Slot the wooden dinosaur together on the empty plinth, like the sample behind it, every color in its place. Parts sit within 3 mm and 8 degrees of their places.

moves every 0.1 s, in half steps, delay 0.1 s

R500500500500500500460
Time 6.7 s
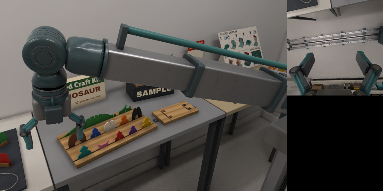C529 R450587353487599505590510542096e480537357

R500500500496528502460
R500500500491570504460
R496512520485588505460
R490528549478576504460
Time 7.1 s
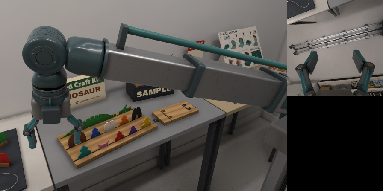C529 R450587353487599505598512517070e480538357

R485544580472556507460
R481556600469542508467
R480560611467538509500
R479562614465536510500
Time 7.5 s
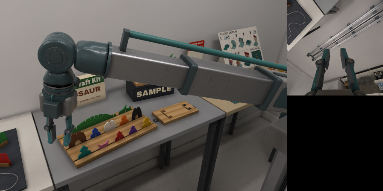C529 R447595367483598493598516487022e480545375

R478564617465536510500
R478564617466534512500
R478562617468534511500
R478562617467534509500
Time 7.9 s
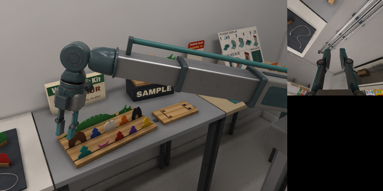C529 R443605385475594479592517466022e482556399

R478562617467536509500
R478564617467536509500
R478564617468536511500
R478564617468536511500
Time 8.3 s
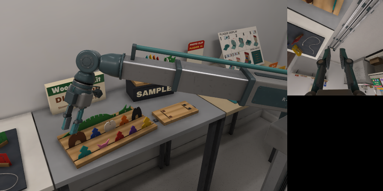C529 R439616406464587467582512444022e484568420

R478566617468536511500
R478568617467536509500
R479568610467534509500
R481568600469532510500
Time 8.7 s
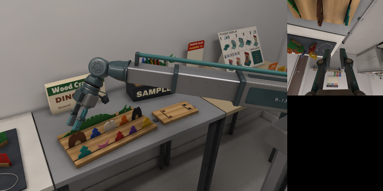C529 R436627424452578459569504428022e487582440

R487556575477526507500
R493536545485516505500
hold
hold
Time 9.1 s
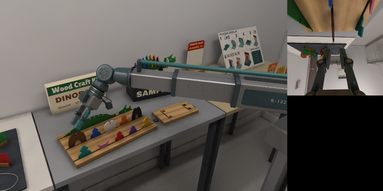C529 R434632431447573457562500422022e489591449

hold
hold
R500502500
R497516499
R494532496502498499500
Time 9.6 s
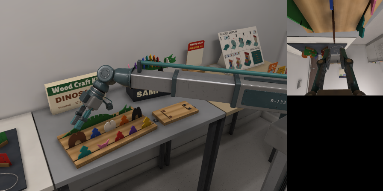C529 R434633431446573457562500421022e489591449

R491546495
R491550495
R491552495
R493550494
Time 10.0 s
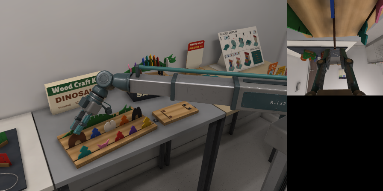C529 R433640430447573457563500422022e487598449

R494536496
R496520497
hold
hold
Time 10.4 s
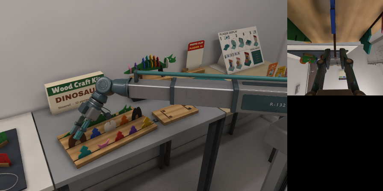C529 R432645430447573457563500422022e487602448

hold
hold
R500500500500500500477
hold
hold
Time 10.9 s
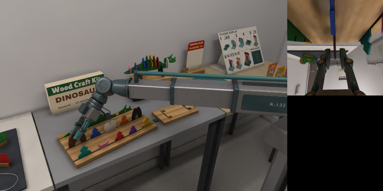C529 R432645430447573458563500422015e487602448

hold
hold
hold
R500496500
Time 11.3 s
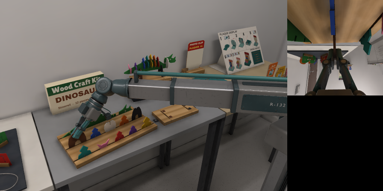C529 R432645430447573458563500422003e487602448

R500480500500502500500
R500462500500504500500
R504446503501518502500
R507440506501532502500
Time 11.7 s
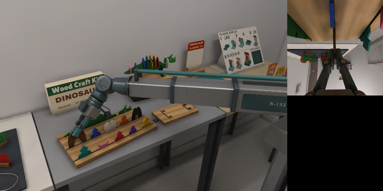C529 R432639430445573460559500419003e487598448

R516438510501544502500
R525442515500548500500
R533448522500550500500
R540454528500552500500
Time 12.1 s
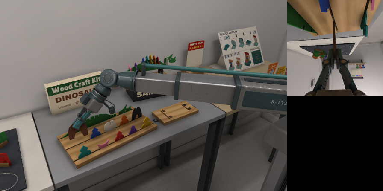C529 R435631432438573474539500408003e495590442

R547462529500552500500
R549466530501552502500
R552472531501552502500
R555478532500552500500
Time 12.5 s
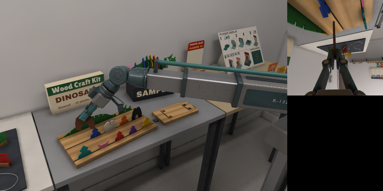C529 R444625437432573494509501400003e506585437

R556482533500552500500
R558484534500552500500
R558486534501552502500
R558490534501552502500
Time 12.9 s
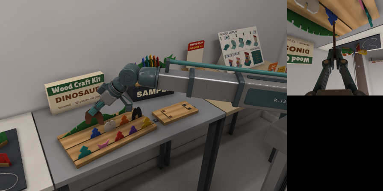C529 R452623442433573511484501401003e515583432

R558492534500552500500
R560492533500552500500
R561492535500552500500
R561494535500552500500
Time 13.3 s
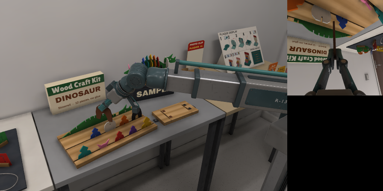C529 R461622447438573529458500409003e521582427

R561496535500552500500
R560496533500552500500
R560496533500552500500
R560498533500552500500
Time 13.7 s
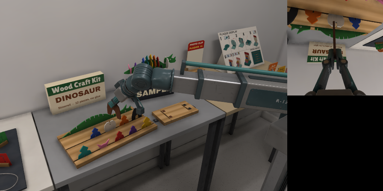C529 R471621453449573545434500425003e525581424

R560504533500552500500
R557510531500550500500
R541510521500536500500
R523506511500522500500
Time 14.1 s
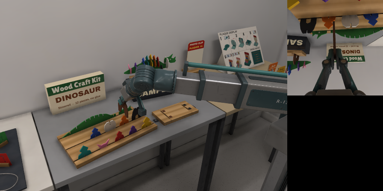C529 R480622458462573556417500444003e526582423

hold
hold
hold
hold
B499500500
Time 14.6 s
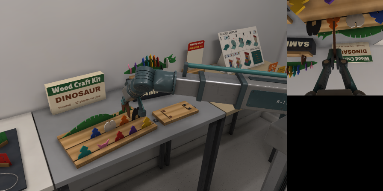C529 R481622458465573558415500448003e526582422

B493500500
B481500500
B466500500
B453500501
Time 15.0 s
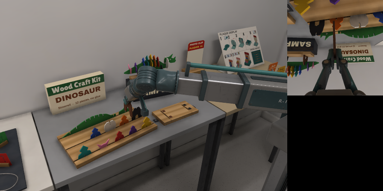C529 R487623462465573558415500448003e532582426

B445500501
R501500502 B440500501
B439500501
B441500501
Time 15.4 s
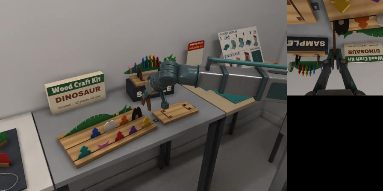C529 R509623475464573558415500448003e554582439

B447501500
B455501500
B466500501
B480500501
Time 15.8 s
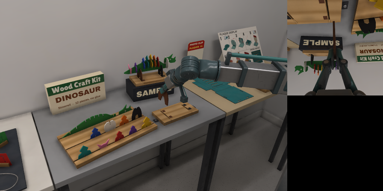C529 R527622486464573558415500447003e571582450

hold
hold
hold
hold
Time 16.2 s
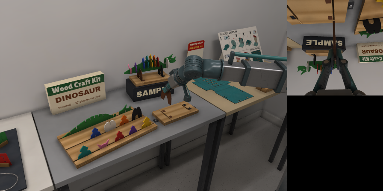C529 R527623486464573558415500447003e572582450

hold
hold
R499534503
R501568506
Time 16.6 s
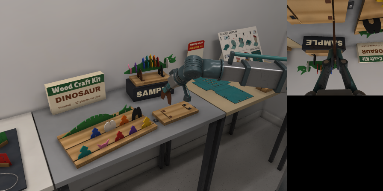C529 R527623486464573558415500447003e572583450

R502598508
R502602508
R502576504
hold
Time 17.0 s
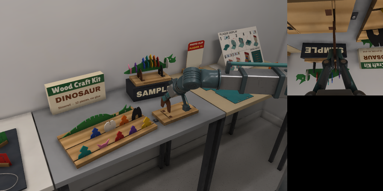C529 R527638487464573558415500447003e572595451

hold
hold
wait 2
R500506500
R499510498
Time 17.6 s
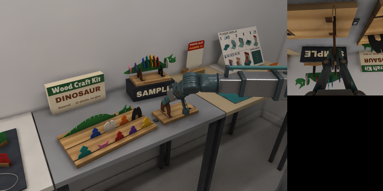C529 R527640487464573558415500447003e572597451

R499512498
R499512498
R499512498
R500514500
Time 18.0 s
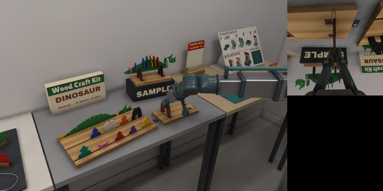C529 R527642487464573558415500447003e572599451

R500516500
R500518500
R500514500
hold
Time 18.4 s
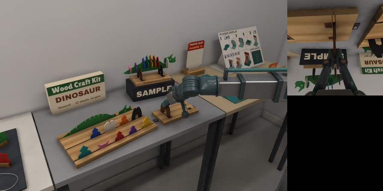C529 R527644487464573558415500447003e572601451

hold
hold
R500500500500500500516
hold
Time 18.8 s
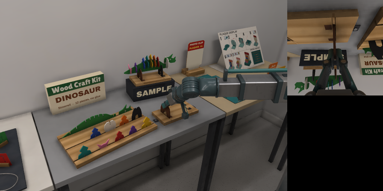C529 R527645487464573558415500447004e572601451

hold
hold
R500498500
R500480500
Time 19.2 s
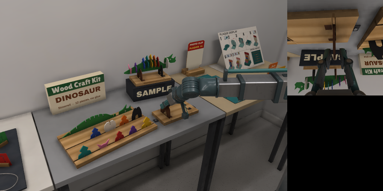C529 R527645487464573558415500447022e572601451

R500460500
R500442500500492500500
R497436499500482500500
R490442498502468499500
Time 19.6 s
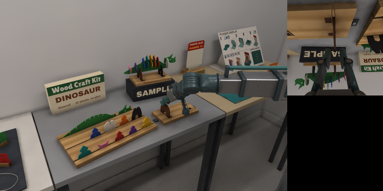C529 R527636487461573556418500443022e573595452

R483452497500458500500
R473464495500450500500
R468474493500448500500
R464482493501446502500
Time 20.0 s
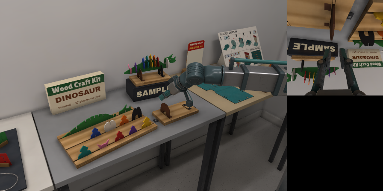C529 R524631486450574546433500426022e576589456

R459488493501446502500
R458492491501446502500
R456496492501446502500
R458500491500446500500
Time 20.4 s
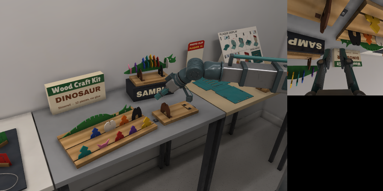C529 R516630484438573527460500408022e576588463

R458504491500446500500
R458504491500446500500
R458506491500446500500
R459506493500446500500
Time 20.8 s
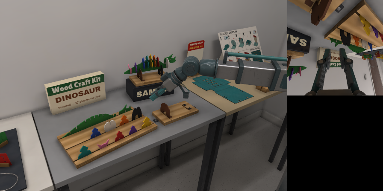C529 R511630483433574511484500401022e573589471

R459508493501446502500
R459508493499446503500
R460510490498446501500
R460510490500446500500
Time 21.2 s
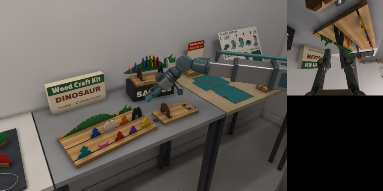C529 R504632482433573491513500401022e566590479

R461512492500446500500
R463512491500444500500
R463514491500444500500
R465518492500446500500
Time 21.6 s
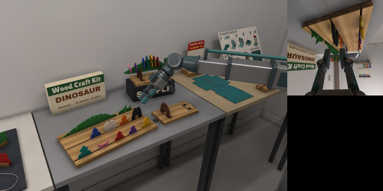C529 R498634480438574472542500409022e557592488

R471520494500448500500
R480516496498462501500
hold
hold
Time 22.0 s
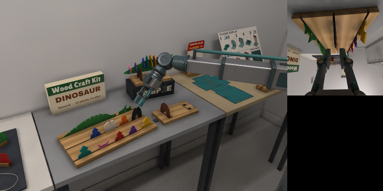C529 R494636480446573458561500421022e548594495

hold
R500502500
hold
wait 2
R492518493
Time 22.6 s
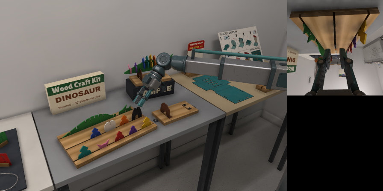C529 R494637480447573457562500422022e548594495

R487534486503500501500
R484548485
R488548488
R492534493500500500500
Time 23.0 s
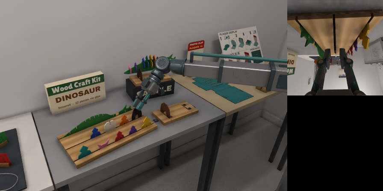C529 R492643478446573458562501422022e546600493

R496520497
hold
hold
hold
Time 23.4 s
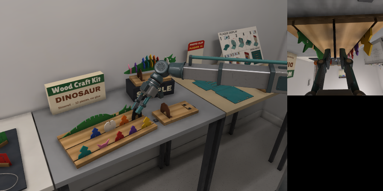C529 R492645477446573458562500422022e546602493

hold
R500500500500500500478
hold
hold
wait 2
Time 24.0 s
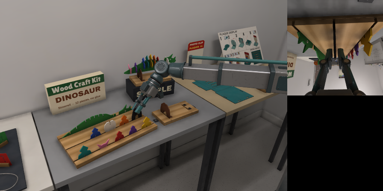C529 R492645477446573458562500422003e546602493

hold
R500490500
R500470500500502500500
R503450501500510500500
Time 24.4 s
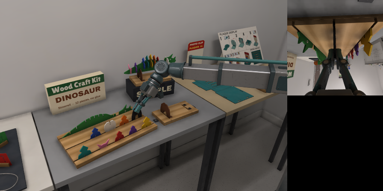C529 R492644477446573458562500422003e546601493

R505434506500524500500
R513428514500538500500
R525432526500546500500
R537444538500550500500
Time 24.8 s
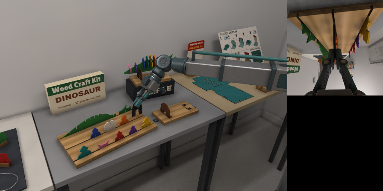C529 R493633479441573467549500413003e551592490

R549460548501552502500
R556478553501552502500
R559492556501552502500
R562502557500552500500
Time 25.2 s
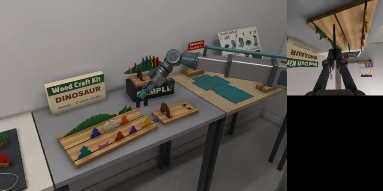C529 R500629486434573483526500403003e563588487

R563508554500552500500
R567512553500550500500
R569514547500550500500
R573514543500552500500
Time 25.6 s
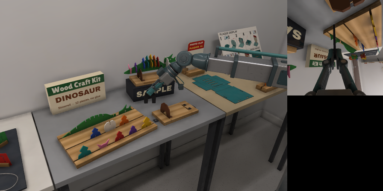C529 R510630494432573501498500400003e574589485

R575514538500552500500
R578514534500552500500
R580514529500552500500
R581514522500552500500
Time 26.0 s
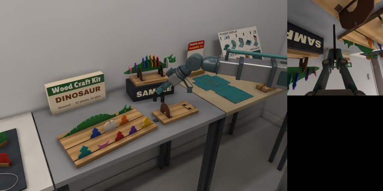C529 R522632501435573520471500404003e584591480

R583514517500552500500
R585514511500552500500
R586516509500552500500
R585516507500552500500
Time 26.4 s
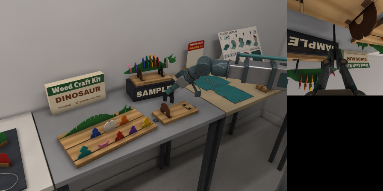C529 R535635503443573537446500416003e592593473

R584518505500552500500
R580522502502552499500
R579530503502552499500
R563528502500544500500
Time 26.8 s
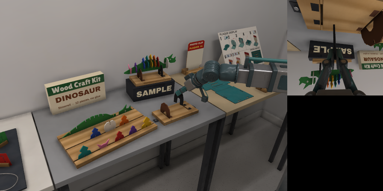C529 R550638504457573553422500437003e598596467

R540520501
R521510501500514500500
hold
hold
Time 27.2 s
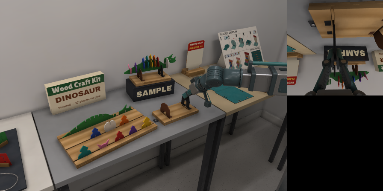C529 R555641504464573558415500447003e600598464

R500500500
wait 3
R499500498
hold
hold
R500504500
R500510500
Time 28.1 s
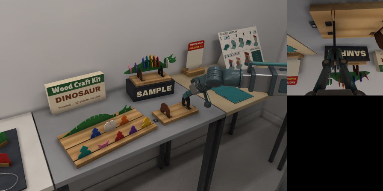C529 R555641504464573558415500447003e599598464

R500514500
R500516500
R500518500
R500520500
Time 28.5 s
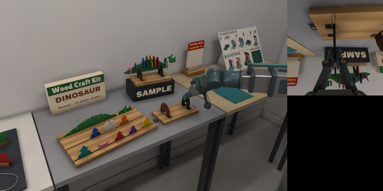C529 R555643504464573558415500447003e599600464

hold
hold
R500504500
hold
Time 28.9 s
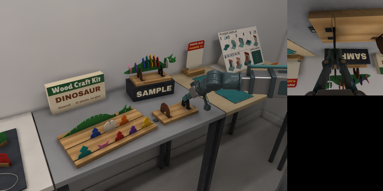C529 R555645504464573558415500447003e599601464

hold
hold
R500500500500500500516
hold
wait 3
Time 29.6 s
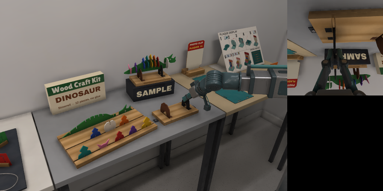C529 R555645504464573558415500447021e599601464

hold
R500490500
R500472500
R497446499500498500500
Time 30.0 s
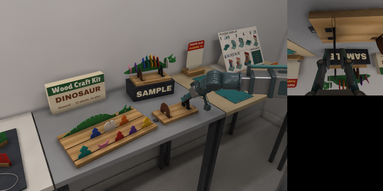C529 R555644504464573558415500447022e599600464

R495420498500494500500
R474412492500484500500
R445424482500472500500
R414448472501460502500
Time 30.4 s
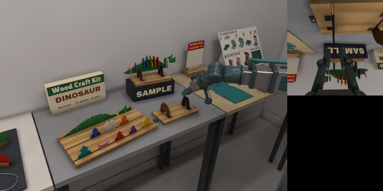C529 R552632503460573555419500441022e598590465

R393470464501454502500
R384484459501450502500
R379494459501448502500
R379502459501448502500
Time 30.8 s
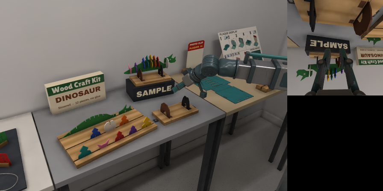C529 R535628497447573544437500423022e589587466

R379508459501448502500
R381510458501450502500
R381510458499450503500
R381510458499450503500
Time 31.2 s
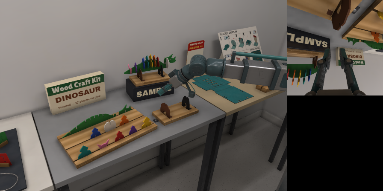C529 R518629491438573530457500410022e576588469

R381510458499448503500
R381512458499448503500
R384512459501448502500
R384512459501448502500
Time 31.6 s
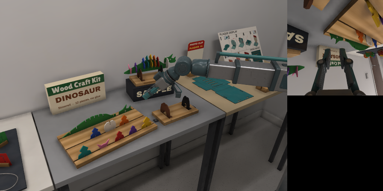C529 R497631484431572509487500401022e560590473

R384512459501448502500
R383512457499448503500
R383512457498448501500
R383512457500448500500
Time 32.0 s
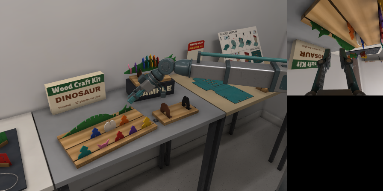C529 R481633478431572492511500401022e542592477

R384512459501448502500
R384514459499450503500
R384516459499450503500
R387520460499450503500
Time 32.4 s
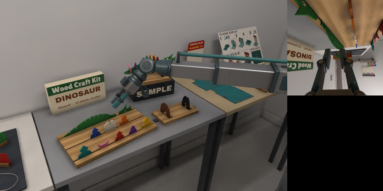C529 R463635472435571473538500407022e521594481

R394528461501450502500
R416526471500460500500
R447520481500474500500
hold
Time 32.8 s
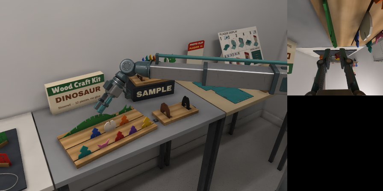C529 R447639466443571458560500420022e502598484

hold
hold
hold
R493520494
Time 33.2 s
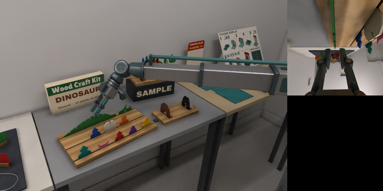C529 R445640465445571456562500422022e501598484

R487540491
R484554490
R487552491
R493536494
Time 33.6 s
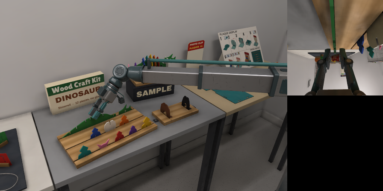C529 R443646464445571456562500422022e499604483

R496520497
hold
hold
hold
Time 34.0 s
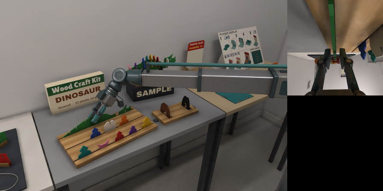C529 R442649464445571456562500422022e498607483

R500500500500500500478
hold
hold
hold
hold
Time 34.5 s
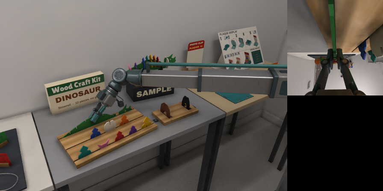C529 R442649464445571456562500422003e498607483

hold
R500496500
R500482500
R503462501
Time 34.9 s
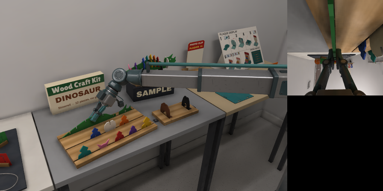C529 R442648464445571456562500422003e498606483

R518444505
R539436513
R573442523500502500500
R601454532500504500500
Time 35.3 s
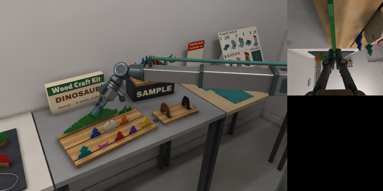C529 R449638466445571456562500421003e503598484

R622466538
R630476541500504500500
R632480542500504500500
R634482541500504500500
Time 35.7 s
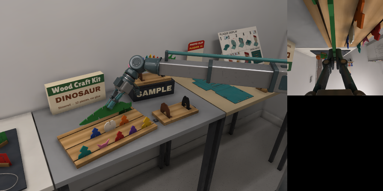C529 R467635471443571458560500420003e523594488

R635482543500504500500
R635482543500504500500
R635484543500506500500
R634484541
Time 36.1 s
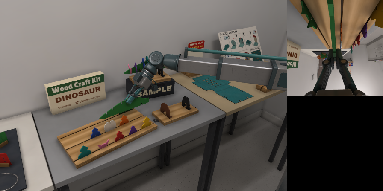C529 R491631479442571459558500418003e544591493

R635484543499504498500
R635484543499504498500
R635486543500506500500
R637486542
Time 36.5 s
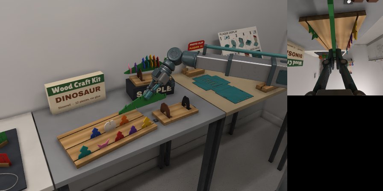C529 R509629485441571460556500417003e565589497

R634488541500504500500
R632490542500504500500
R624498539500504500500
R611504534500504500500
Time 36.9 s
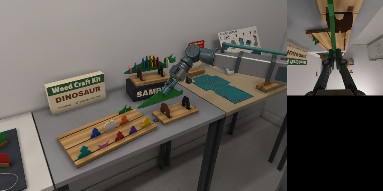C529 R530628492440570462554500416003e586588501

R577508524
hold
hold
hold
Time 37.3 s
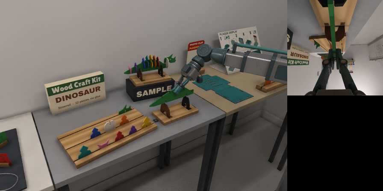C529 R540629494440570462553500415003e595589503

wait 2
R500502500
R500508500
R500512500500502500500
R500516500
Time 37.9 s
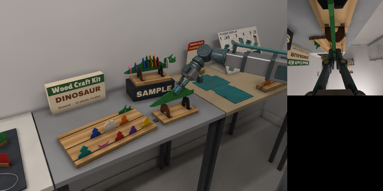C529 R540629495440571463553500415003e595590503

R500524500
R500528500
R500524500
hold
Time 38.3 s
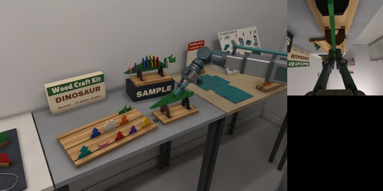C529 R540633495439570463552500415003e595593502

hold
hold
R500504500
hold
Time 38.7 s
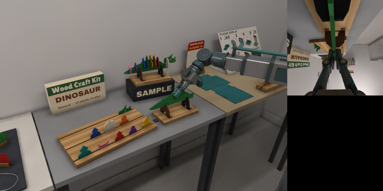C529 R540634495439570463552500415003e596593503

R500500500
R500492500503500496500
R500482500
R499474498
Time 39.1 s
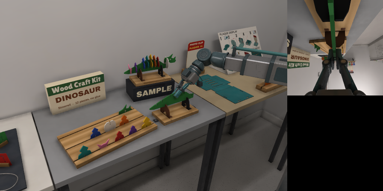C529 R540633495440571463552500415003e595592502

R500472500
hold
hold
R503504501
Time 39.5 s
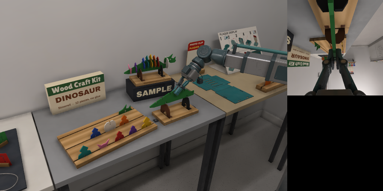C529 R540630495440571464552500415003e595589502

R503514501
R500524500
R500528500
R500522500
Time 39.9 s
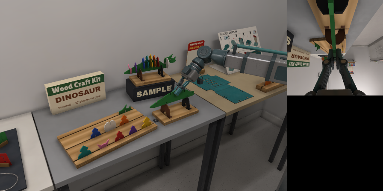C529 R540632495440571464552500415003e595592502

hold
hold
hold
hold
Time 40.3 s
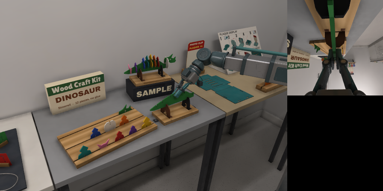C529 R540634495440572464552500415003e595593502

R500492500499500503500
R500480500497500504500
R500472500495500504500
R500472500497500504500
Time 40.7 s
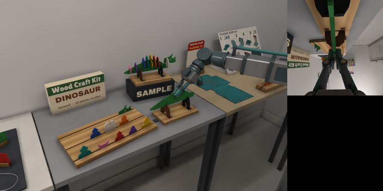C529 R540632495439570463552500415003e596591503

R500482500
hold
R499504498
R499514498
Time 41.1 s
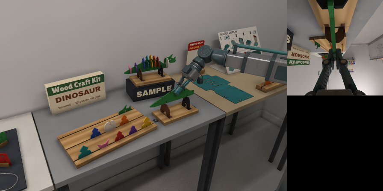C529 R540630495439569463552500415003e596590503

R500524500
R500528500
R500522500
hold
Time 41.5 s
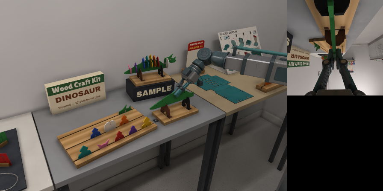C529 R540633495439569462552500415003e596593503

hold
hold
hold
hold
hold
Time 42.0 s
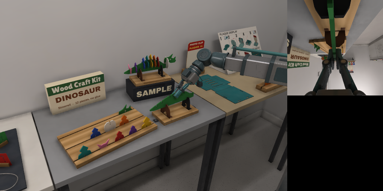C529 R540634494439570463552500415003e596593502

R501492502499500503500
R501482502496500506500
R500474500
R500472500
R499480498
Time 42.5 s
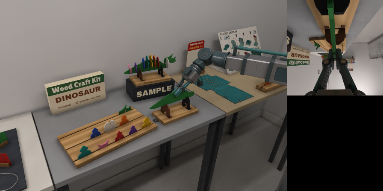C529 R540631495437568462552500415003e597592503

R497490499
R497504499
R497514499
R500524500
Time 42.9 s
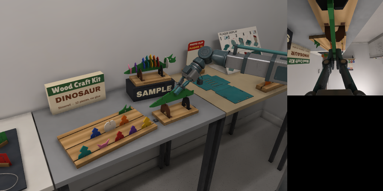C529 R540630494437567461552500415003e597592503

R500528500
R500522500
hold
hold
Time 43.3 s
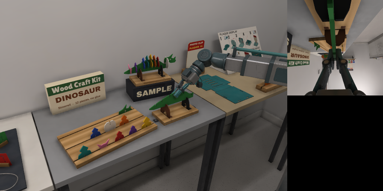C529 R539634494436567461552500415003e597595503

hold
R500494500
R500482500
R500474500
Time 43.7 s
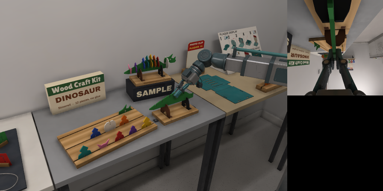C529 R540633494437567461552500415003e597594503

R500472500
R503480501
R503490501
R503504501
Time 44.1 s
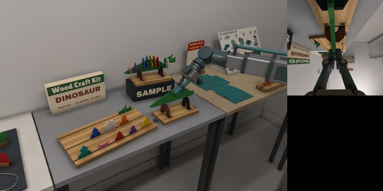C529 R540629495437567462552500415003e597591503

R501516502
R500524500
R500528500
R500522500
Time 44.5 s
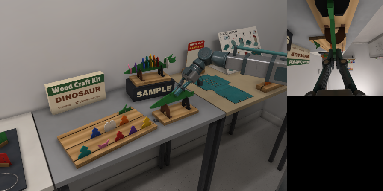C529 R540632495437567461552500415003e597593503

hold
hold
hold
hold
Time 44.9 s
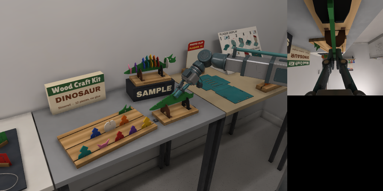C529 R540634495437567461552500415003e597595503

R500510500
R500518500
R500518500
hold
hold
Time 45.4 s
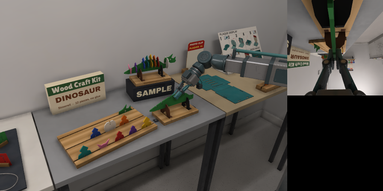C529 R540636495437567461552500415003e597597503

hold
R500502500500500500516
hold
hold
hold
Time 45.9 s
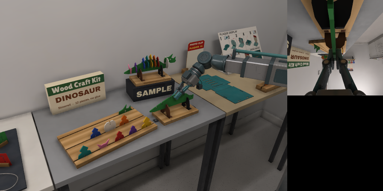C529 R540637495437568462552500415008e597597503

hold
hold
R500496500
R500482500
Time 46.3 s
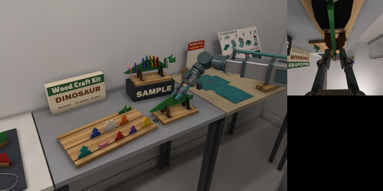C529 R540636495437567462552500415022e597597503

R500464500
R499440498
R492428493501498497500
R469444471506496493500
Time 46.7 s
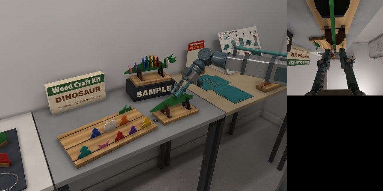C529 R540629494437568462552500415022e597590503

R442472446509494487500
R419502425512492483500
R408520417513492481500
R407528413515492480500
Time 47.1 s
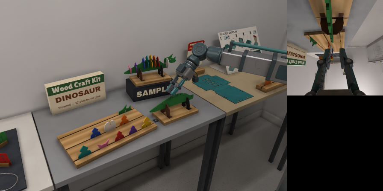C529 R527627483446576464556501417022e583585495

R407532413515492480500
R407536415514490478500
R410540416514490478500
R418544424513492481500
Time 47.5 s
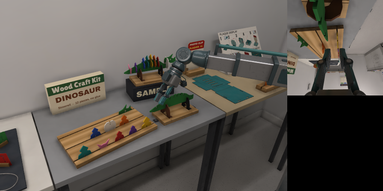C529 R515632471455583467560500420022e564586482

R429546434512492483500
R452536454
R473520475506496493500
hold
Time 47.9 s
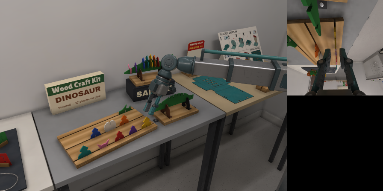C529 R506638463463588470562500422022e551588474

hold
R500500500500500500500
hold
R500504500
R493520494
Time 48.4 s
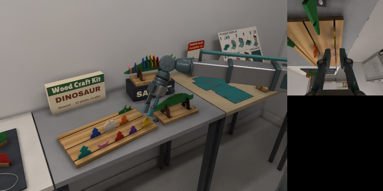C529 R505638463464588471563500422022e550588473

R486538489
R485550487
R489552490
R495536494
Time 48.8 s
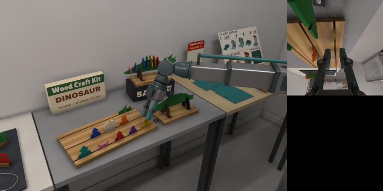C529 R503645461464588471563500422022e548594472

R496520497
hold
hold
hold
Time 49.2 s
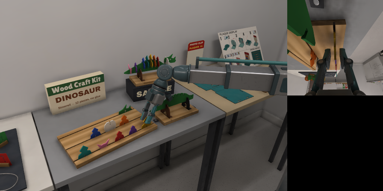C529 R503647461463588471563500422022e548596472

hold
R500500500500500500478
hold
hold
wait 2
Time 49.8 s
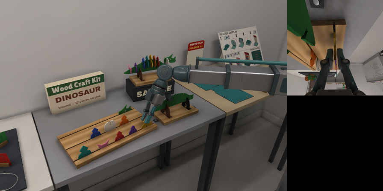C529 R503647461463588471563500422003e548596472

hold
R500490500
R500472500500502500500
R503454501500512500500
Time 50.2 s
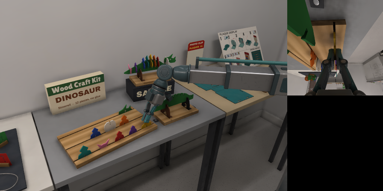C529 R503647461463588471563500422003e548595472

R504442503500526500500
R509438509500538500500
R513440514501546502500
R521444521501550502500
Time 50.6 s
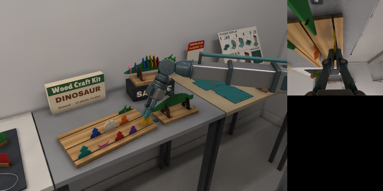C529 R504638461460588476551500414003e552587469

R525446526501552502500
R530452532500552500500
R534458535500552500500
R537462538500550500500
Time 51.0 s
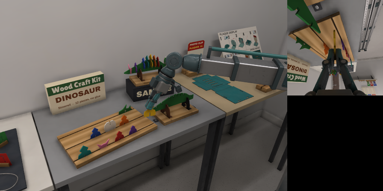C529 R508629466454588490522500403003e559580467

R540468539500550500500
R543470540500550500500
R544474541500552500500
R546476542500552500500
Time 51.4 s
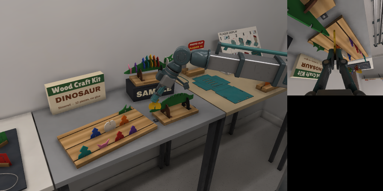C529 R514625472453588501499500400003e566576466

R546478542500552500500
R547480544500552500500
R547482544500552500500
R547484544500552500500
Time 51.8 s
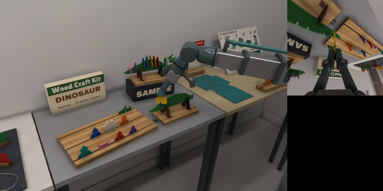C529 R521621478455588514471500404003e572574465

R547484544500550500500
R549484543500550500500
R549484543500550500500
R549486543502552499500
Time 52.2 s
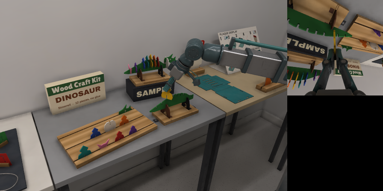C529 R529619485460588525446500416003e576572466

R547488544502552499500
R547494544502552499500
R547500544500552500500
R541502536500542500500
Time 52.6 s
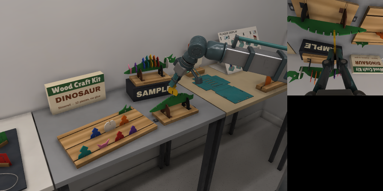C529 R536617492469588535424500434003e578571466

R526502523500528500500
hold
hold
hold
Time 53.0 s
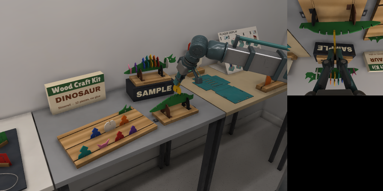C529 R540617496475588540415500447003e579571467

hold
R500506500
R500510500
R500514500
R500516500
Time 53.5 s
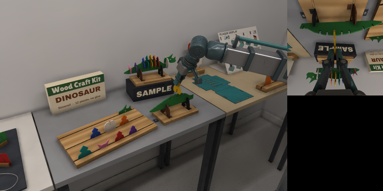C529 R541618496475588540415500447003e579572467

R500522500
R500528500
R500532500
R500534500
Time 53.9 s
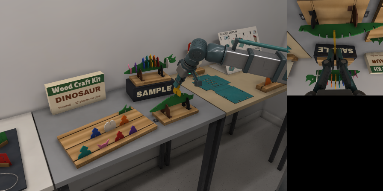C529 R541622496475588540415500447003e579575467

R500534500
R500532500
R500522500
hold
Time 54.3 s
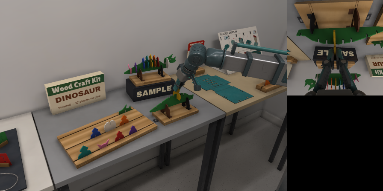C529 R540627496475588540415500447003e579579467

hold
R500502500
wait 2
R500502500500500500510
R500502500500500500503
R500490500
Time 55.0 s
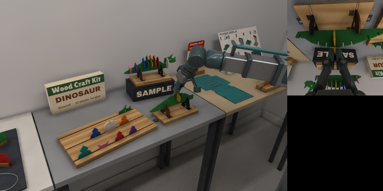C529 R541628496475588540415500447003e579580467

R500472500
R499448498501498502500
R499426498501494502500
R489424490502484504500
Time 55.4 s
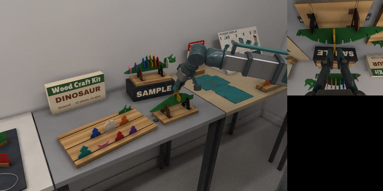C529 R541623496475588540415500447008e579575467

R475438479502472504500
R460464466501460506500
R449490457502454508500
R445506453502452510500
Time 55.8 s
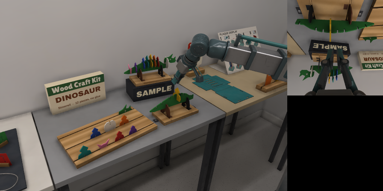C529 R535614492465587535427498432008e579569466

R445516453502450510500
R446522450502450508500
R447526452502450508500
R447528452502450508500
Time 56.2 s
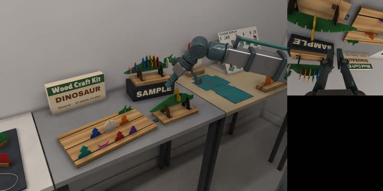C529 R528617485454585526445496417008e578572464

R447528452500450509500
R448530454500450509500
R449532453500450509500
R449532453501450511500
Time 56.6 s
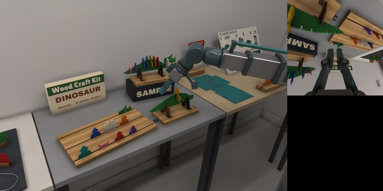C529 R519621477445583513469495405008e574577465

R449532453502450510500
R450532455502450510500
R450532455502450508500
R450532455500450509500
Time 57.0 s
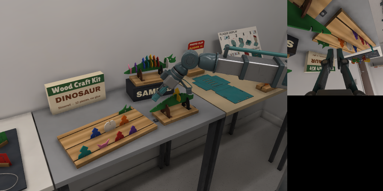C529 R512626470440580498496495400008e569583466

R450534455500448509500
R450534455500448509500
R452536454502448508500
R452536454502450508500
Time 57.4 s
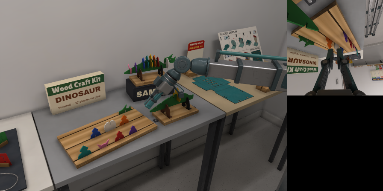C529 R504632463439577481524495403008e562589468

R453536456502450510500
R456538457501450511500
R458542458500450509500
R467536467502458508500
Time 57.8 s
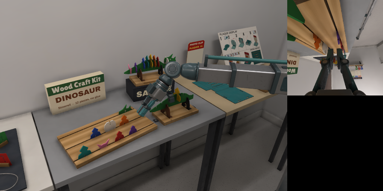C529 R496638456443574466550498413008e552595470

R477526480500472504500
hold
hold
hold
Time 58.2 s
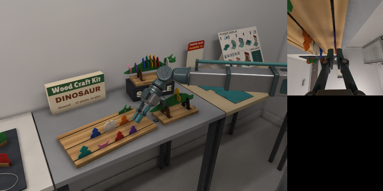C529 R493642453447573457562500422008e547599471

hold
hold
R495510494502500499514
R488520488
R485534487
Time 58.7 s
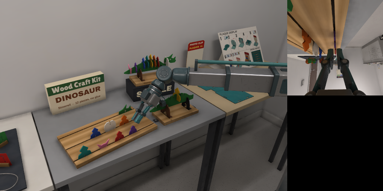C529 R492643452447573457563500422011e547600471

R487540491
R494532496
hold
hold
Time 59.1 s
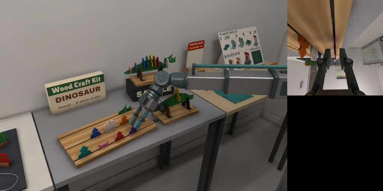C529 R491648451447573458563500422022e545604470

R500502500
hold
hold
R500500500500500500478
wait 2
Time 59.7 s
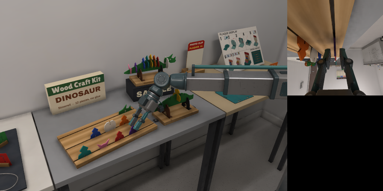C529 R491648451447573458563500422022e545604470

hold
hold
hold
hold
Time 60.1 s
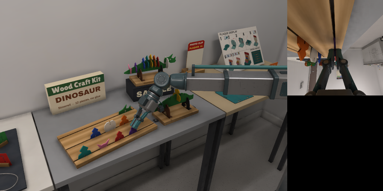C529 R491648451447573458563500422003e545604470

hold
R500490500
R500472500500502500500
R501458502500510500500
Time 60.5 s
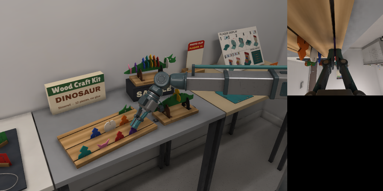C529 R491647451447573458562500422003e545603470

R505450506500526500500
R510450511501538502500
R517454517501546502500
R522456523499550503500
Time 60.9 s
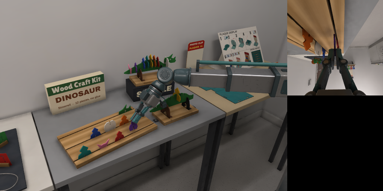C529 R492638453440573469546500411003e550596466

R526462528498552501500
R530466530500552500500
R532470531500552500500
R533472533500552500500
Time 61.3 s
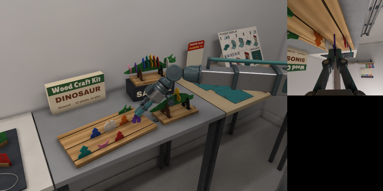C529 R496634457434573485523500403003e558592461

R536474534501552502500
R536476534500552500500
R536478534500552500500
R537480536500552500500
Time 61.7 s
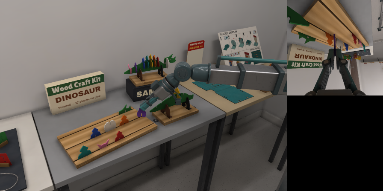C529 R502630462432573504495500400003e565588456

R538480535500552500500
R538480535500552500500
R538482535501552502500
R539484537501552502500
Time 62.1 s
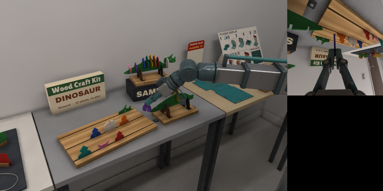C529 R508627467436573522467500405003e569586452

R539484537500552500500
R539484537500552500500
R539484537500552500500
R541484536500552500500
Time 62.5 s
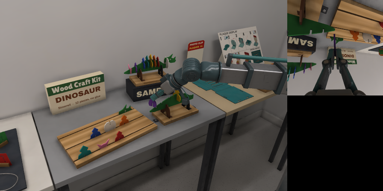C529 R514624473444573539443500418003e570584449

R541486536500552500500
R541490536500552500500
R541498536500552500500
R533502529500544500500
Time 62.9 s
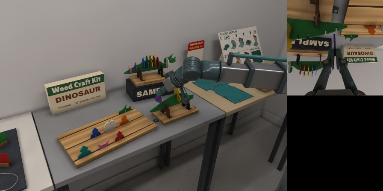C529 R521623480459573554420500440003e570582447

R522502518
hold
hold
hold
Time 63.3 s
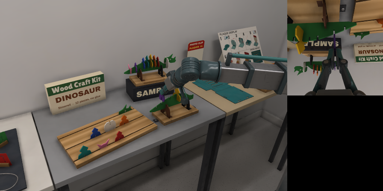C529 R523623481464573558415500447003e569582447

hold
R500504500
R500510500
R500514500
R500518500
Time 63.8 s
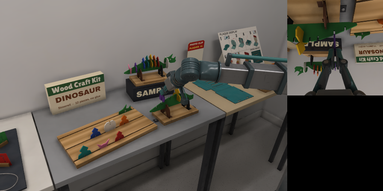C529 R523624481464573558415500447003e569583447

R500522500
R500528500
R500532500
R500534500
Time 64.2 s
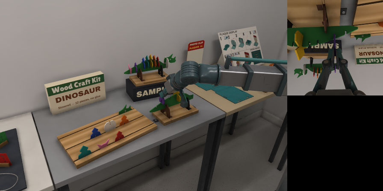C529 R523628481464573558415500447003e569587447

R500536500
R500534500
R500524500
hold
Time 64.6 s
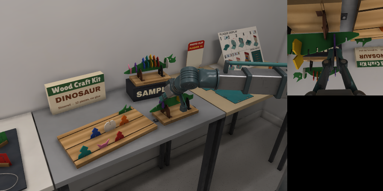C529 R523633481464573558415500447003e569591447

hold
hold
hold
R500502500500500500510
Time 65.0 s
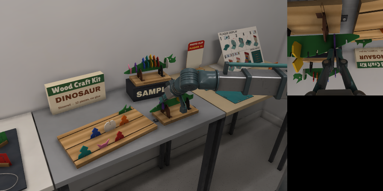C529 R523634481464573558415500447003e569592447

R500502500500500500503
R500490500
R500470500
R495456498500494500500
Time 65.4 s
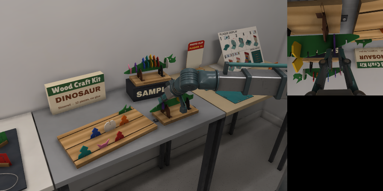C529 R523632481464573558415500447008e569591447

R485452496500482500500
R472462493500470500500
R460476490500460500500
R453490489501452502500
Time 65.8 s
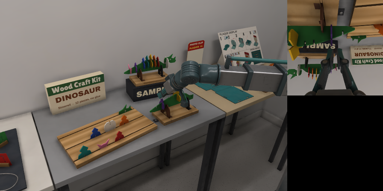C529 R520626480457573552423500437008e569585448

R448498487501448502500
R447502485501448502500
R449504484501448502500
R449506486501448502500
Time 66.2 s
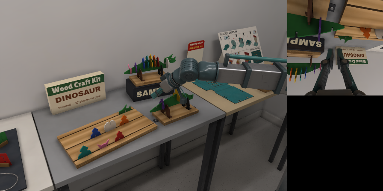C529 R512626478444573539443500418008e568585453

R449508486501446502500
R449508484500446500500
R449510486500446500500
R449510486500448500500
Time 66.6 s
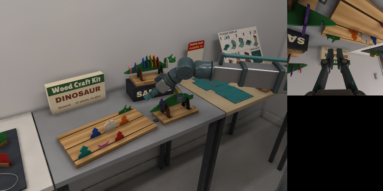C529 R504627476435573521469500405008e565587460

R449510486501448502500
R451510485499446503500
R451510485499446503500
R451512485501446502500
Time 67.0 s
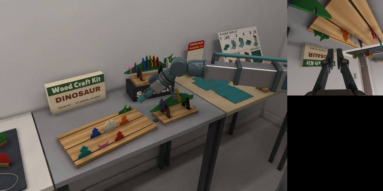C529 R496629473431573502497499400008e559588467

R451514485501446502500
R453516484501446502500
R453518484500446500500
R456522485500448500500
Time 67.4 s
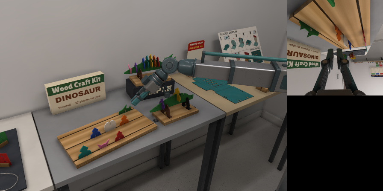C529 R487632471434572480529500404008e550590475

R458526486500448500500
R464532488500446500500
R471538489499446503500
R480534494499454503500
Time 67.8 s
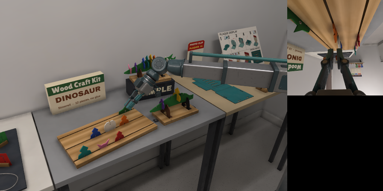C529 R482636469441572464552500415008e540595483

hold
hold
R499504498
hold
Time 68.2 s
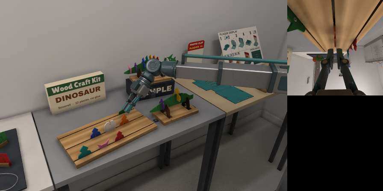C529 R481639469445572457562500422008e536597486

hold
hold
R493518494502500499514
R489536490
R485548487
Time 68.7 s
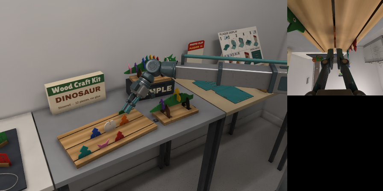C529 R480641468446572457562500422011e535599485

R489548490
R493536494
hold
hold
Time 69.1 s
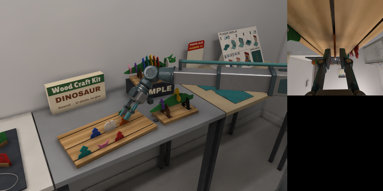C529 R479648467446572457562501422022e533605484

hold
hold
R500500500500500500478
hold
hold
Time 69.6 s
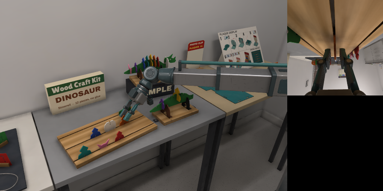C529 R479648467446572457562501422017e533605484

hold
hold
hold
R500496500
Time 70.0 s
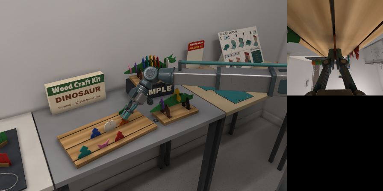C529 R479648467446572457562501422003e533605484

R500480500
R501460502500504500500
R505436506500518500500
R510420513500532500500
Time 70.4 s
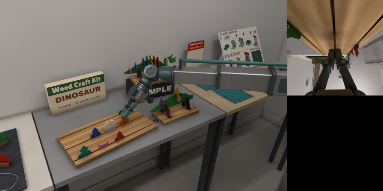C529 R479641467444572460559500419003e534600484

R522412523500542500500
R533412533500548500500
R547422544498550501500
R555430552499552503500
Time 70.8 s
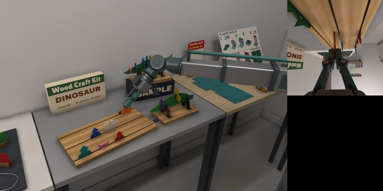C529 R484628472436572475537500407003e543589480

R563442559501552502500
R569450563500552500500
R573456563500552500500
R578458563500552500500
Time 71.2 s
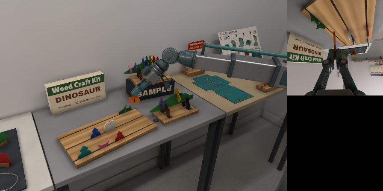C529 R495620482431572494509500400003e556581479

R582462557500552500500
R584462553500552500500
R587462545500552500500
R590462542500552500500
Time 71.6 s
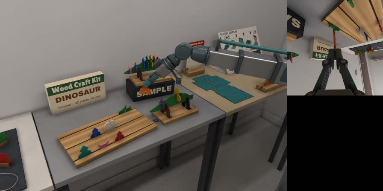C529 R507615490432572510485500401003e569576476

R593462534500552500500
R595462528501552502500
R598464521500552500500
R600466515500552500500
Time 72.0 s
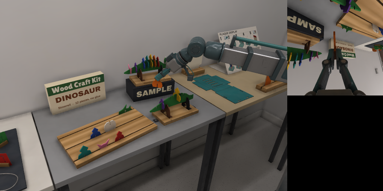C529 R521609494437572529458500409003e581572471

R603472512502552499500
R603486512502552499500
R597510510500552500500
R586538509500552500500
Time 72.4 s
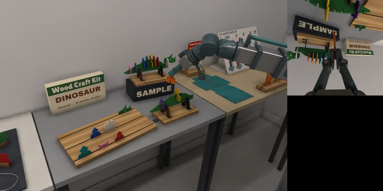C529 R537606496448572545435500424003e591570464

R564566505500552500500
R544578504500550500500
R523564502500536500500
R512538501
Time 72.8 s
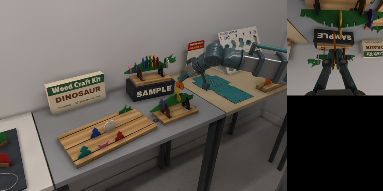C529 R546617497461572557417500444003e592578459

hold
hold
hold
hold
R500504500
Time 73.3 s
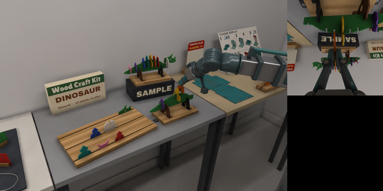C529 R546618497463572559415500447003e592580459

R500510500
R500514500
R500518500
R500522500
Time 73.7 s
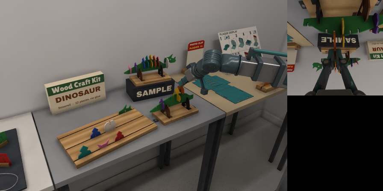C529 R546620497463572559415500447003e592581459

R500526500
R500530500
R500534500
R500534500
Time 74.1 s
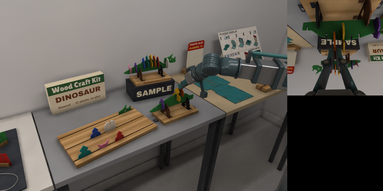C529 R546626497463572559415500447003e592585459

R500532500
R500524500
hold
hold
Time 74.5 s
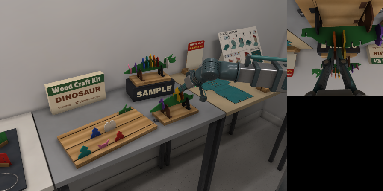C529 R546629497463572559415500447003e592588459

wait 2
R499502498500500500510
R500502500500500500503
R500498500
R498480501
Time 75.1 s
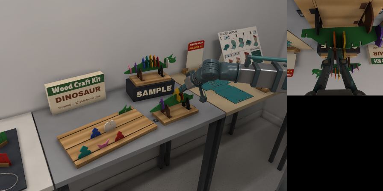C529 R546629497463572559415500447014e592589459

R500460500
R497434499500496500500
R493420494500492500500
R475426479500478500500
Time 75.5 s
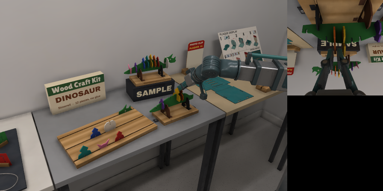C529 R546621497462572558416500446008e592582459

R454448464500466500500
R437476450500456500500
R427494443500452500500
R426508440500450500500
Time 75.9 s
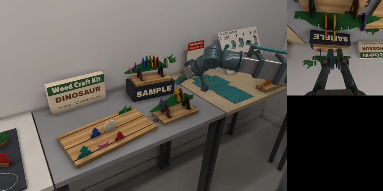C529 R539615492453572551427500432008e590577458

R426516440501450502500
R426522442501450502500
R426524442501448502500
R426526442500448500500
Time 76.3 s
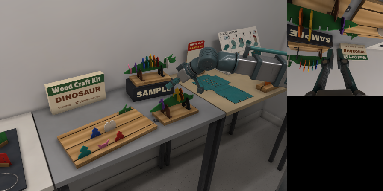C529 R528617482441572537447500415008e585579457

R428528441500448500500
R428530441498450501500
R428530441498450501500
R428530441498450501500
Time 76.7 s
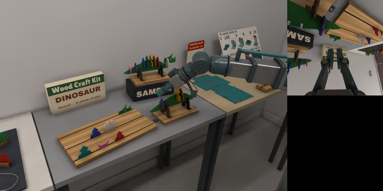C529 R516622473433572519473500404008e578583458

R428530441500448500500
R428530441500448500500
R430530440500448500500
R430530440500450500500
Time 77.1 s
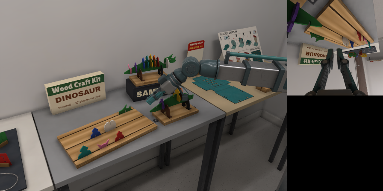C529 R505626464431572500500500400008e567587459

R430532440500450500500
R431532442500450500500
R431532442500448500500
R431534442498448501500
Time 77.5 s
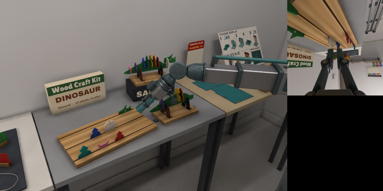C529 R492632453434572479530500405008e555591461

R434536443498448501500
R434540445498448501500
R441542448500452500500
R456532463500464500500
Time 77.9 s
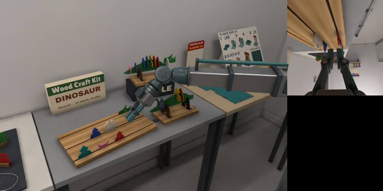C529 R483637445441572463553500415008e540596462

R477520480
hold
hold
hold
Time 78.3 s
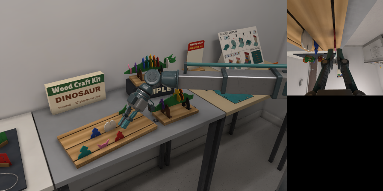C529 R479641442446572457562500422008e535598462

hold
R493514494501500502514
R486526489
R483540488
R487544491
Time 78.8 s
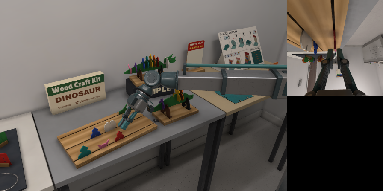C529 R478644440446572457563500422018e533601461

R493534494
R496520497
hold
hold
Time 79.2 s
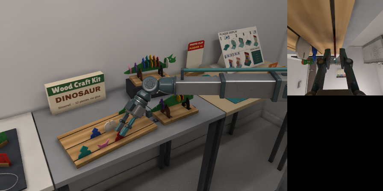C529 R477648440445572457563500422022e532605461

hold
R500500500500500500478
hold
hold
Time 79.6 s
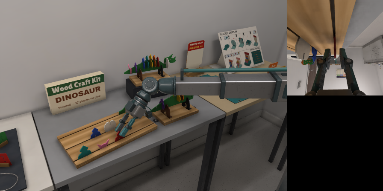C529 R477648440445572457563501422016e532605461

hold
hold
hold
R500498500
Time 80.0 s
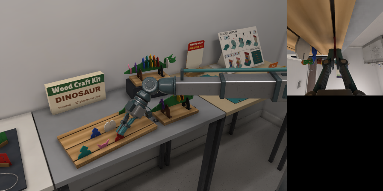C529 R477648440445572457563501422003e532605461

R500480500
R503458501500502500500
R511434510500514500500
R525418521500526500500
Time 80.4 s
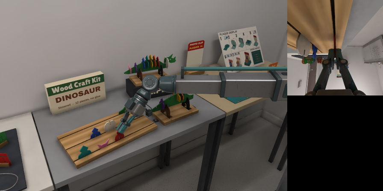C529 R477641440444572459560500420003e533601461

R546414538500538500500
R563416550500546500500
R577426561500550500500
R582432568500552500500
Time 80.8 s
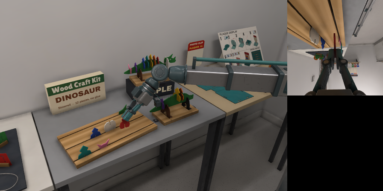C529 R485630447437572471542500409003e546589460

R586440570500552500500
R587442572500554500500
R590446570500554500500
R591446572501554502500
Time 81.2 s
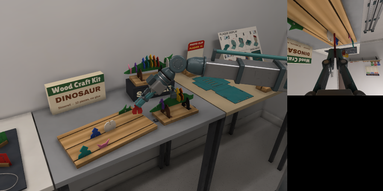C529 R499621458432572490515500401003e563581460

R591450572501554502500
R592450574501554502500
R592450574500554500500
R595450575500552500500
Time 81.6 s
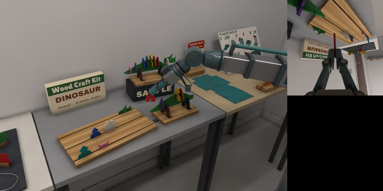C529 R514613470431572510486500401003e577575459

R595452575500552500500
R595454575500554500500
R595460575500554500500
R597466576500554500500
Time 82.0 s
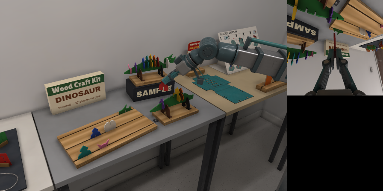C529 R529605481437572529459500409003e589569460

R600482577500554500500
R599502575502554499500
R589532569502554499500
R576562559502554499500
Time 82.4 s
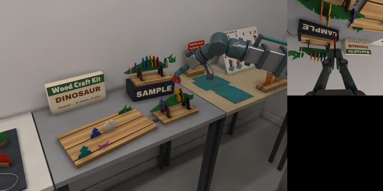C529 R544604493448572546434500425003e597569461

R556586544500552500500
R538596529500548500500
R520574515500534500500
R509544505
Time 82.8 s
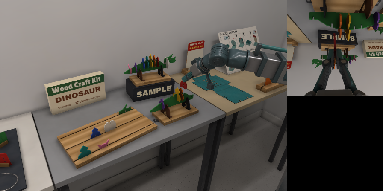C529 R551618499461572558417500444003e598579460

hold
hold
hold
hold
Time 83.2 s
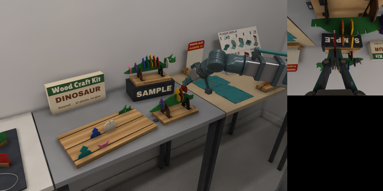C529 R552620499463572559415500447003e597581460

R500504500
R500508500
R500514500
R500518500
R500522500
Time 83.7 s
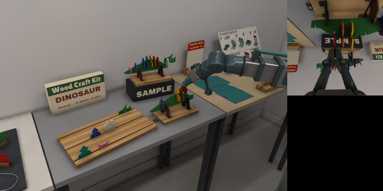C529 R552622499463572559415500447003e597583460

R500528500
R500532500
R500534500
R500534500
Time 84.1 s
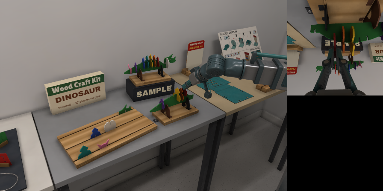C529 R552626499463572559415500447003e597586460

R500534500
R500526500
hold
hold
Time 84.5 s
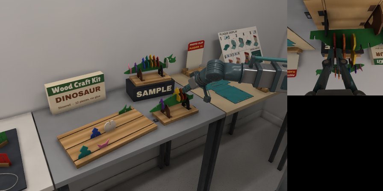C529 R552631499463572559415500447003e597590460

hold
hold
hold
R499502498500500500510
R499502498500500500503
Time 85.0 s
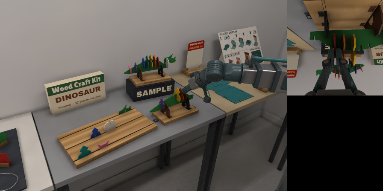C529 R552631499463572559415500447003e597590460

R500498500
R500480500
R500460500
R497434499500498500500
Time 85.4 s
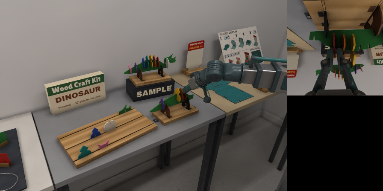C529 R552630499463572559415500447008e597588460

R491418495500492500500
R468424484500478500500
R442444474500466500500
R419472463500456500500
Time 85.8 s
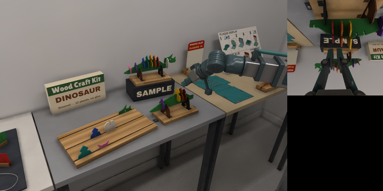C529 R548617497458572555420500440008e596579460

R407492457500452500500
R406506454500450500500
R406514454500448500500
R406520455501448502500
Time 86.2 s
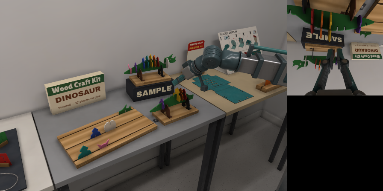C529 R535617491447572544436500423008e589578461

R406522455501448502500
R408524455500450500500
R408526455500450500500
R407526453498450501500
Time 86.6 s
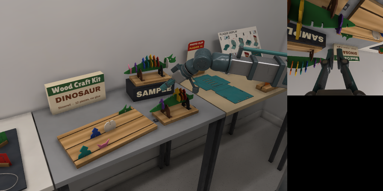C529 R520620484437572528460501408008e579581463

R408528455498448501500
R408528455498448501500
R408528455500448500500
R408526455500450500500
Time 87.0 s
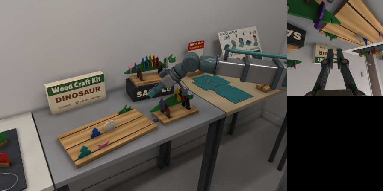C529 R506625477431572509486500401008e568585466

R407528453500450500500
R408528455500448500500
R410530454498448501500
R410528454498448501500
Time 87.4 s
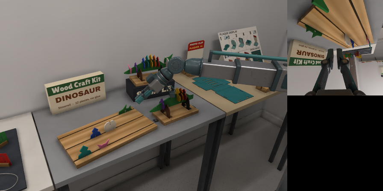C529 R491629469432572491514500401008e553589470

R410530454498448501500
R410532454500448500500
R413534455500450500500
R416538457501450502500
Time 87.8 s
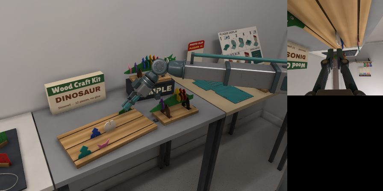C529 R477634462437572472541500409008e535593473

R422540461501452502500
R443532473500464500500
R468520484
hold
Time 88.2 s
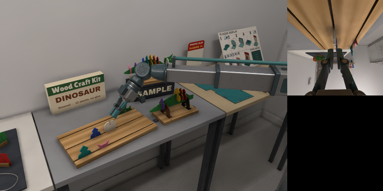C529 R466640457445572458561500421008e521598475

hold
hold
hold
R493516494500500500514
R487532491501500502500
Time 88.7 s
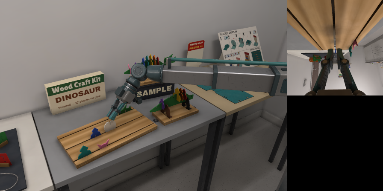C529 R465640456446572457563500422008e520598475

R483546488
R487548491
R493534494
R496520497
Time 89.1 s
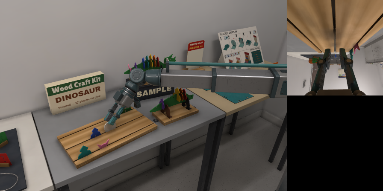C529 R463647454446572457563501422022e518605474

hold
hold
hold
R500500500500500500478
hold
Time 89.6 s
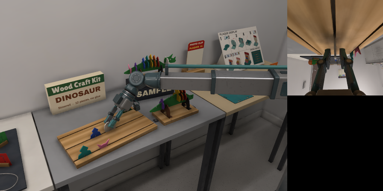C529 R463648454446572457563501422022e518605474

hold
hold
hold
R500500500
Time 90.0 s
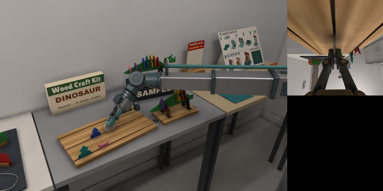C529 R463648454446572457563501422003e518605474

R500496500
R500480500
R501456502500502500500
R508428507500514500500
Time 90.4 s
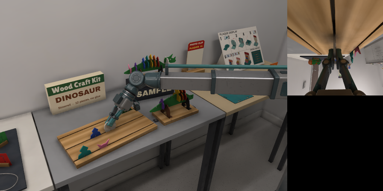C529 R463647454446572457563501422003e518603474

R519406518500526500500
R541400536500538500500
R563404554500546500500
R582422572500550500500
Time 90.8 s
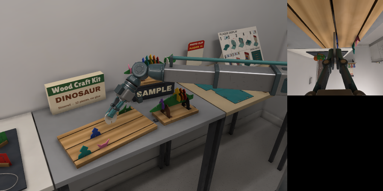C529 R468631459439572467548501412003e527590473

R594440584500552500500
R601454590501554502500
R607466591501554502500
R610472590500554500500
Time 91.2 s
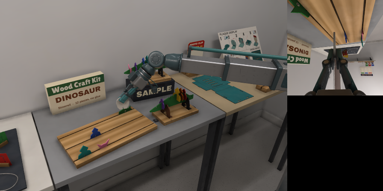C529 R481623470433572483525501403003e546583475

R615474590500554500500
R617476585500554500500
R620478578500554500500
R624478572500554500500
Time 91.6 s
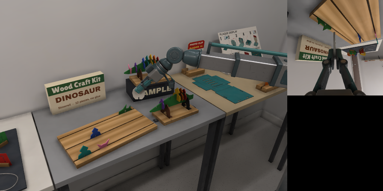C529 R499619484431572503496500400003e564580476

R627478569500554500500
R631476563500554500500
R633478557500554500500
R636478551500554500500
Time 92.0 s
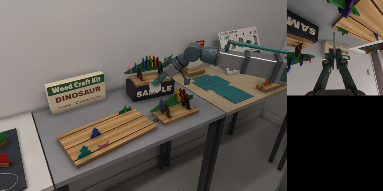C529 R519616495434572522468500405003e582577474

R638480546500554500500
R639486543500554500500
R640498540502554499500
R635522539502554499500
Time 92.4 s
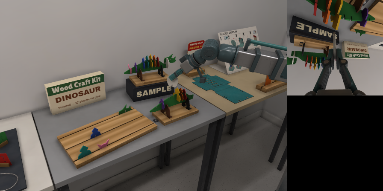C529 R541613502443572540442500418003e598575471

R624546535500554500500
R597574528500552500500
R567588520500546500500
R537570509500532500500
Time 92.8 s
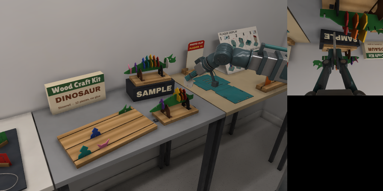C529 R559620508457572555421500438003e607583468

hold
R507516501
hold
hold
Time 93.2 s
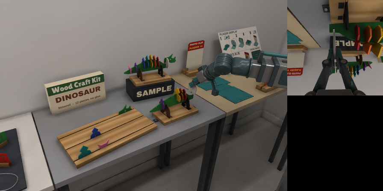C529 R562627508463572559415500447003e607587467

hold
R500506500502502499500
R500510500
R500514500
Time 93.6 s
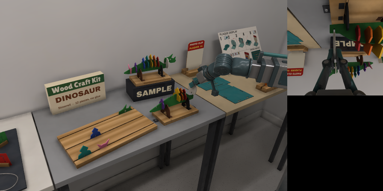C529 R562628509463572559415500447003e607588467

R500516500
R500522500
R500528500
R500532500
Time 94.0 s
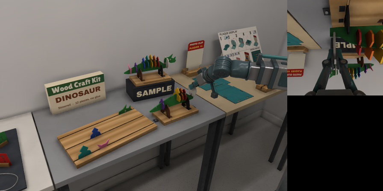C529 R562632509464571560415500448003e607590467

R500532500
R500522500
R500512500
hold
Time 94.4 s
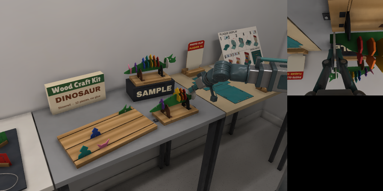C529 R562635509464571560415500448003e607594467

hold
hold
hold
hold
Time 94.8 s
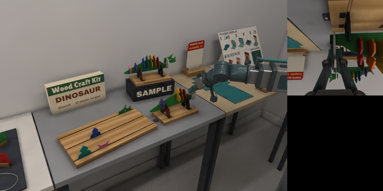C529 R562635509464571560415500448003e607594467

hold
R500502500500500500516
hold
hold
hold
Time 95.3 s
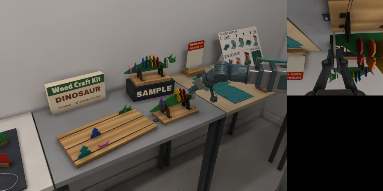C529 R562635509464571560415500448015e607594467

hold
hold
R500488500
R500468500
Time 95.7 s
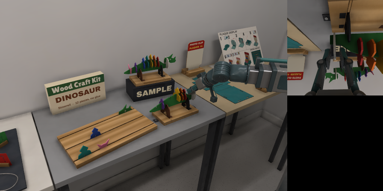C529 R562635509464571560415500448022e607594467

R492444493500492500500
R481422478500478500500
R461422454500464500500
R438436429500456500500
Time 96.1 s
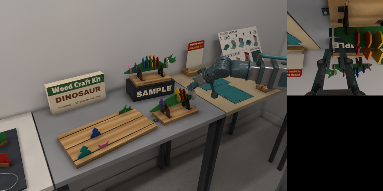C529 R561627507460572557418500443022e607586466

R422462408500450500500
R410486396500448500500
R407504391500446500500
R407516391500446500500
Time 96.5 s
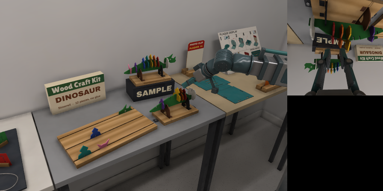C529 R549621493447572545436501423022e602582460

R405524392498446501500
R404528395498446501500
R399530397498446501500
R398530400500446500500
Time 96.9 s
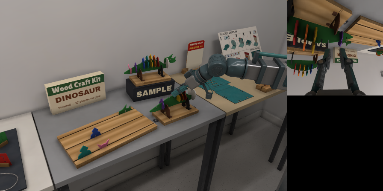C529 R534624476436572528461501408022e593585455

R393530404500448500500
R391530408498448501500
R389532413498446501500
R386532416498446501500
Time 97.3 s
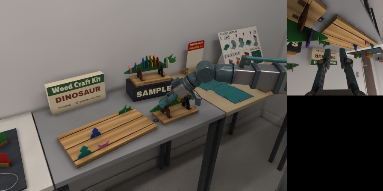C529 R517629461431572509488501401022e579589453

R382530423500446500500
R379530426500446500500
R378530429500446500500
R377530431498446501500
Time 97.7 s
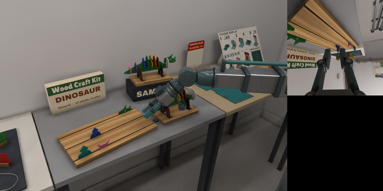C529 R496634447432572486521501402022e560593452

R377532434498446501500
R377534436498446501500
R383538438500448500500
R391542443500452500500
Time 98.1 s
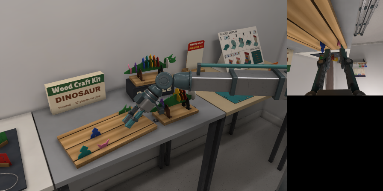C529 R479639438438572469545500411022e537598453

R414538454500460500500
hold
R476512487
hold
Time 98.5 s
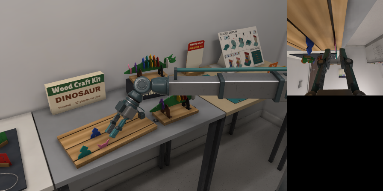C529 R467644432445572457562500421022e522602453

hold
hold
R493518494
R487532491
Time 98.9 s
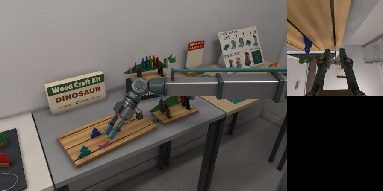C529 R466645431446572457562500422022e522602453

R484546490
R487546491
R491534495
hold
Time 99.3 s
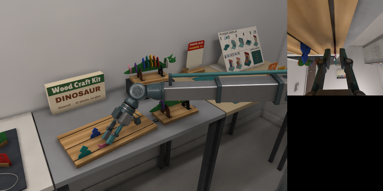C529 R464652430446572457562500422022e520608452

hold
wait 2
R500500500500500500478
hold
hold
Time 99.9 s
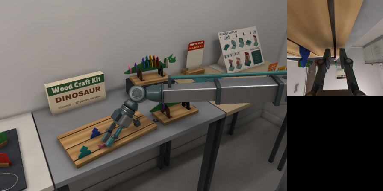C529 R464653429446572457562500422022e519609452

hold
hold
hold
R500498500
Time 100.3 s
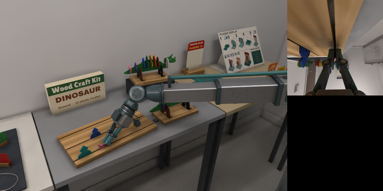C529 R464653429446572457562500422003e519609452

R500480500
R503462501500502500500
R511450510500512500500
R525448521500526500500
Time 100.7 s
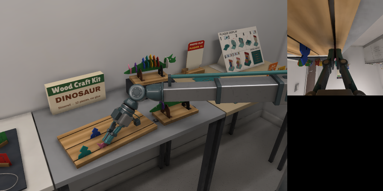C529 R464649430445572457562500421003e520605452

R538456533500538500500
R547464540500546500500
R552472546500550500500
R555476547501552502500
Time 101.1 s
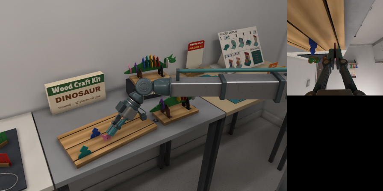C529 R470643435438572469545500411003e531600450

R556478549501552502500
R556478549501552502500
R556480549500552500500
R558482548500552500500
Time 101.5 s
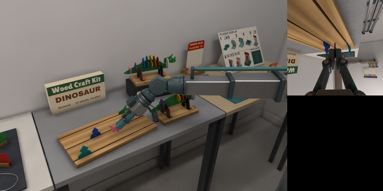C529 R478639442432572487519500402003e543597447

R559482550500554500500
R559482550500554500500
R559482550500554500500
R559484550500554500500
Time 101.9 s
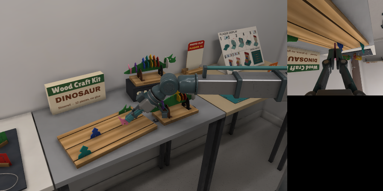C529 R488636450431572507490500400003e553594444

R559484552500554500500
R559484552500552500500
R561484551500552500500
R560484549500552500500
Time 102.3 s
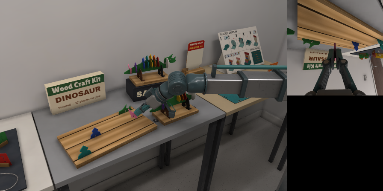C529 R497634458436572526463500407003e559592442

R560484549501554502500
R560486549501554502500
R560488549500554500500
R561490551500554500500
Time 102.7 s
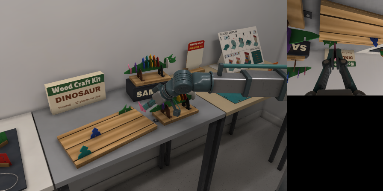C529 R506632466445572543438500422003e563590440

R560494549500554500500
R559500545502550499500
R542502533502536499500
hold
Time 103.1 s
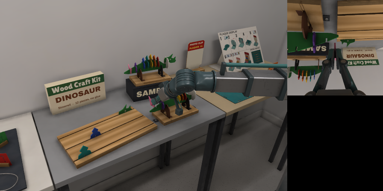C529 R516631473460572556419500442003e564590440

R511502508500510500500
hold
hold
R500500500
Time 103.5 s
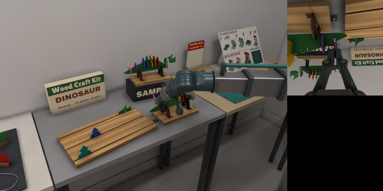C529 R518631475463572559415500447003e564590441

hold
R500504500
R500508500499500498500
R500512500
R498516501
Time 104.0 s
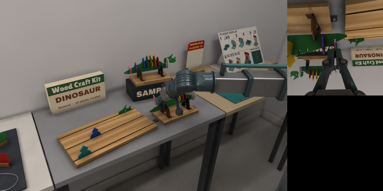C529 R518632475464572559415500447003e563591441

R500524500
R500530500
R500534500
R500534500
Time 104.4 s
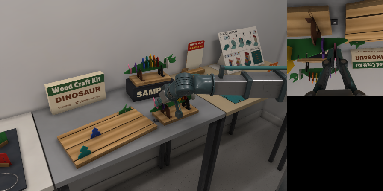C529 R518636475464572559415500448003e563594441

R500526500
hold
hold
hold
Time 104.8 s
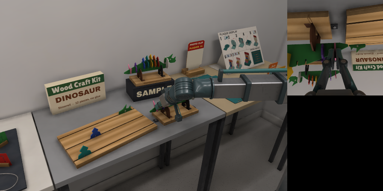C529 R518639475464572559415500447003e563597441

hold
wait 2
R500500500500500500510
R500500500500500500503
R500496500
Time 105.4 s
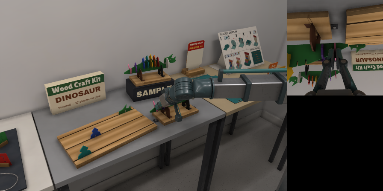C529 R518639475464572559415500447005e563597441

R500480500
R497460499500498500500
R487446495500490500500
R475444489500482500500
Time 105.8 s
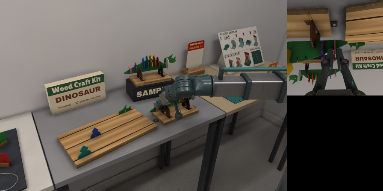C529 R517635475463572558416500446008e563593441

R457458483501468502500
R440476475501458502500
R429492471501450502500
R426500468501448502500
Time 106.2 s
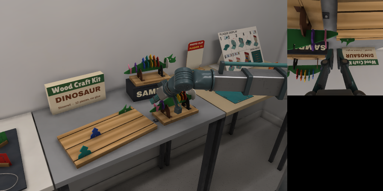C529 R509630472452572550428500431008e562589442

R425504467500446500500
R425506467500446500500
R425508467499446503500
R426508468499446503500
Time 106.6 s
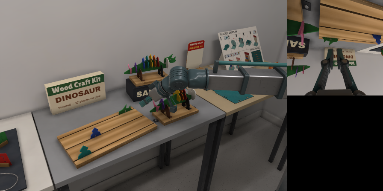C529 R497630466440572534451500413008e557590445

R426508468499446503500
R426508468501446502500
R425510467501446502500
R427510468501446502500
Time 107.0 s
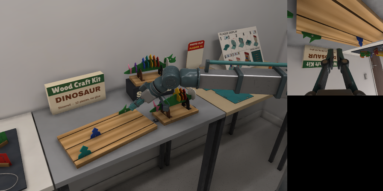C529 R486632461432572515478500402008e549591450

R427512468500446500500
R427510468500446500500
R427512466498446501500
R427512466499446503500
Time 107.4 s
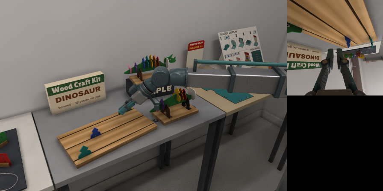C529 R474634456430572495507500400008e539593456

R427512468499446503500
R427512468501446502500
R429514467501446502500
R429516467501446502500
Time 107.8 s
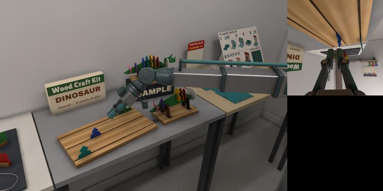C529 R463636451434571475535500406008e525595461

R432522468498446501500
R438526471498448501500
R456520481498462501500
R475512489
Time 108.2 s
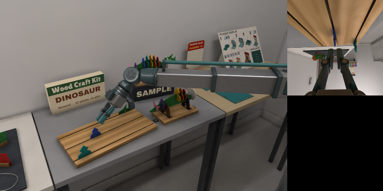C529 R453639446443571458559500419008e510598466

R491504495501490502500
hold
hold
hold
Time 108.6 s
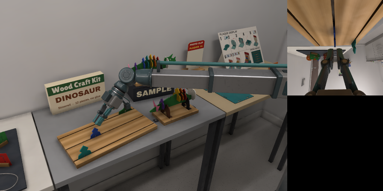C529 R452640446445571456562500422008e508599467

R493514494500500500514
R486530489
R483544488
R487546491
R493534494
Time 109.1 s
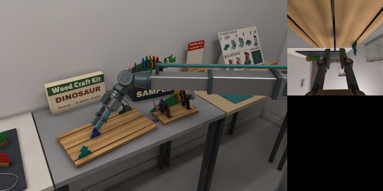C529 R450645444445571456563500422022e506603465

hold
R499508498
hold
hold
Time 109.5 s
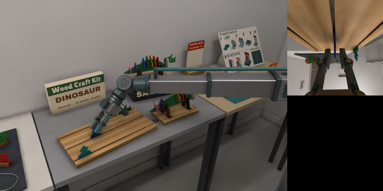C529 R449648444445571456562500422022e506606465

hold
R500500500500500500478
hold
hold
hold
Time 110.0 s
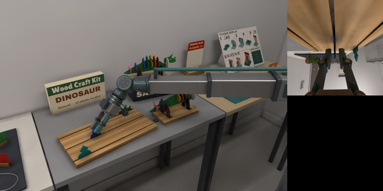C529 R449648444445571456562500422008e506606465

hold
hold
R500490500
R500470500
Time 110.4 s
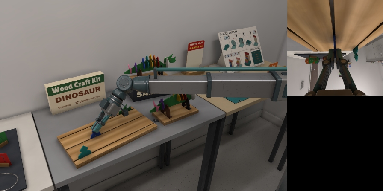C529 R449648444445571456562500422003e506606465

R507448506500506500500
R518430511500518500500
R537428522500532500500
R556432531500542500500
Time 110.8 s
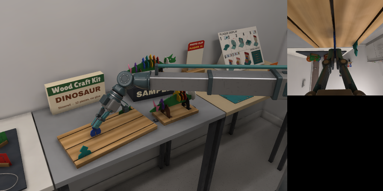C529 R451640445443571459559500419003e510597464

R573442539500550500500
R582452543500552500500
R586458548500552500500
R589464549500552500500
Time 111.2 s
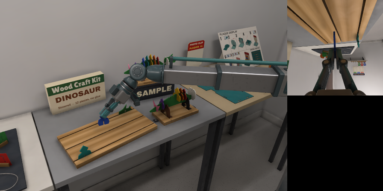C529 R462631451434571475536500407003e526590461

R592468550500552500500
R592470550501554502500
R592472550501554502500
R593474552500554500500
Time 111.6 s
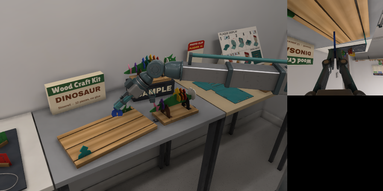C529 R476626459429571494508500400003e543586458

R594476551500552500500
R594476551500552500500
R594476551500552500500
R594476551500554500500
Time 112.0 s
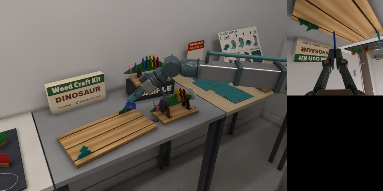C529 R491622466431571514480500402003e557583455

R594476551500554500500
R596478550500554500500
R597480552502554499500
R597480552502554499500
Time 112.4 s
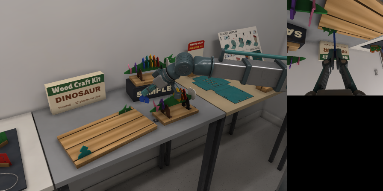C529 R508618475439571535450500414003e567580452

R597484552500554500500
R597488552500554500500
R596500550500554500500
R591516548502552499500
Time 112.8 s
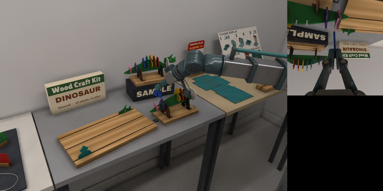C529 R521616483450571550430500429003e575578451

R572524537502544499500
R544520524
R520510510500514500500
R506502504500506500500
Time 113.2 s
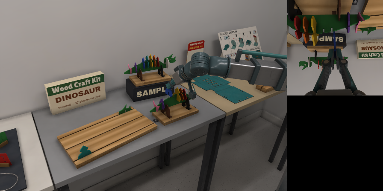C529 R532619488462570560416500446003e578581451

R503500501
hold
R500500500
R500502500
R500508500
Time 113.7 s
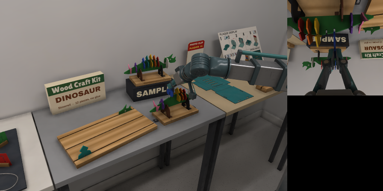C529 R532619488463570560415500447003e578581451

R501512502
R501516502
R500520500
R500526500
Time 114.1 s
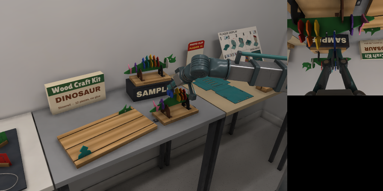C529 R533621489463570560415500447003e578583451

R500530500
R500534500
R500534500
R500534500
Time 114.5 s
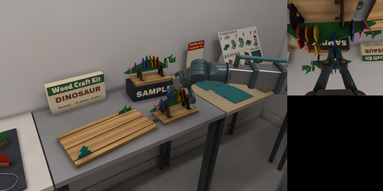C529 R533626489463570561415500447003e578587451

R500528500
R500518500
hold
hold
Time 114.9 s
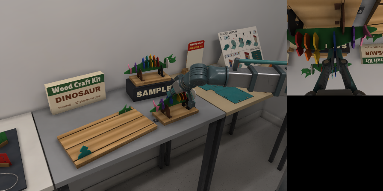C529 R532630489463570560415500447003e579590451

hold
hold
hold
hold
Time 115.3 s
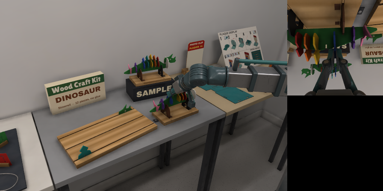C529 R533630488463570560415500447003e579590451

hold
hold
R500502500500500500510
R500502500500500500503
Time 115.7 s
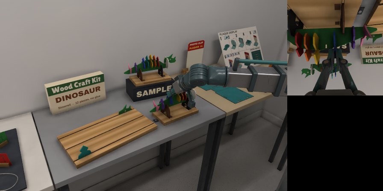C529 R533630488463570560415500447003e579590451

R500494500
R498476501
R497450499500498500500
R496424497500494500500
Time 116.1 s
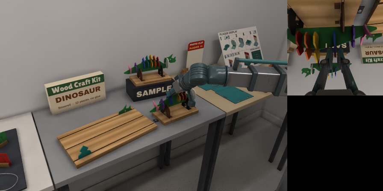C529 R532627488463570560415500447008e578587451

R485414487500486500500
R460428466500474500500
R433454447500462500500
R415480432500454500500
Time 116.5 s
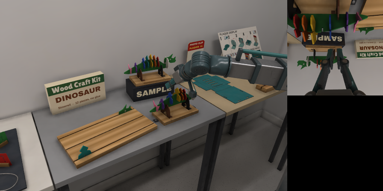C529 R526615483454571554424500435008e577578450

R407498424500450500500
R406508421500450500500
R405516421500450500500
R406522422500448500500
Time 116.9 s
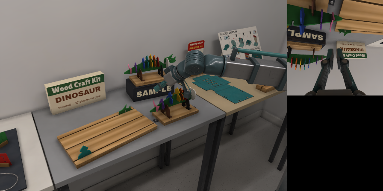C529 R513616472443571542441501419008e570578447

R406526422498448501500
R408526421499448503500
R408526421499448503500
R408526421500450500500
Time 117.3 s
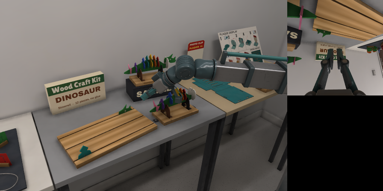C529 R498620460434571525466500406008e561581445

R408528421500450500500
R408528421500450500500
R408528421498448501500
R409526423498448501500
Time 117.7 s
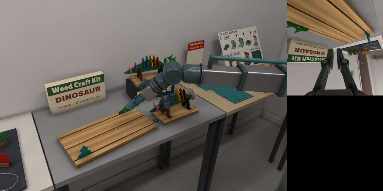C529 R484624448430571506492500400008e549585443

R409526423500448500500
R408528421500448500500
R410528421500448500500
R410528421498448501500
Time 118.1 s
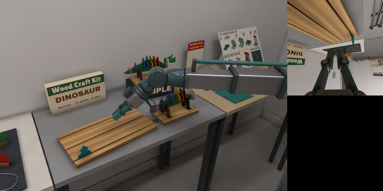C529 R468629434431571484523500403008e534589443

R411530422498448501500
R411532422500448500500
R413536426500450500500
R418540428500450500500
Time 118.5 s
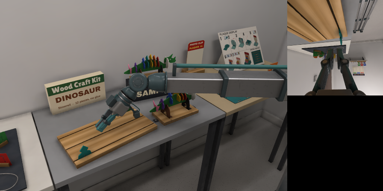C529 R455634423438571468546500411008e516593441

R430538440498458501500
R455526459498470501500
R477514480
R492506493500494500500
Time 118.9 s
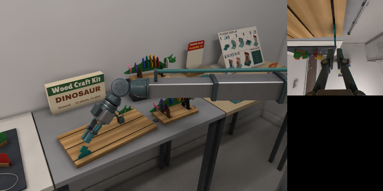C529 R446638416445571456562500422008e503597440

hold
hold
hold
R494518496500500500514
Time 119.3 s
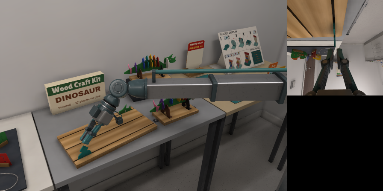C529 R446639415445571456563500422008e502598440

R489538490
R486550489
R487550491
R493534494
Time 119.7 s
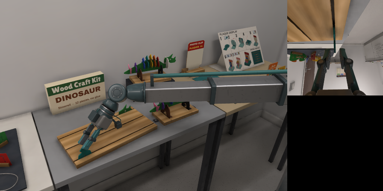C529 R444645414445571456563500422022e501603439

R496520497
hold
hold
hold
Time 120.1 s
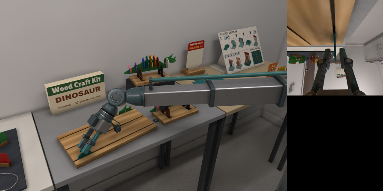C529 R444648414445571456563500422022e500605439

R500500500501500502478
hold
hold
hold
hold
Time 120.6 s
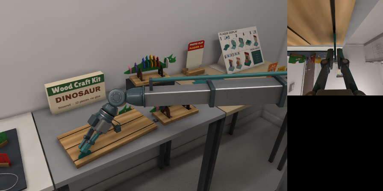C529 R444648414444570456563501422003e500605439

hold
R500498500
R500482500
R500460500500502500500
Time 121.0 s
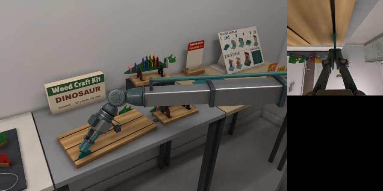C529 R444647414444570456563501422003e501605439

R507434506500506500500
R520418515500512500500
R544420537500524500500
R567430559500536500500
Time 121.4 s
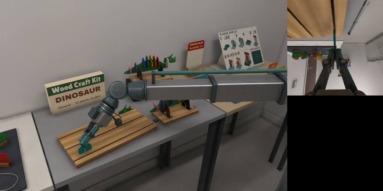C529 R446636416442571459558500419003e504595439

R586444575500544500500
R595450581500548500500
R599456584500550500500
R600458586500552500500
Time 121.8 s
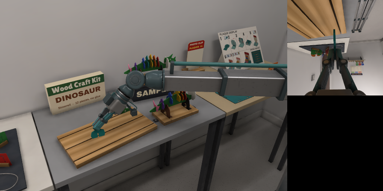C529 R460628428434571474536500407003e523588442

R601460588500552500500
R602460587500552500500
R602462587500552500500
R602462585500552500500
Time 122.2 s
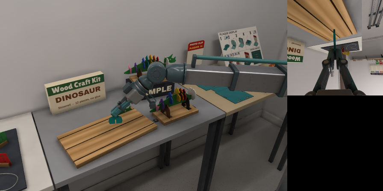C529 R478620443429571496506500400003e541582444

R602462587500552500500
R601462588500552500500
R601462588500550500500
R602462587500550500500
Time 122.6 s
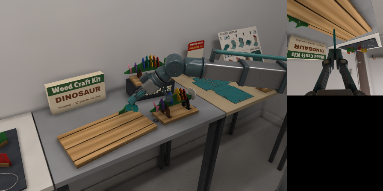C529 R494614457431571515478500402003e557577446

R604462586502552499500
R604462586502552499500
R604464586502552499500
R605468588500552500500
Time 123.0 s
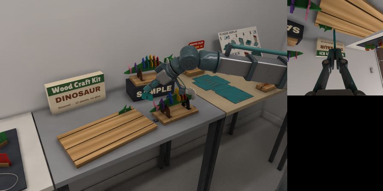C529 R509609469437571531456500410003e569572449

R606476590500552500500
R605484588500552500500
R604504586500552500500
R600526581502552499500
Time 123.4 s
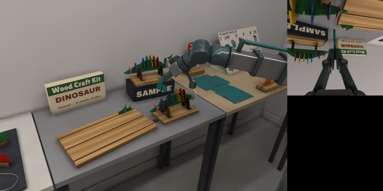C529 R525606483448571547433500426003e579570452

R581556566502548499500
R557574546502544499500
R532562527500532500500
R515538513
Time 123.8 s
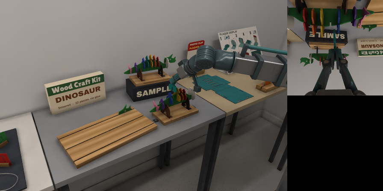C529 R536616491461571559417500444003e583578454

hold
hold
hold
hold
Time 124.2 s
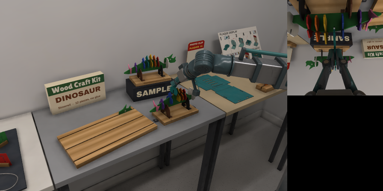C529 R537618492463571560415500447003e582580454

R500506500
R500510500
R500514500
R500516500
R500522500
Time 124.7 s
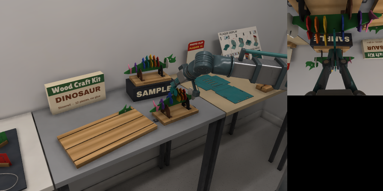C529 R537619492463571560415500447003e582581454

R500528500
R500532500
R500534500
R500534500
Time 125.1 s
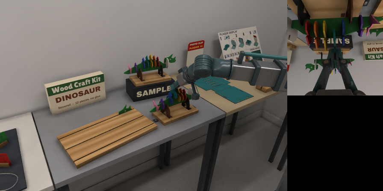C529 R537623492463571560415500447003e582585454

R500532500
R500524500
hold
hold
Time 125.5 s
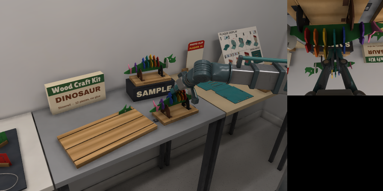C529 R537628492463571560415500447003e582588454

hold
hold
hold
hold
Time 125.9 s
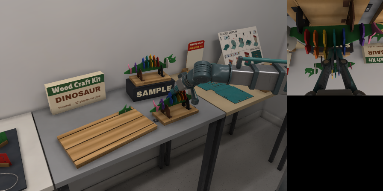C529 R537628492463571560415500447003e582588454

hold
hold
R500502500500500500510
R500502500500500500503
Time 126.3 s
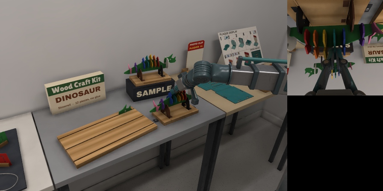C529 R537628492463571560415500447003e583588454

R500496500
R500476500
R500456500500498500500
R496434500500496500500
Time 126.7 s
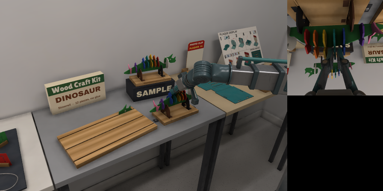C529 R537627492463571560415500447008e583586454

R487430500499488498500
R468448502499476498500
R453476502501464497500
R440500504500456496500
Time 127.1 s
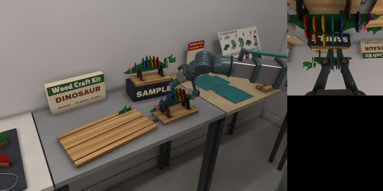C529 R533617492457571556421501439008e582579456

R435512502500452496500
R435516502500450496500
R435518502500450496500
R435518502498448496500
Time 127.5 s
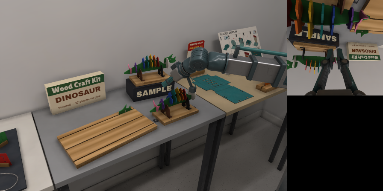C529 R524619492448572545437502422008e578580463

R435518502498448496500
R435520504498448496500
R436520501500450496500
R437522503500450496500
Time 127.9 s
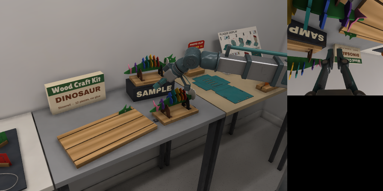C529 R514622493439574528461503408008e571582471

R436522501500450496500
R437524503498450496500
R436524501497448495500
R438524500497448495500
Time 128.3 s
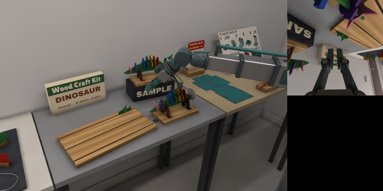C529 R504626493436576511487503401008e563584480

R439524502500448496500
R441526501500448496500
R441528501500450496500
R442530503498450496500
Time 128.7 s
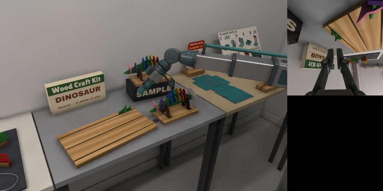C529 R493630493438578491519503402008e552586490

R444532502498450496500
R445534501498448496500
R449538500499448494500
R456546501499450494500
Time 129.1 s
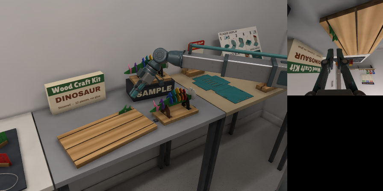C529 R484635493445579474545502411008e539590499

R465546501500454496500
R478534501499468498500
hold
hold
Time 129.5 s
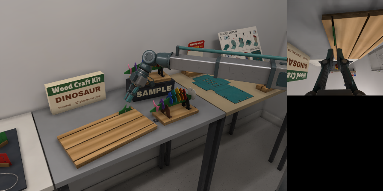C529 R480641493453580463562500421008e530595505

R500502500
hold
hold
R493528494502500499514
R488554488
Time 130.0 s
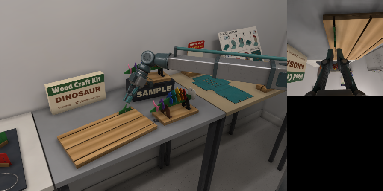C529 R480642493453580463562500422008e529596505

R485568487
R487562491
R493540494
hold
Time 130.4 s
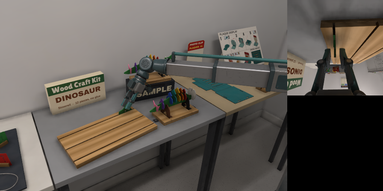C529 R478651492453581463562501422022e527604503

hold
hold
hold
R500500500500500500478
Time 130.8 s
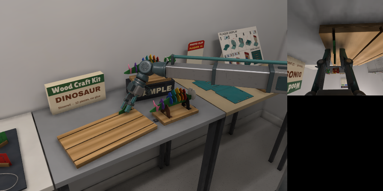C529 R478653491453581463562501422022e527605503

hold
hold
hold
hold
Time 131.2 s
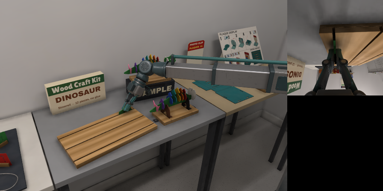C529 R478653491453581464562501422003e527605503

hold
R500496500
R500482500
R503462501
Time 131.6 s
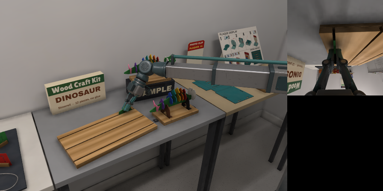C529 R478652491453581463562501422003e527604503

R515442504
R536432510498500501500
R568434517497502504500
R597440523495504504500
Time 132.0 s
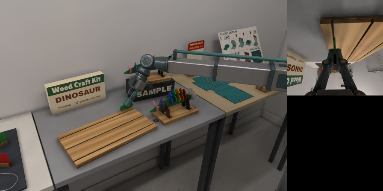C529 R482643493453580463562501422003e532596504

R618450526496504506500
R625456528494504507500
R629460530494504507500
R631464529494504507500
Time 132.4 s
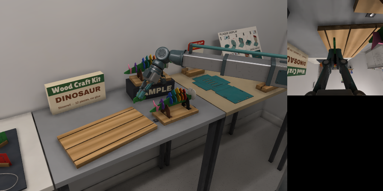C529 R501635497449577462560501420003e552591508

R632466531495506504500
R633466530495506504500
R631464529495504504500
R631464529496504506500
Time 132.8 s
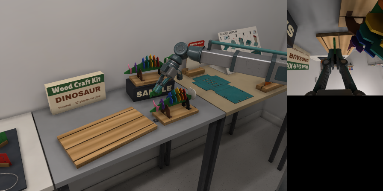C529 R522629502446575462558500418003e574587511

R632466531496504506500
R633468530496504506500
R633468530496504506500
R633470530495506504500
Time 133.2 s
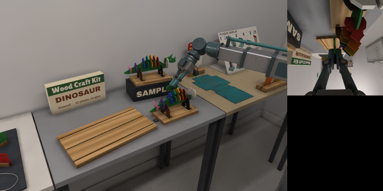C529 R545623508442572462556501417003e596584514

R632472531494506505500
R629480530495504504500
R609502524495504504500
R584524518497502504500
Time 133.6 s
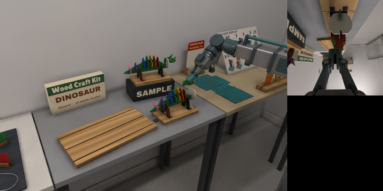C529 R563621512439569462553500415003e616583517

R552530511
hold
hold
hold
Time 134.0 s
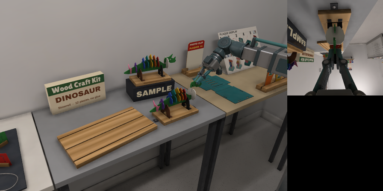C529 R569624513438568461553500415003e622586517

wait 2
R500504500
R500508500
R500514500
R500518500
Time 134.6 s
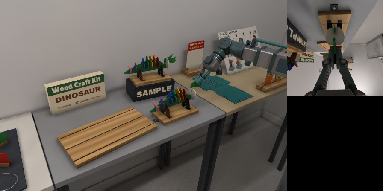C529 R569625513438568461553500415003e622587517

R502526499
R499532498
R499538498
R499538498
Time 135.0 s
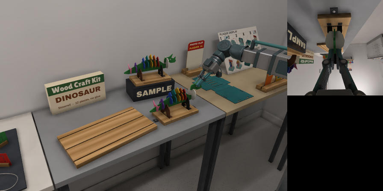C529 R569629513438568461553500415003e622591517

R499528498
R500516500
hold
hold
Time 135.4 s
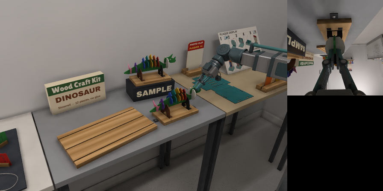C529 R569633513438568461553500415003e622594517

hold
hold
R500500500501500502535
hold
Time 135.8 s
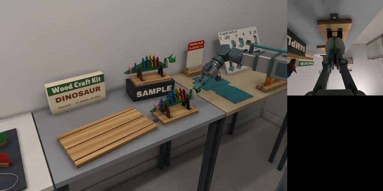C529 R569634513438568461553500415003e622594517

hold
hold
hold
hold
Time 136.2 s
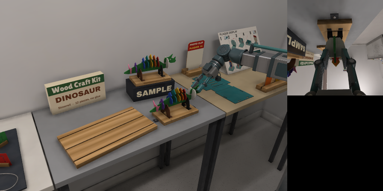C529 R569634513438568461553501415041e622594517

R500492500
R502478499
R505462502
R512448507
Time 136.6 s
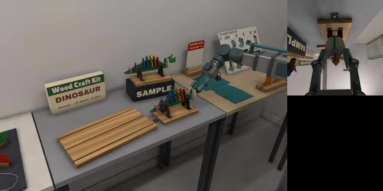C529 R569632513438568461553501415041e622592517

R525434515
R537424522
R547422529
R552432531
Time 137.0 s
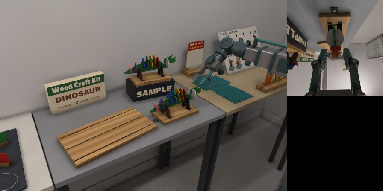C529 R573622515438568462553501415041e626583519

R543450526
R528472518
hold
hold
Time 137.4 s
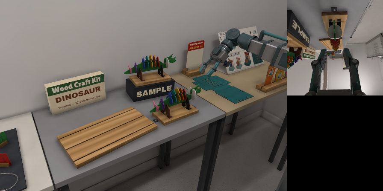C529 R579614519438568462553501415041e631578522

hold
hold
hold
hold
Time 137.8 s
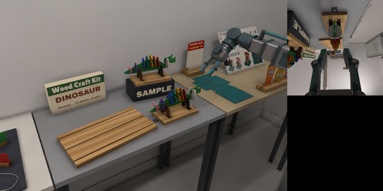C529 R580614519438568461553501415041e631578522

hold
hold
hold
hold
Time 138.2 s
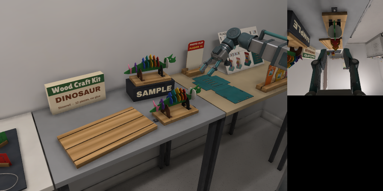C529 R580614519438568461553501415041e631578522

hold
hold
hold
hold
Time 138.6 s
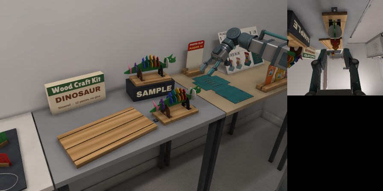C529 R580614519438568461553501415041e631578522

done
